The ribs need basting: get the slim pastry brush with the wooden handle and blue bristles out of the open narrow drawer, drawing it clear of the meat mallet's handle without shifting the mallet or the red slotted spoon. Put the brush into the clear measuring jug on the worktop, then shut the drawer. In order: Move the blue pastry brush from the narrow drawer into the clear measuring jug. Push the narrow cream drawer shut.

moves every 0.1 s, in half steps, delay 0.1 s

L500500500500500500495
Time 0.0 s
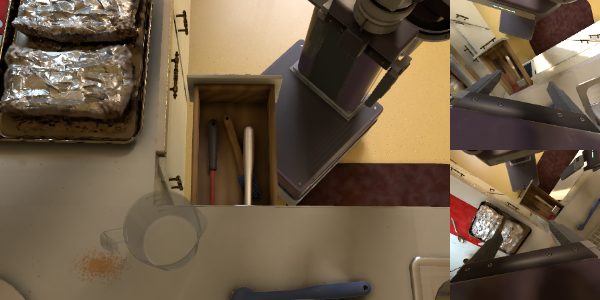C570 R485631369500600500570500429110e507597418 L546678347491599494572502430110e595587391

L493504501497508500500
L484514504496520501483
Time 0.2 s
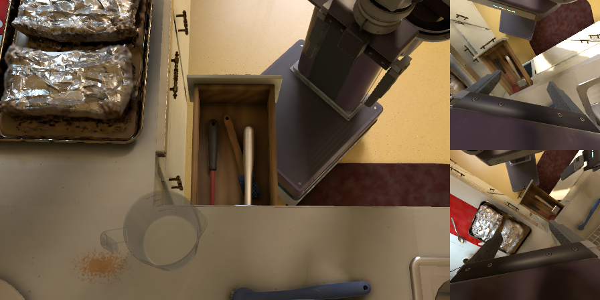C570 R485631369500600500570500429110e507597418 L546678347491599494571502430110e595587391

L470526510490536501500
L455536514484554501487
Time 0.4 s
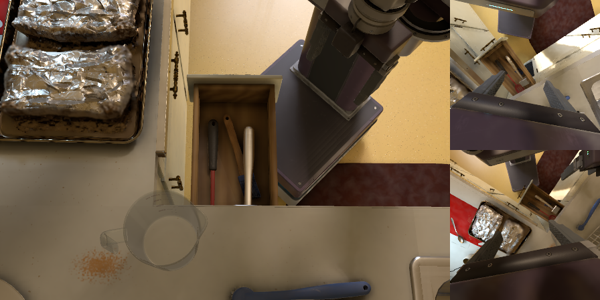C570 R485631369500600500570500429110e507597418 L544680347490599492565500424093e595586390

L445544516482566502500
L442550519479572499487
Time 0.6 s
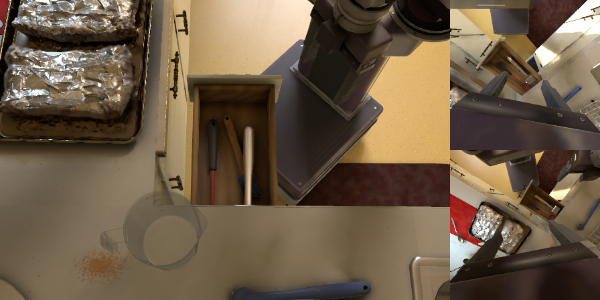C570 R485631369500600500570500429110e507597418 L537686349488598487541493409080e592586387

L441554520476574496500
L439556519475574494488
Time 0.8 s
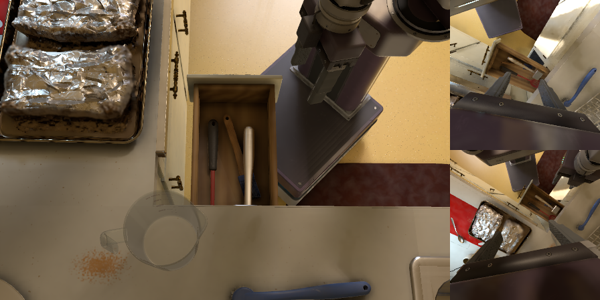C570 R485631369500600500570500429110e507597418 L533690350486598484522487403067e589586385

L442558519476574493500
L444562520476574490489
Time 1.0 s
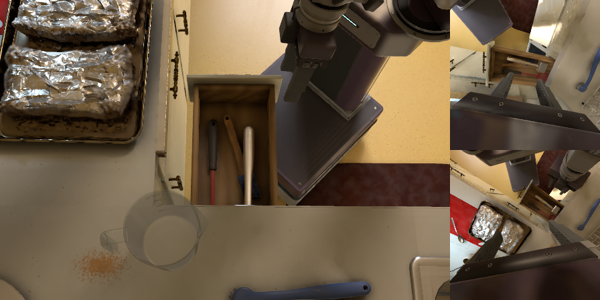C570 R485631369500600500570500429110e507597418 L525698353484596477489475404055e578587382

L446568520477574489500
L449572520482576487490
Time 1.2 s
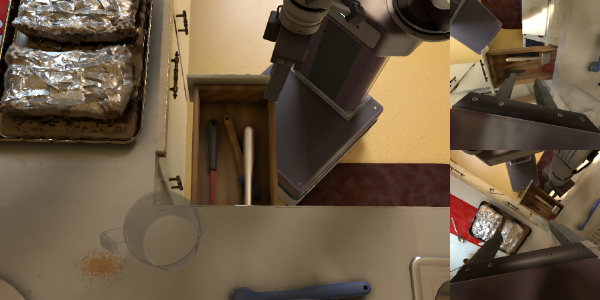C570 R485631369500600500570500429110e507597418 L519705355482595474462469413044e568589381

L452578520484574482500
L453586519486574477493
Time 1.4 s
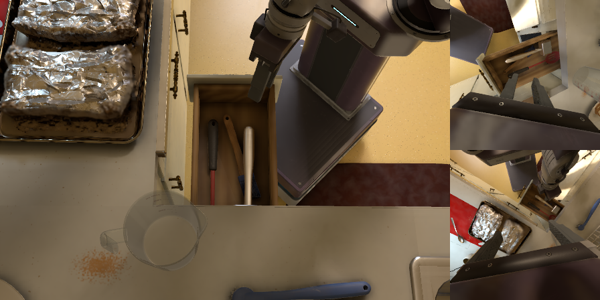C570 R485631369500600500570500429110e507597418 L515711356481595474444467424034e563591380

L456594516489566475500
L460600514491558475500
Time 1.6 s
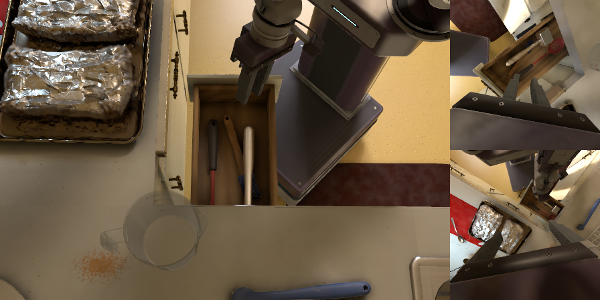C570 R485631369500600500570500429110e507597418 L510724359484595474420472447027e546601380

L469598511497544475500
L479596507503530477500
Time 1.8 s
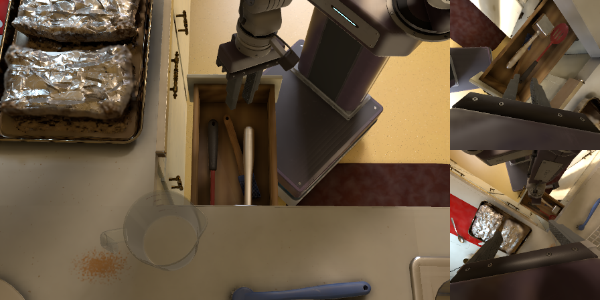C570 R484631369500600500570500429110e507597418 L507732360488596474411478460027e540605380

L489590503508518480500
L494584500513508482497
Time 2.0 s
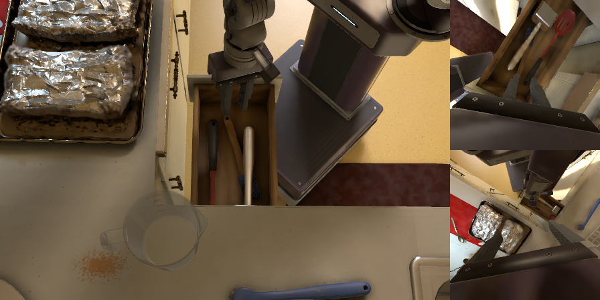C570 R484631369500600500570500429110e507597418 L505744360496597477406489468027e529618378

L497572500513502484500
L499556501511500489500
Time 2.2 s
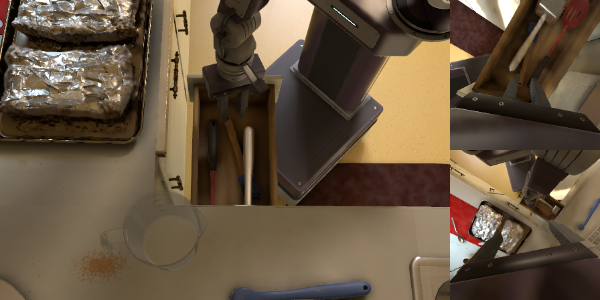C570 R484631369500600500570500429110e507597418 L504753360502598482405496469024e525626376

L500532500508500494500
L500512500
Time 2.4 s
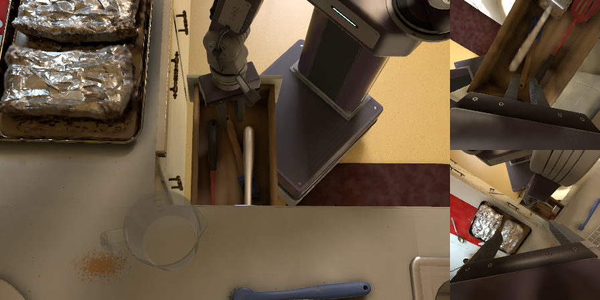C570 R484631369500600500570500429110e507597418 L504756360505599484405500468024e524629375

hold
hold
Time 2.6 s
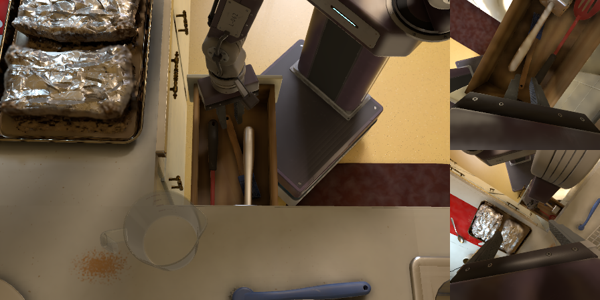C570 R484631369500600500570500429110e507597418 L504757360505599486405500469024e523630374

L503498500
hold
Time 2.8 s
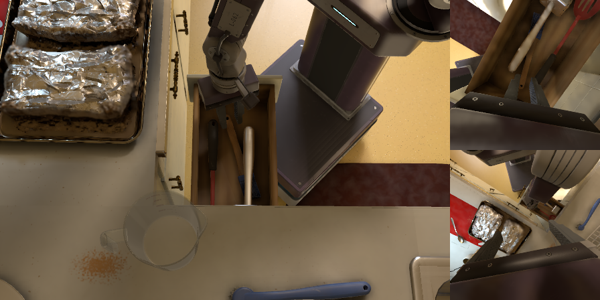C570 R484631369500600500570500429110e507597418 L504757360505599485405500469024e523630374

hold
hold
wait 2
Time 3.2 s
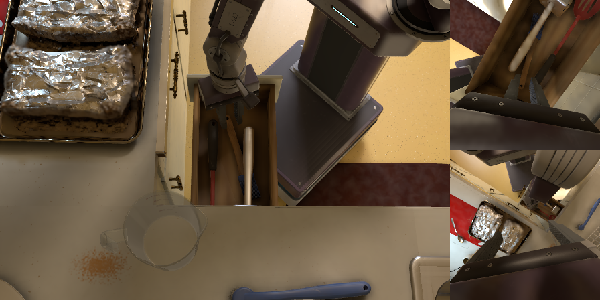C570 R484631369500600500570500429110e507597418 L504757360505599485405500469024e523630374

L503498500
hold
L503498500
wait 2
L503510500499504499500
L504524499499506499500
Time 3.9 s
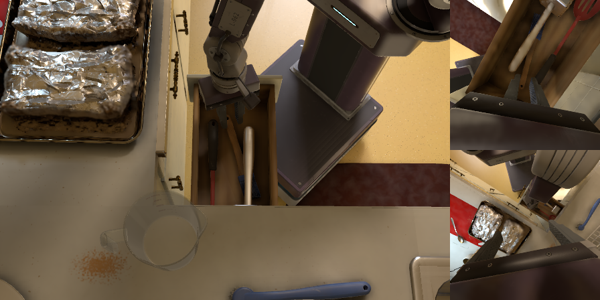C570 R484631369500600500570500429110e507597418 L504757360505599485405500469024e523631374

L504530499
L503530500500502500500
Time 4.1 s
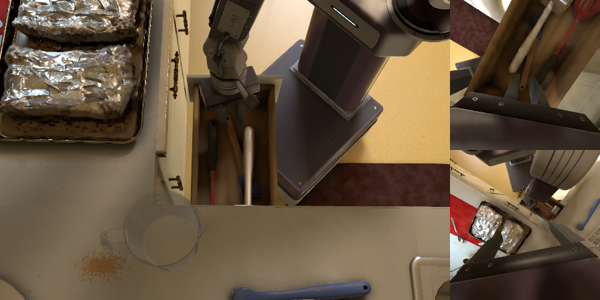C570 R484631369500600500570500429110e507597418 L505760360505599485404501471024e522634374

L501530501
L500532500
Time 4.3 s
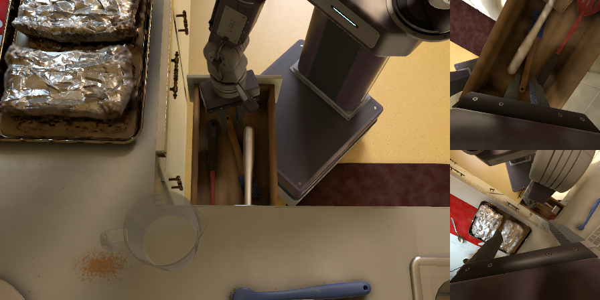C570 R484631369500600500570500429110e507597418 L505764360506599485404501472024e521637374

L503530500
L501524501
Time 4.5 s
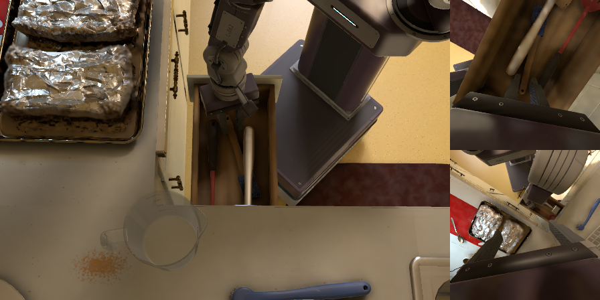C570 R484631369500600500570500429110e507597418 L505766360505599485404501472024e521639374

L500516500
L500510500
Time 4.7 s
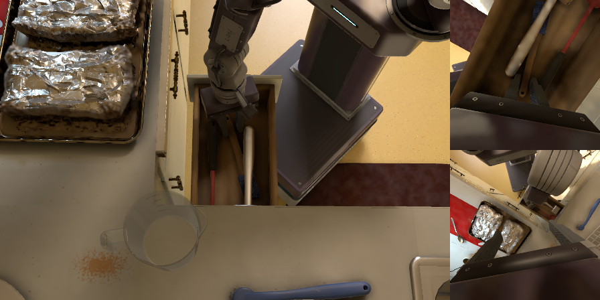C570 R484631369500600500570500429110e507597418 L505770360505599485404501472024e520642374

L500504500
L503502500
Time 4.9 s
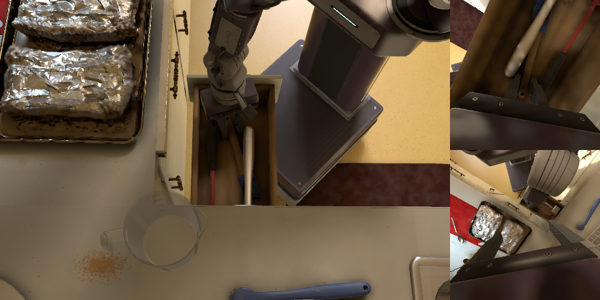C570 R484631369500600500570500429110e507597418 L505771360505599485404501472024e520643374

hold
hold
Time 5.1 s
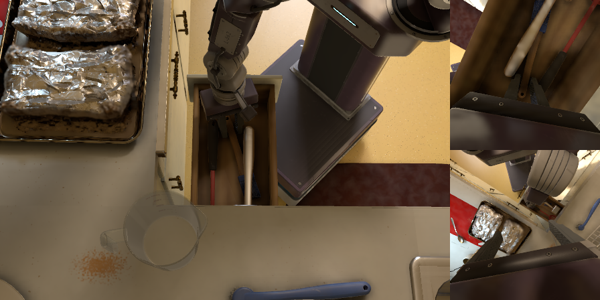C570 R484631369500600500570500429110e507597418 L505771360505599485404501472024e520643374

hold
L500500500500500500476
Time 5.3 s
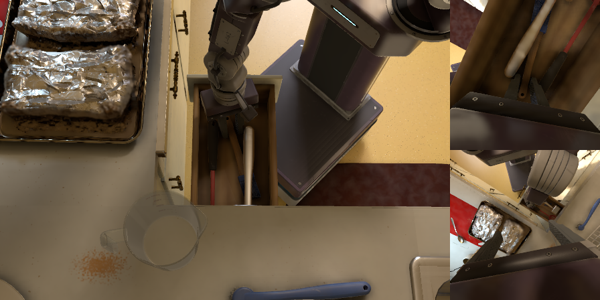C570 R484631369500600500570500429110e507597418 L505771360505599485404501472024e520643373

hold
hold
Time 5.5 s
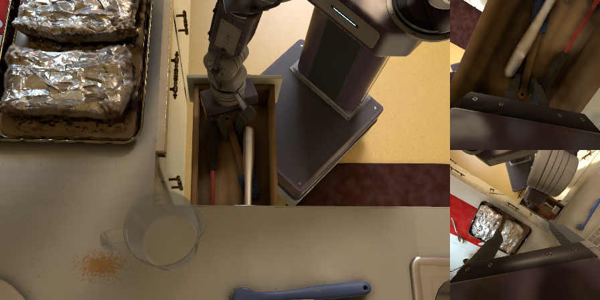C570 R484631369500600500570500429110e507597418 L505771360505599485404501472016e519643373

L504498501
hold
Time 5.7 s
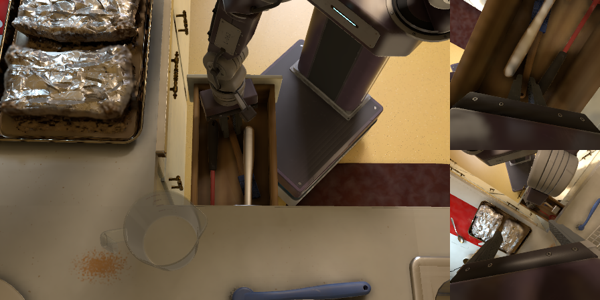C570 R484631369500600500570500429110e507597418 L505771360505599485404501472016e519643374

hold
hold
L506498500500504503500
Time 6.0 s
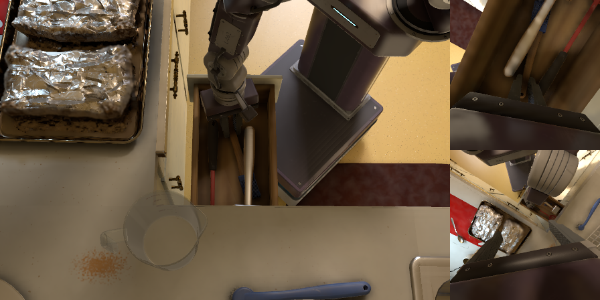C570 R484631369500600500570500429110e507597418 L505771360505599485404501472016e520643374

L510498499500510503500
L510498499500514500500
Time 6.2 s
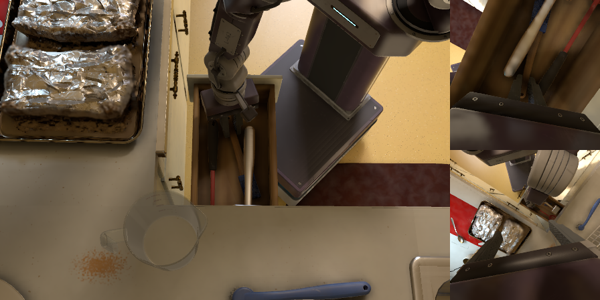C570 R484631369500600500570500429110e507597418 L505771360504599485404500473016e520643373

R503498500 L508498500500516500500
L503498500500518500500
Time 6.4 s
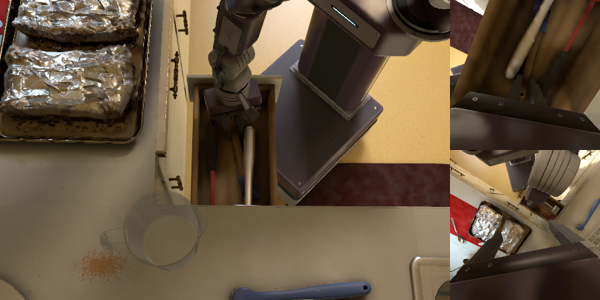C570 R484631369500600500570500429110e507597418 L506771360503599485402500479016e520642373

L499498501500520500500
L496498501499520501500
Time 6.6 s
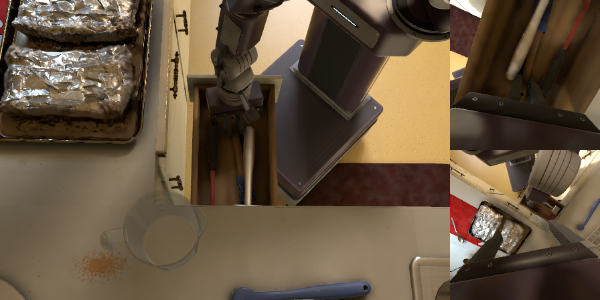C570 R484631369500600500570500429110e507597418 L506771360502599485401500486016e520642373

L494494500499520501500
L496474501500514500500
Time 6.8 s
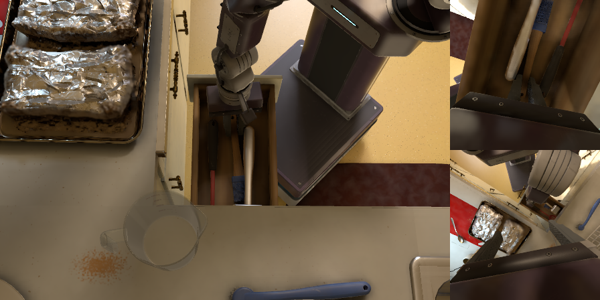C570 R484631369500600500570500429110e507597418 L506771360501599485400500492016e520642373

L499452501500508500500
L501436501
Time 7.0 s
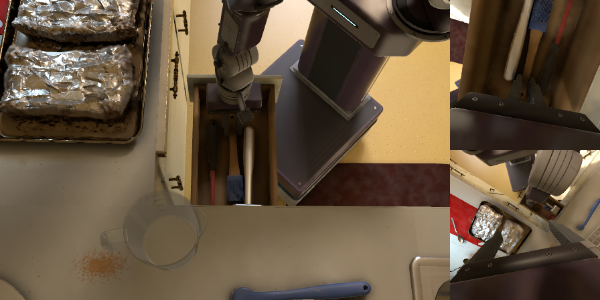C570 R484631369500600500570500429110e507597418 L505767360500599484400499498016e521637374

L504430499497502500500
L506422500492500503500
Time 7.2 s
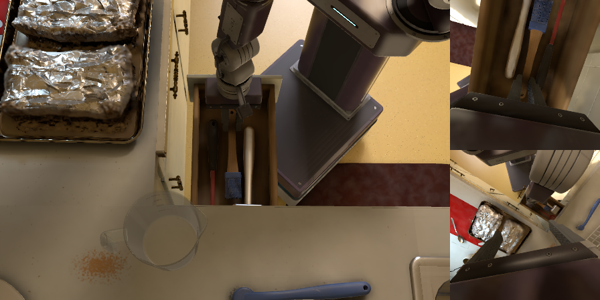C570 R484631369500600500570500429110e507597418 L505760360499599484400499499016e523630374

L506412500486500509500
L504408501485500513500
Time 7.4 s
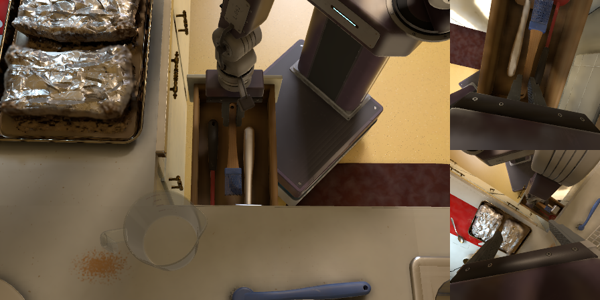C570 R484631369500600500570500429110e507597418 L505754360498598482400498499016e525626375

L504408501483502517500
L503408500482502518500
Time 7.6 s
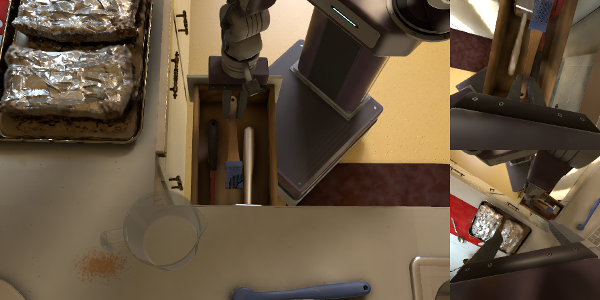C570 R484631369500600500570500429110e507597418 L505744360493597477400493500016e530618378

L503410500482500518500
L504428499486500514500
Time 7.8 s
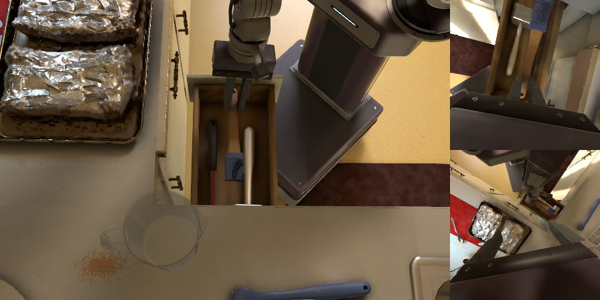C570 R484631369500600500570500429110e507597418 L505734360486595471401486502016e535610382

L501452499490500510500
L501476499493500504500
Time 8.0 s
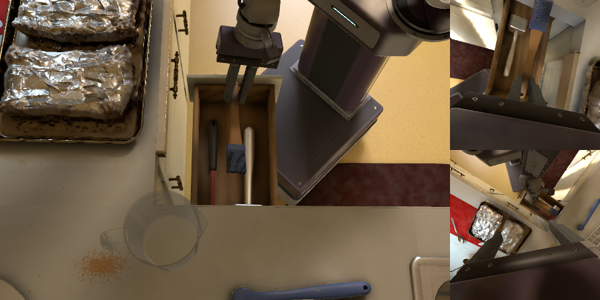C570 R485631369500600500570500429110e507597418 L505726360481592466402480502016e541604384

hold
hold
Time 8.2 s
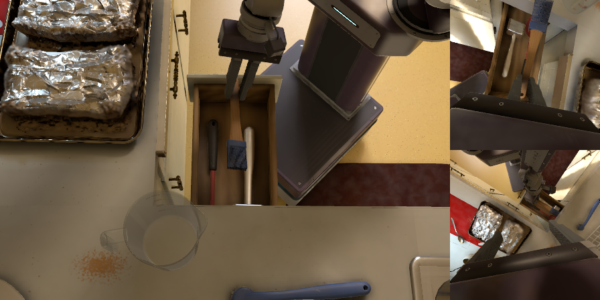C570 R485631369500600500570500429110e507597418 L505723360479591463402479503016e543602385

hold
hold
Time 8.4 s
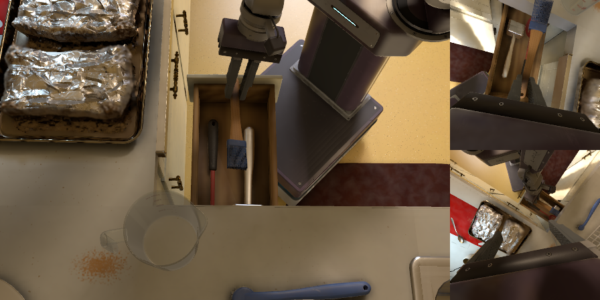C570 R484631369500600500570500429110e507597418 L505723360479591463402479503016e543603385

L499482493501496504500
L493462484506490508500
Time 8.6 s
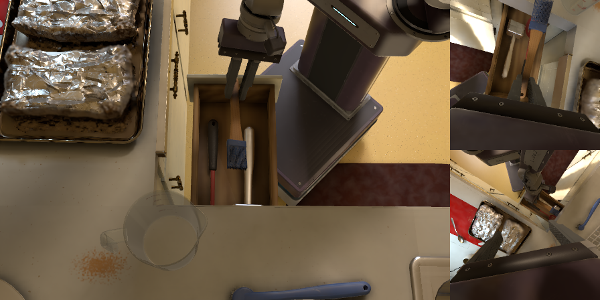C570 R484631369500600500570500429110e507597418 L505723360479591463402478503016e543603385

L486438475510484513500
L480418466514480517500
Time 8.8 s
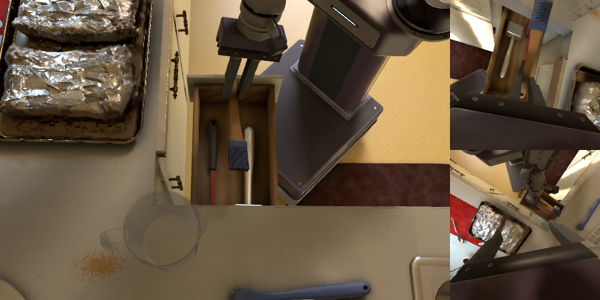C570 R484631369500600500570500429110e507597418 L504718358477591465403475498016e546600384

L476404462516476524500
L473398459517476528500
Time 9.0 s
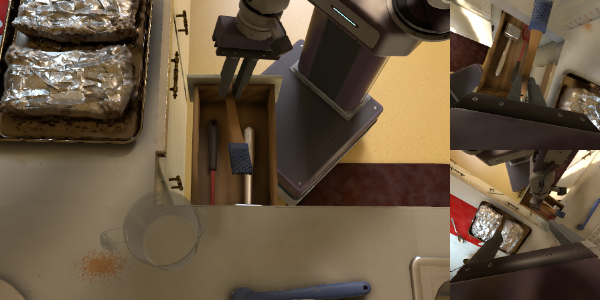C570 R484631369500600500570500429110e507597418 L502709354473591468406468488016e553596381

L473400456517476528500
L471402455516474530500
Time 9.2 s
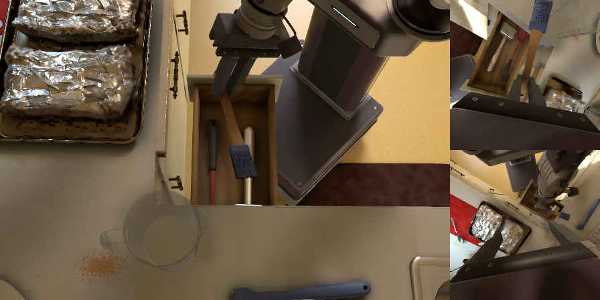C570 R485631369500600500570500429110e507597418 L498696349465589472413458475016e566590379

L470406451517474531500
L467412448520472531500
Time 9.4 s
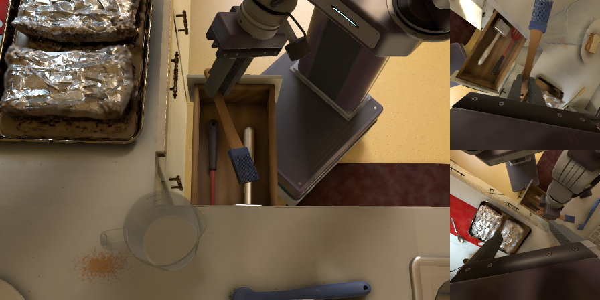C570 R485631369500600500570500429110e507597418 L496688345459587473419452467016e569589379

L464416442523470531500
L463422438526468534500
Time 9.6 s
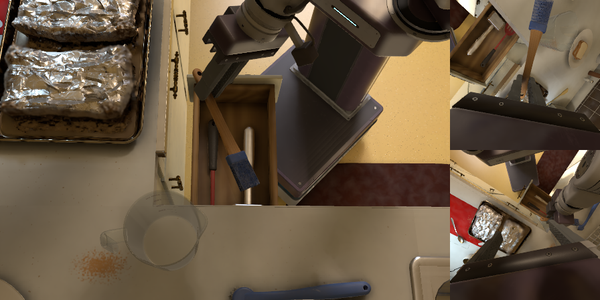C570 R485631369500600500570500429110e507597418 L492679339453585476429447455016e573588379

L460428432530468535500
L456432428533468535500
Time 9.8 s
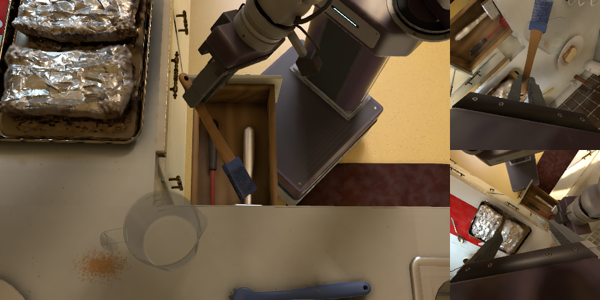C570 R485631369500600500570500429110e507597418 L487669331443580479445444438016e574588376

L454438427534468534500
L454446424537470534500
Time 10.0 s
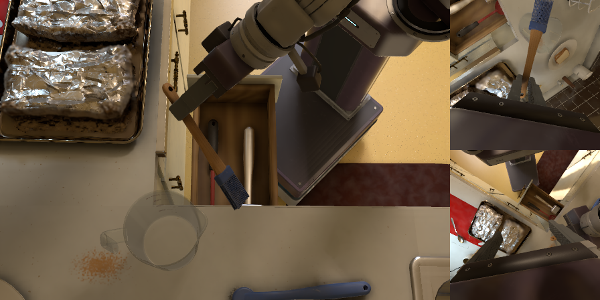C570 R485631369500600500570500429110e507597418 L483664325438576482456446428016e573589374

L454454424540470534500
L453458422541472532500
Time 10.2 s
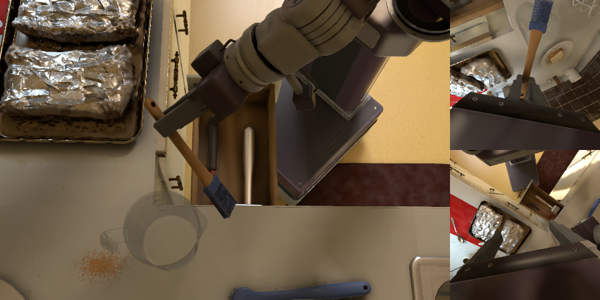C570 R484631369500600500570500429110e507597418 L477658315430570486473456414016e569591366

L453464422544472529500
L454468421544474529500
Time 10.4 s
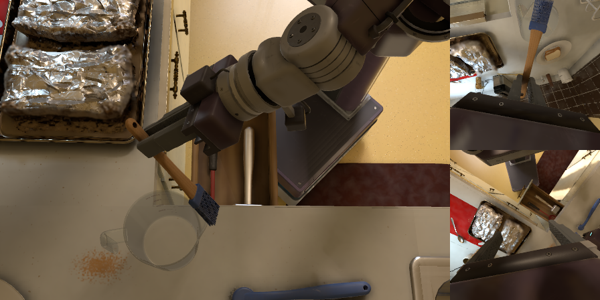C570 R484631369500600500570500429110e507597418 L472654306424564489486468406016e565595359

L456472425543476528500
L460476432540478525500
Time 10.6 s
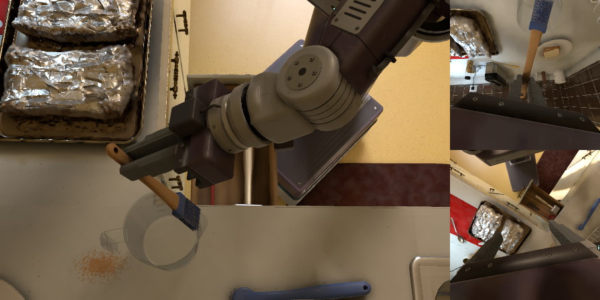C570 R484631369500600500570500429110e507597418 L467651298419558492497483402016e562600352

L470482451531484520500
L480486469521490513500
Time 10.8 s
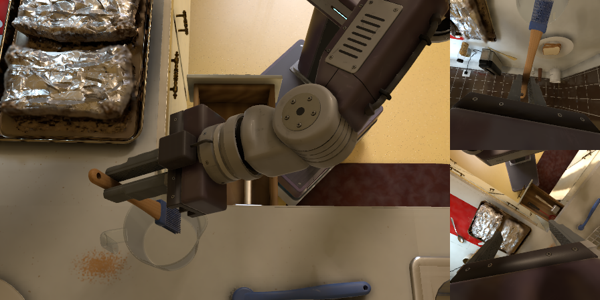C570 R484631369500600500570500429110e507597418 L464649293416554494503493400016e561603349

L491492486510494507500
hold
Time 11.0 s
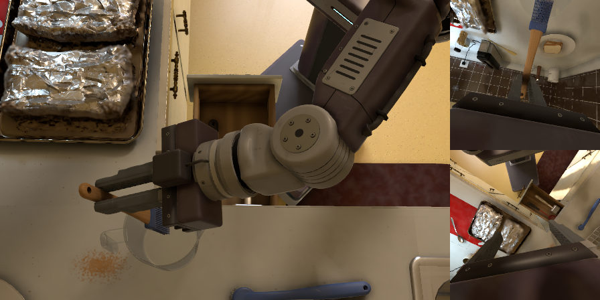C570 R484631369500600500570500429110e507597418 L463648290414551495506500400016e559607344

hold
hold
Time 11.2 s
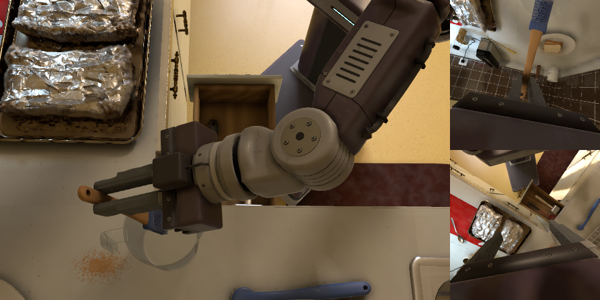C570 R485631369500600500570500429110e507597418 L463648290414550494506499400016e559607345

hold
hold
hold
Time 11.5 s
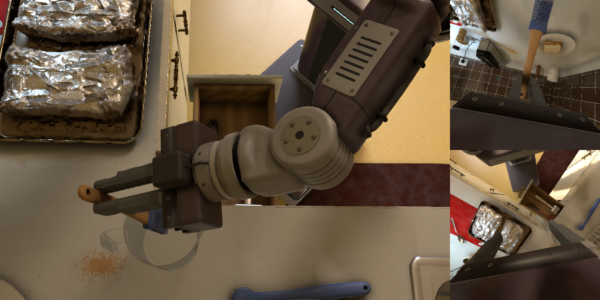C570 R484631369500600500570500429110e507597418 L463648290414550494506499400016e559607345

L501498504
L500498506
hold
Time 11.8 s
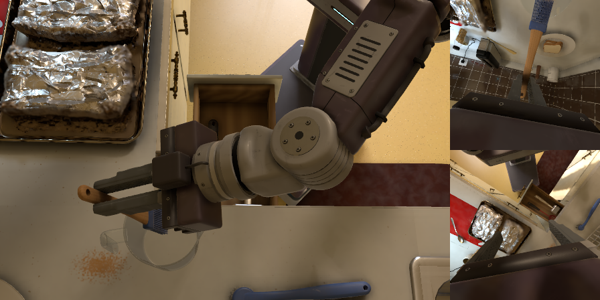C570 R484631369500600500570500429110e507597418 L463648290414550494506499400016e559607345

hold
hold
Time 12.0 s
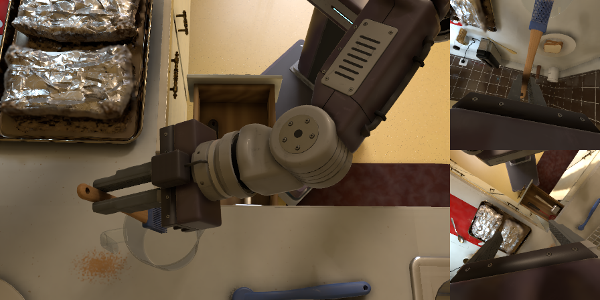C570 R485631369500600500570500429110e507597418 L462648290414550494506499400016e559607345

L504518501
L506538503
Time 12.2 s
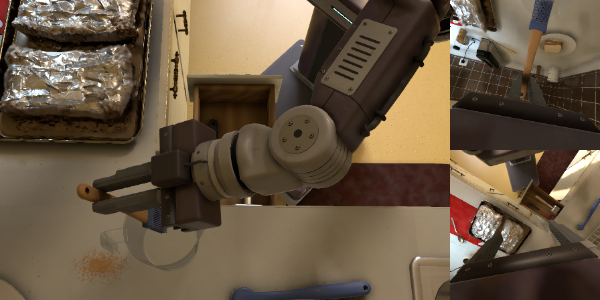C570 R484631369500600500570500429110e507597418 L462649290414550494506499400016e559607345

L507556501
L507566501501498499500
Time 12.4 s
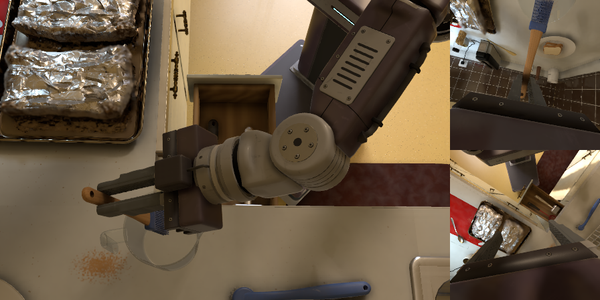C570 R485631369500600500570500429110e507597418 L463656290414550494506499400016e559607344

L507572501
L507572504
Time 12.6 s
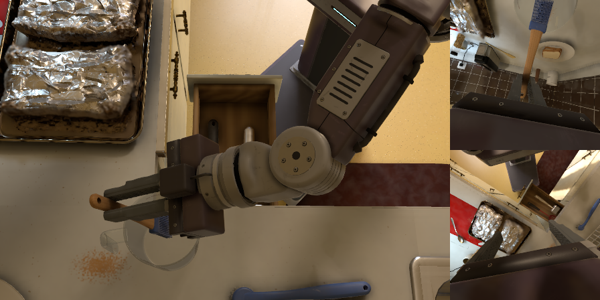C570 R484631369500600500570500429110e507597418 L463663290414551494507500400016e558609343

L508570503500500500500
L508570503
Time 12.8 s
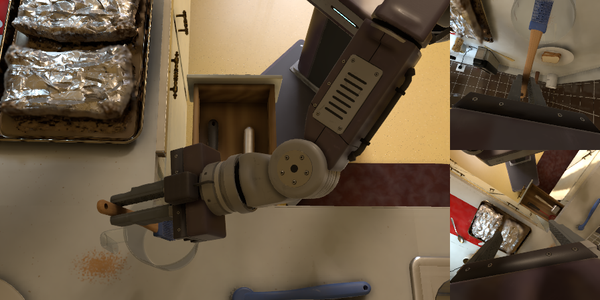C570 R484631369500600500570500429110e507597418 L464671290414551494507500400016e557611341

L507570501
L506568503
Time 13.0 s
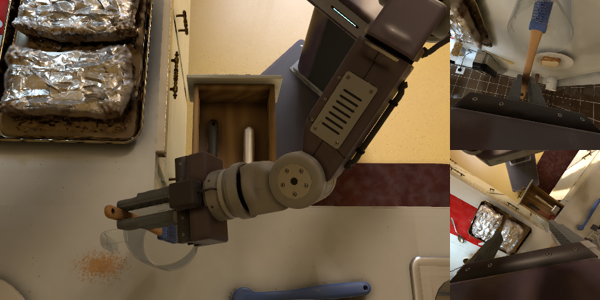C570 R485631369500600500570500429110e507597418 L465679290414550494507500400016e556613339

L506556503
L506540503
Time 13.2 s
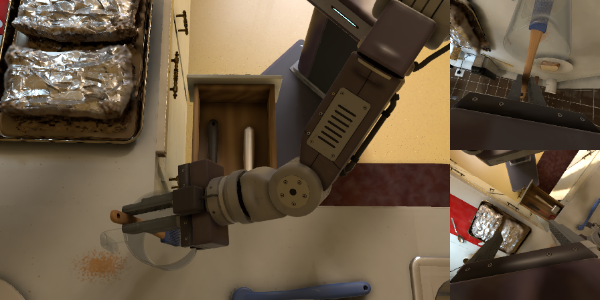C570 R484631369500600500570500429110e507597418 L465685290414550494507500400016e555616338

L503526503
L503516503
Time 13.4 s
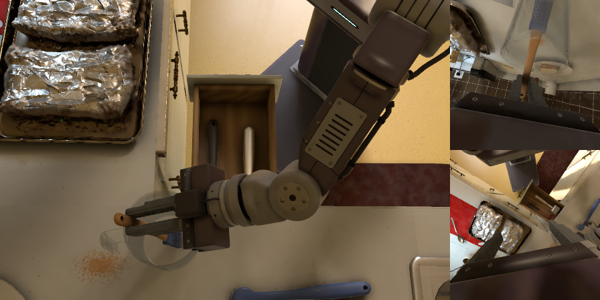C570 R484631369500600500570500429110e507597418 L465688290414551494507500400016e555617337

hold
L501500501500500500514
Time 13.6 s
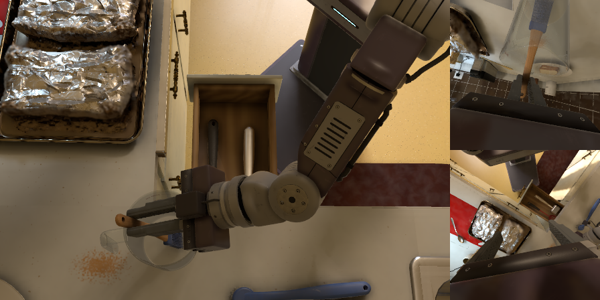C570 R485631369500600500570500429110e507597418 L465689290414551494507500400016e554618337

hold
hold
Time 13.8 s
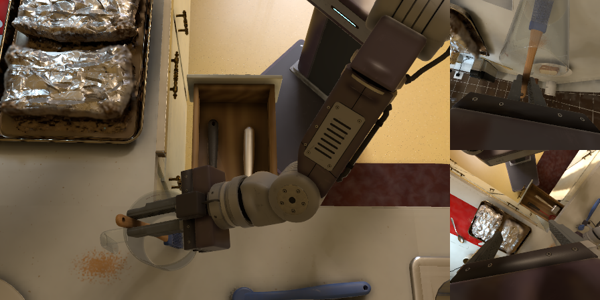C570 R485631369500600500570500429110e507597418 L465689290414551494507500400016e554618337

hold
L503498503500500500515
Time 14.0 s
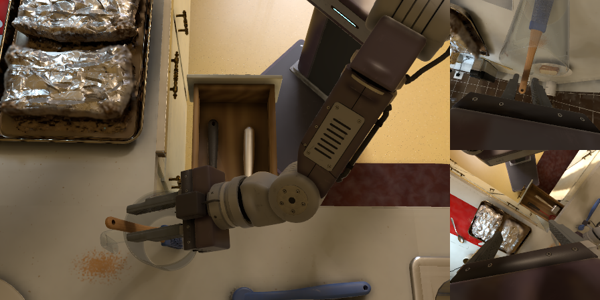C570 R484631369500600500570500429110e507597418 L465689290414551494507500400030e554618336

hold
hold
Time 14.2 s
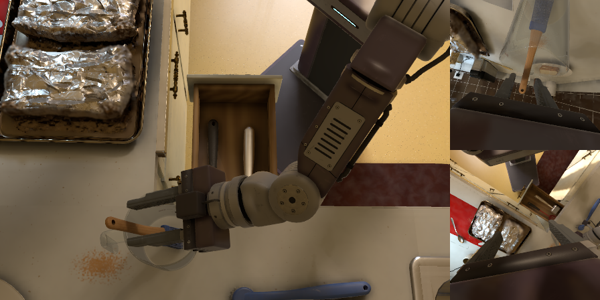C570 R485631369500600500570500429110e507597418 L465689290414551494507500400045e554618337

hold
L517488503
L538474504501500499500
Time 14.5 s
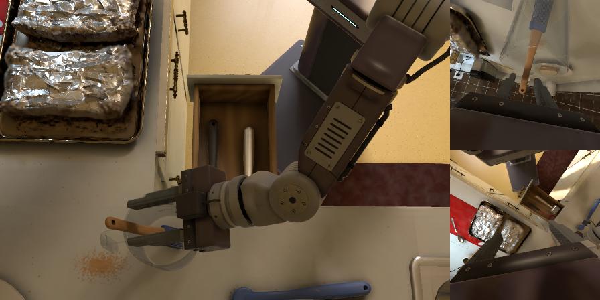C570 R484631369500600500570500429110e507597418 L466689290414551494507500400045e555617337

L559460508499500496500
L574460519496502490495
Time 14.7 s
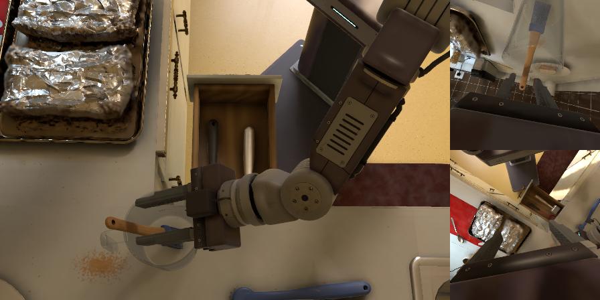C570 R484631369500600500570500429110e507597418 L472685291415552494507500400045e559612338

L572482549491510477500
L563512582487518465490
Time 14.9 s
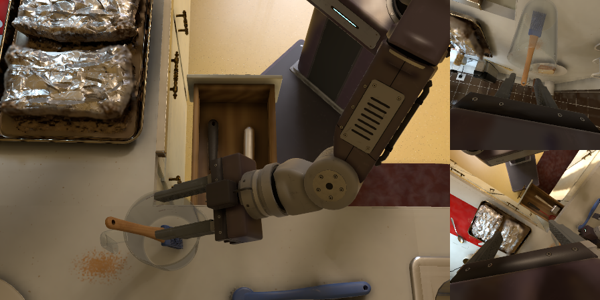C570 R485631369500600500570500429110e507597418 L480683295418557494505497400040e563606343

L546540602481522456500
L530556609479526451496
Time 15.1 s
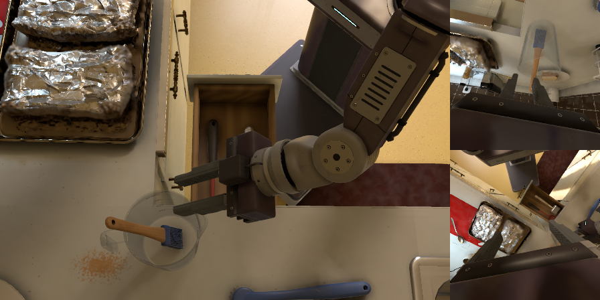C570 R485631369500600500570500429110e507597418 L485685302424565496499492400035e564603346

L523562613474530449500
L523564613473532451494
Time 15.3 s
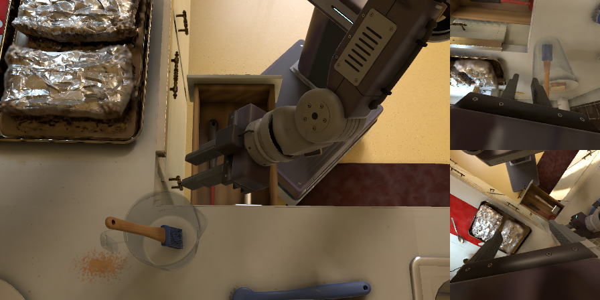C570 R484631369500600500570500429110e507597418 L488693316440580496484483403031e562598356

L526564613474534455500
L526562613476536459495
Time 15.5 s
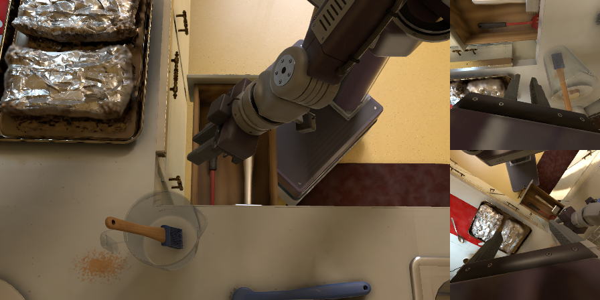C570 R484631369500600500570500429110e507597418 L490700328453588494469478408025e559597361

L526562616481538462500
L527562617486538463495
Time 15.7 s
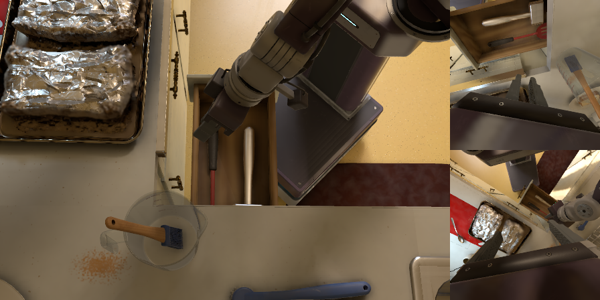C570 R485631369500600500570500429110e507597418 L492705337462592493458476413020e557597364

L529562616490538462500
L527562614491538460495
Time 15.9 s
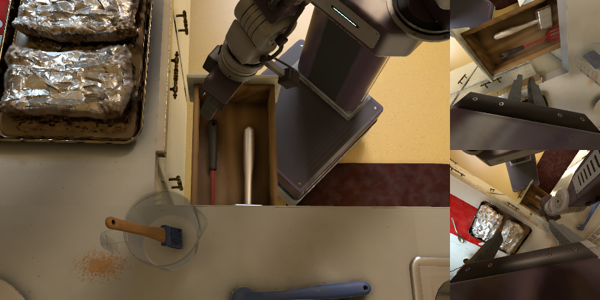C570 R484631369500600500570500429110e507597418 L495712349473596493443478421015e553598369

L529560613491536458500
L529558613490534456497
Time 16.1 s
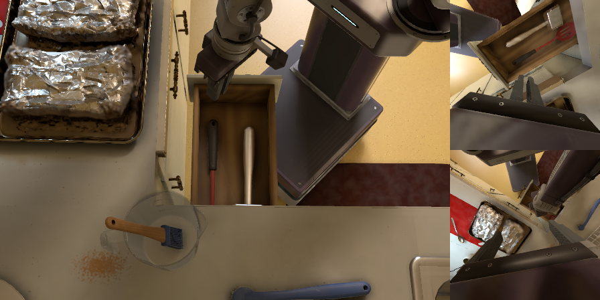C570 R484631369500600500570500429110e507597418 L497718361487599492430485430010e547600374

L529558613490530456500
L529560610493524459495
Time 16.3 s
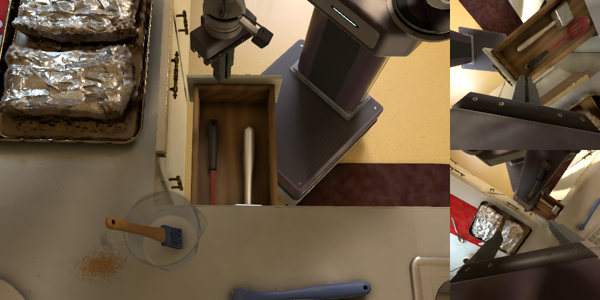C570 R484631369500600500570500429110e507597418 L501726376505599487419497442004e537609385

L526568599496516462500
L522576583496512467500
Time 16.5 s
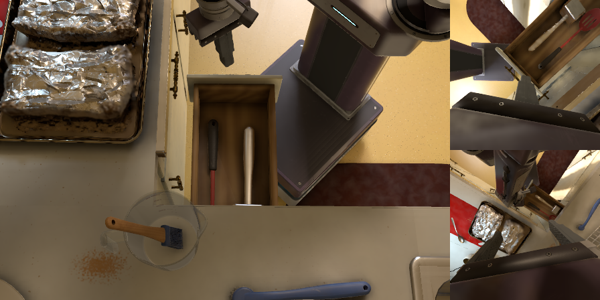C570 R484631369500600500570500429110e507597418 L503731385515597484416504446000e533612389

L517586559496510476500
L513590538493510482500
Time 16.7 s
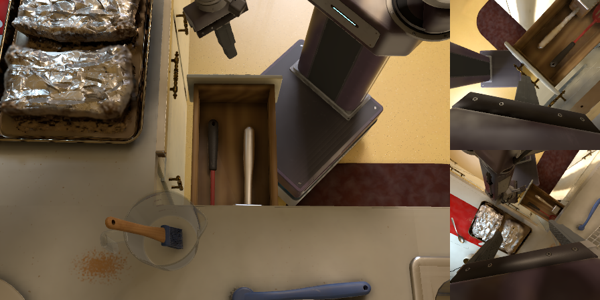C570 R484631370500600500570500429110e507597418 L505739393525595480414512450000e527622397

L509592523491512486500
L506588511490512493500
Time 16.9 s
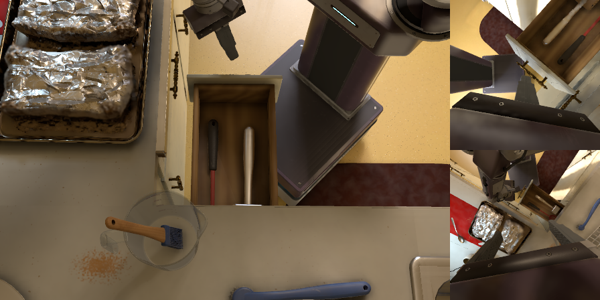C570 R484631369500600500570500429110e507597418 L506751396532591474413517454000e522639404

L504572507492510497500
L503550506494508500500
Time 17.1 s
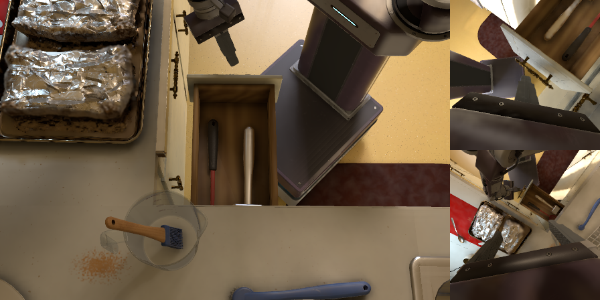C570 R484631369500600500570500429110e507597418 L506759397532589469412517456000e521648407

L501526501
hold
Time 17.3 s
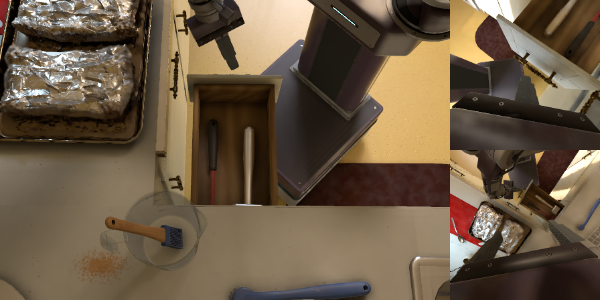C570 R484631369500600500570500429110e507597418 L506763398532589468411516458000e521651408

L500500500500500500500
hold
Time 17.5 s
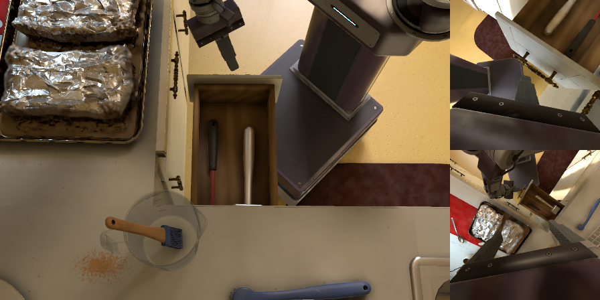C570 R484631369500600500570500429110e507597418 L506763398532589468411516458000e521651408

hold
hold
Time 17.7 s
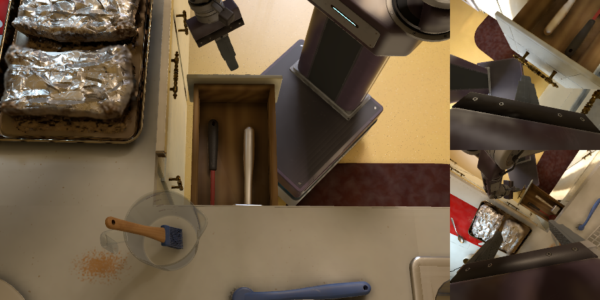C570 R484631369500600500570500429110e507597418 L506763398532589467411517458000e521652408

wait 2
L503498497
hold
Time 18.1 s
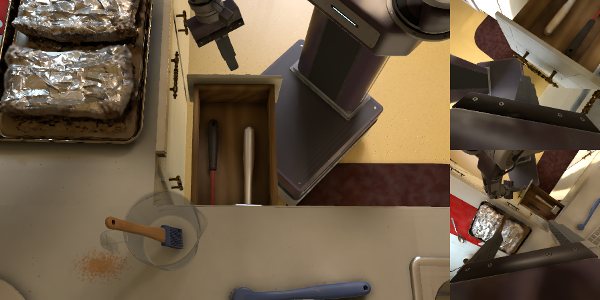C570 R484631369500600500570500429110e507597418 L506763398532589467411517458000e521651408

L503500497
hold
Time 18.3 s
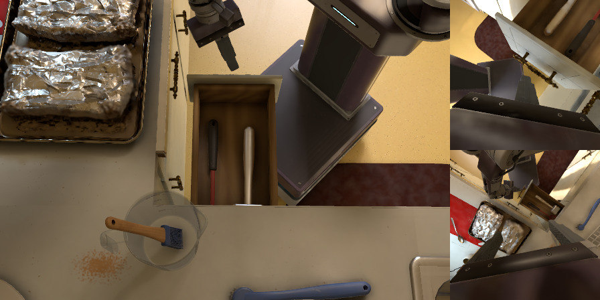C570 R484631369500600500570500429110e507597418 L506763397532589468411517458000e521651408

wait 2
L503498492
L503498483
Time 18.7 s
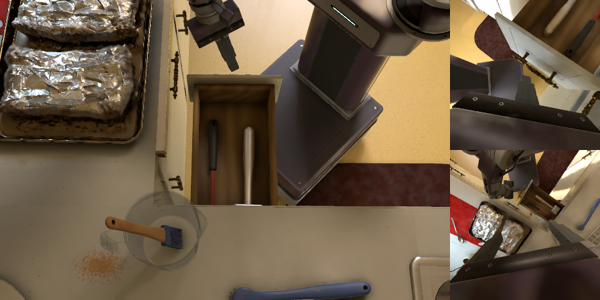C570 R484631369500600500570500429110e507597418 L506763397532589468411517458000e521651407

L501500476499502501500
L501500470
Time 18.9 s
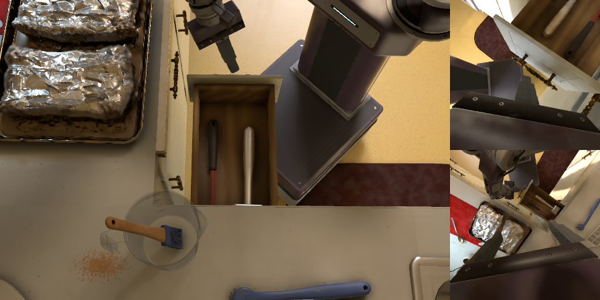C570 R484631369500600500570500429110e507597418 L506763395532589467411516458000e520651406

L503500458496500504500
L501500439494502506500
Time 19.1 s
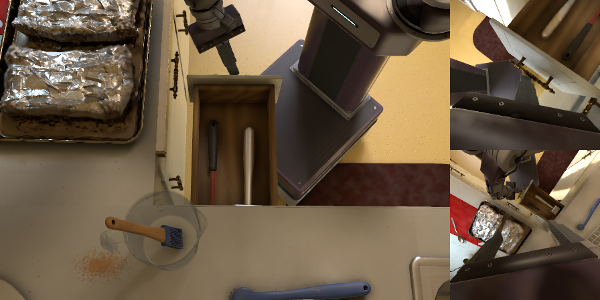C570 R484631370500600500570500429110e507597418 L506763392531589467410516458000e520650404

L501502419492502509500
L501502405489504509500
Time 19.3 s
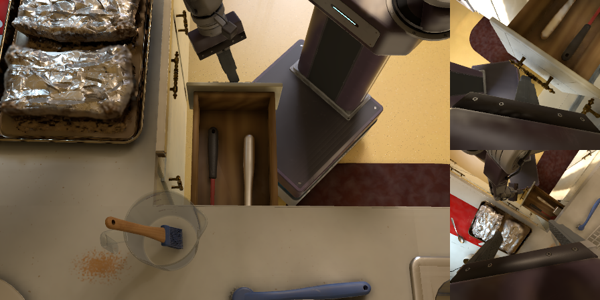C570 R484631370500600499570500429110e507597418 L506763387529589465410513459000e520649402

L502502398487504510500
L502502395486504511500
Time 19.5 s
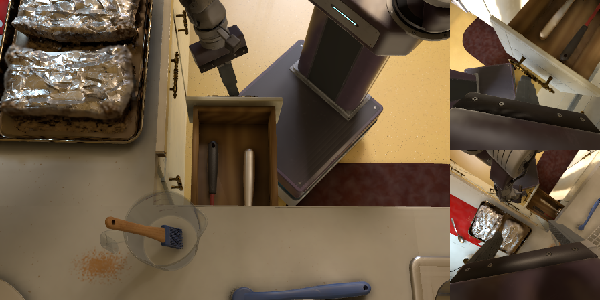C570 R484631370500600500570500429110e507597418 L506764375524589461409507460000e519647396

L502500395486504511500
L501500394486504511500
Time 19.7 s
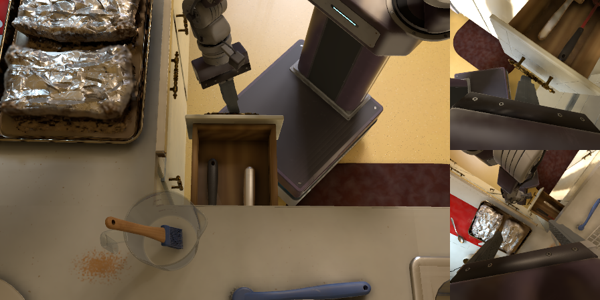C570 R484631369500600500570500429110e507597418 L506764367521588457408503460000e518646393

L501500394486504511500
L502500395486502511500
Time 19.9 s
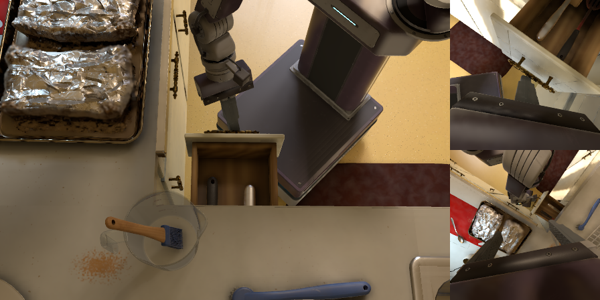C570 R484631370500600500570500429110e507597418 L506765353515587452407496462000e518646384

L502498395486502511500
L502498395484504510500
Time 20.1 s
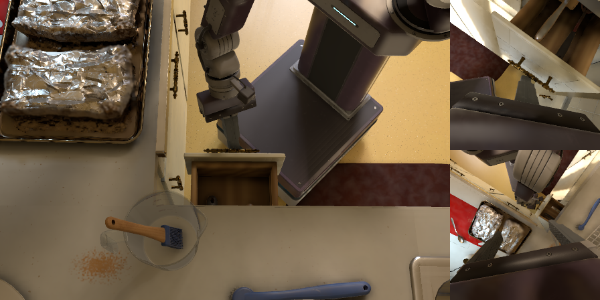C570 R484631369500600500570500429110e507597418 L506765342511585449407490463000e518647377

L501498397484504510500
L502498401487502510500
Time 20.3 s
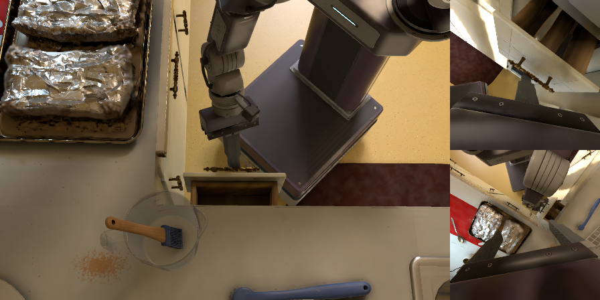C570 R484631369500600500570500429110e507597418 L506765334508584446407487465000e519647374

L501498414487502510500
L502498429489502509500
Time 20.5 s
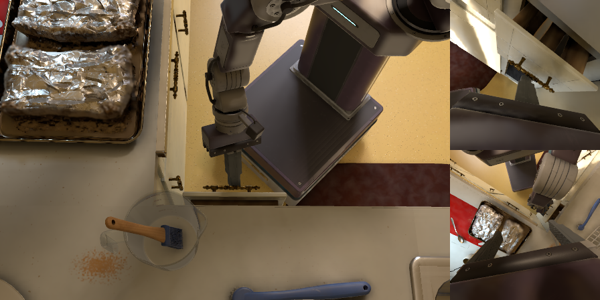C570 R484631369500600500570500429110e507597418 L506765322504581442408481467000e520649365

L500496449492502506500
L501496465493500504500
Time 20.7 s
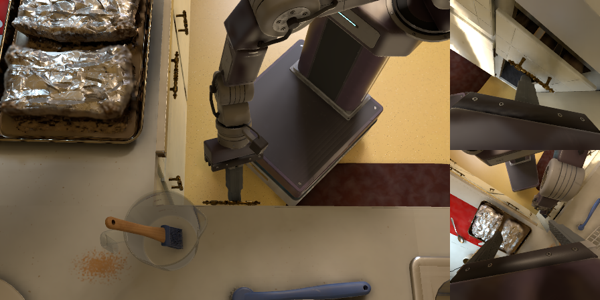C570 R484631369500600500570500429110e507597418 L506765315501579439408477469000e521650361

L501496482
hold
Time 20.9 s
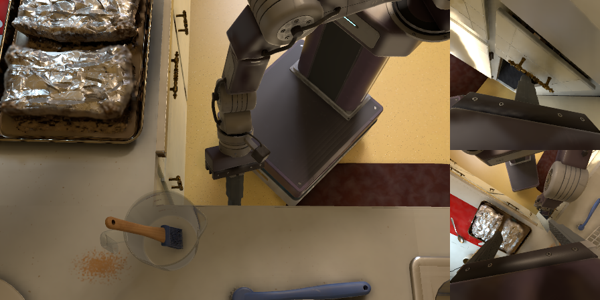C570 R484631369500600500570500429110e507597418 L506765313500579438408476469000e522650361

hold
hold
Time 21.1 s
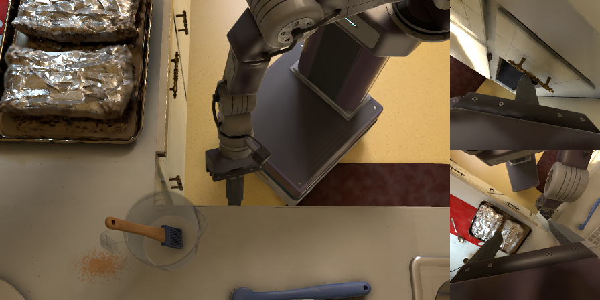C570 R484631369500600500570500429110e507597418 L506765312500578438408476469000e522651360

L503496494
L501496490
L503496489
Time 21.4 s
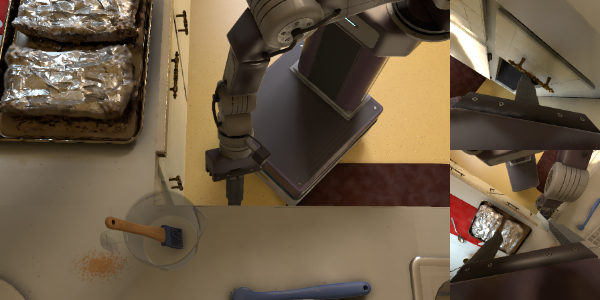C570 R484631369500600500570500429110e507597418 L506765311500578438408476469000e522651360

L503496489
L503496489
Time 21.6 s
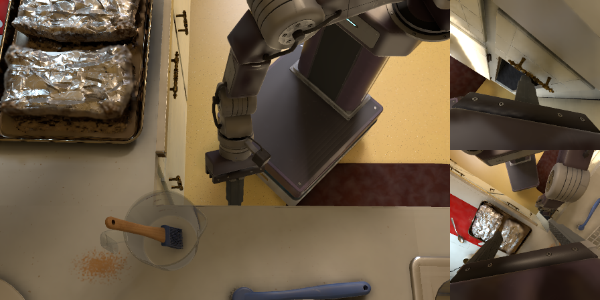C570 R484631369500600500570500429110e507597418 L506765310500578438408476469000e522651359

L503496489
L503496489
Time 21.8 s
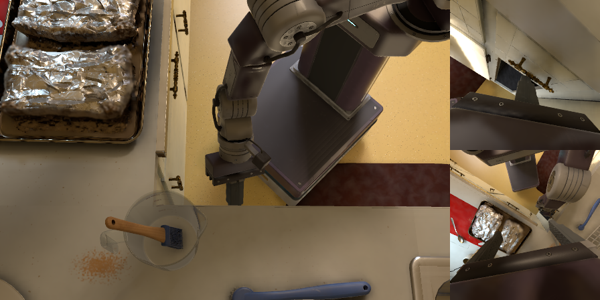C570 R484631369500600500570500429110e507597418 L506765310500578438408476469000e522651359

L503496486
L501500499500500500500
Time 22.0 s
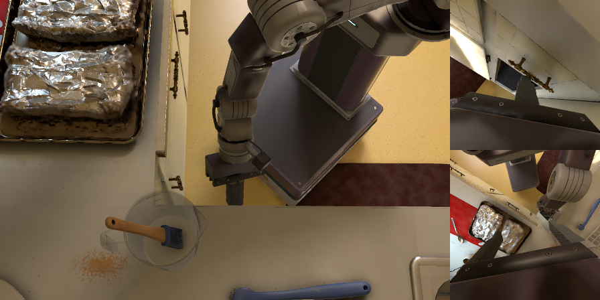C570 R484631370500600500570500429110e507597418 L506765309500578438408476470000e523651358

L501498499
hold
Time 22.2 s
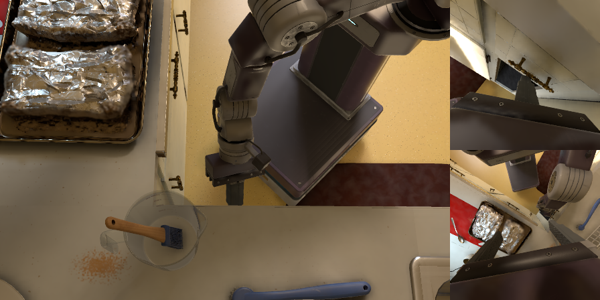C570 R484631370500600500570500429110e507597418 L506765309500579438408476470000e523651358

hold
hold
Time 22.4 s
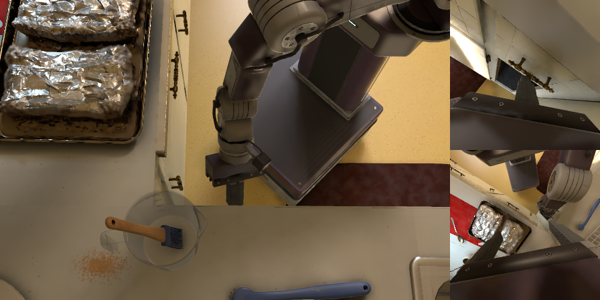C570 R484631369500600500570500429110e507597418 L506766309500579438408476470000e523651358

hold
L501494501497498500500
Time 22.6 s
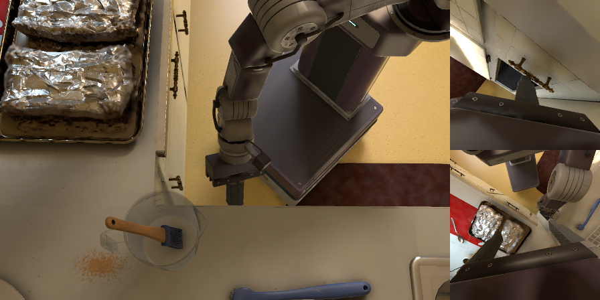C570 R484631369500600500570500429110e507597418 L506766309500579438408476470000e523651358

L502492518
L502486541497500500522
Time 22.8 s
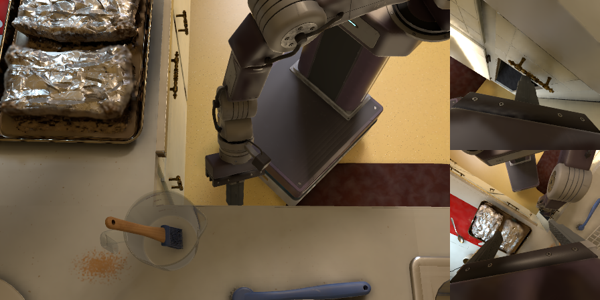C570 R484631369500600500570500429110e507597418 L506765310500578438408476469000e522651360

L502478566
L500470579500500500540
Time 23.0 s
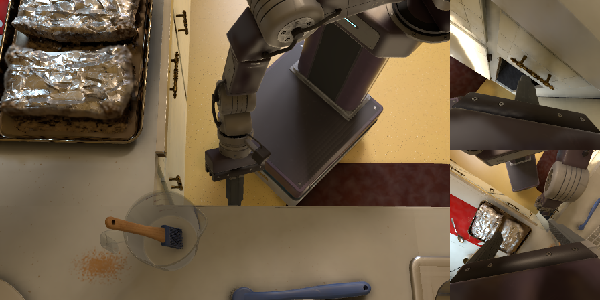C570 R484631369500600500570500429110e507597418 L506764315500578437408476470000e521648365

L500460585500500500540
L500456585500500500540
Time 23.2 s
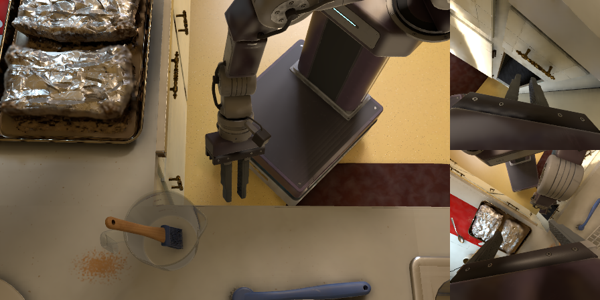C570 R484631369500600500570500429110e507597418 L506761321500578437408475470037e520646368

L502462569501500499533
L502472549
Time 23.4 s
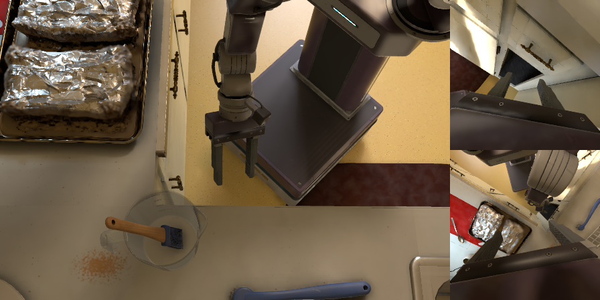C570 R484631369500600500570500429110e507597418 L506755332499577437408475470080e520640378

L503486525
hold
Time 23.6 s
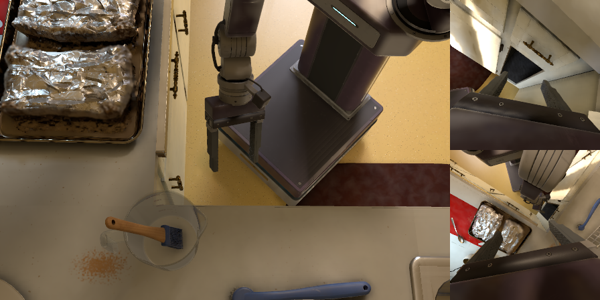C570 R484631369500600500570500429110e507597418 L506753336500578437408475470080e520638380

hold
hold
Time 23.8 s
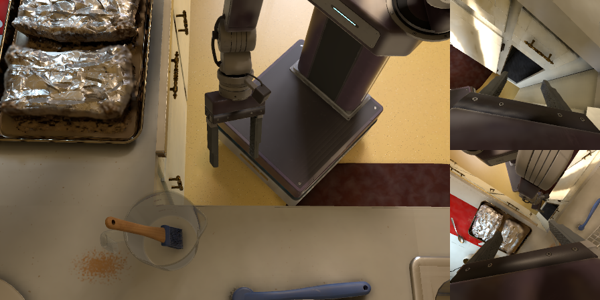C570 R484631369500600500570500429110e507597418 L506753337500578437408476470080e520638381

hold
L501498501
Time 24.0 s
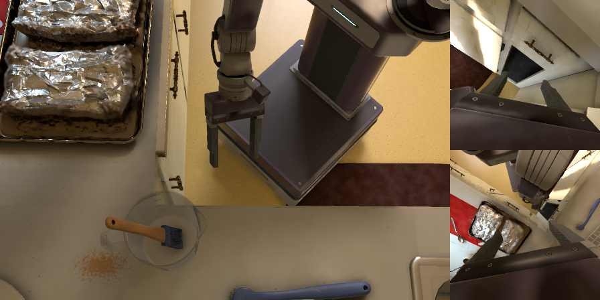C570 R484631369500600500570500429110e507597418 L506753337500578437408476470080e520638381

hold
hold
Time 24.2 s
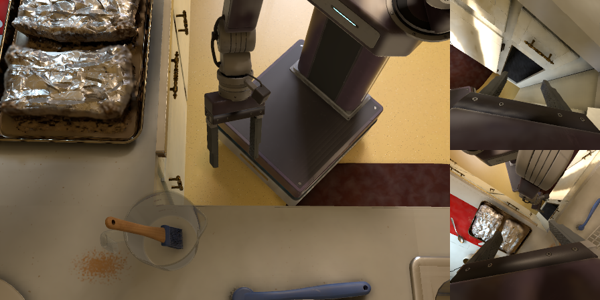C570 R484631369500600500570500429110e507597418 L506753337500578437408476470080e520638381

hold
hold
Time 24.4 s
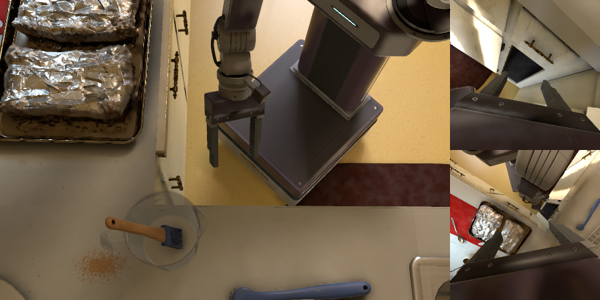C570 R484631369500600500570500429110e507597418 L506753337500578437408476470080e520638381

hold
hold
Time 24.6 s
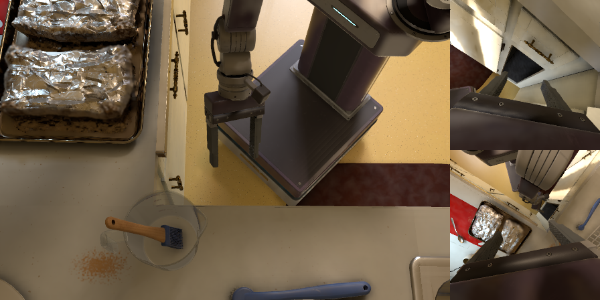C570 R484631369500600500570500429110e507597418 L506753337500578437408476470080e520638381

done
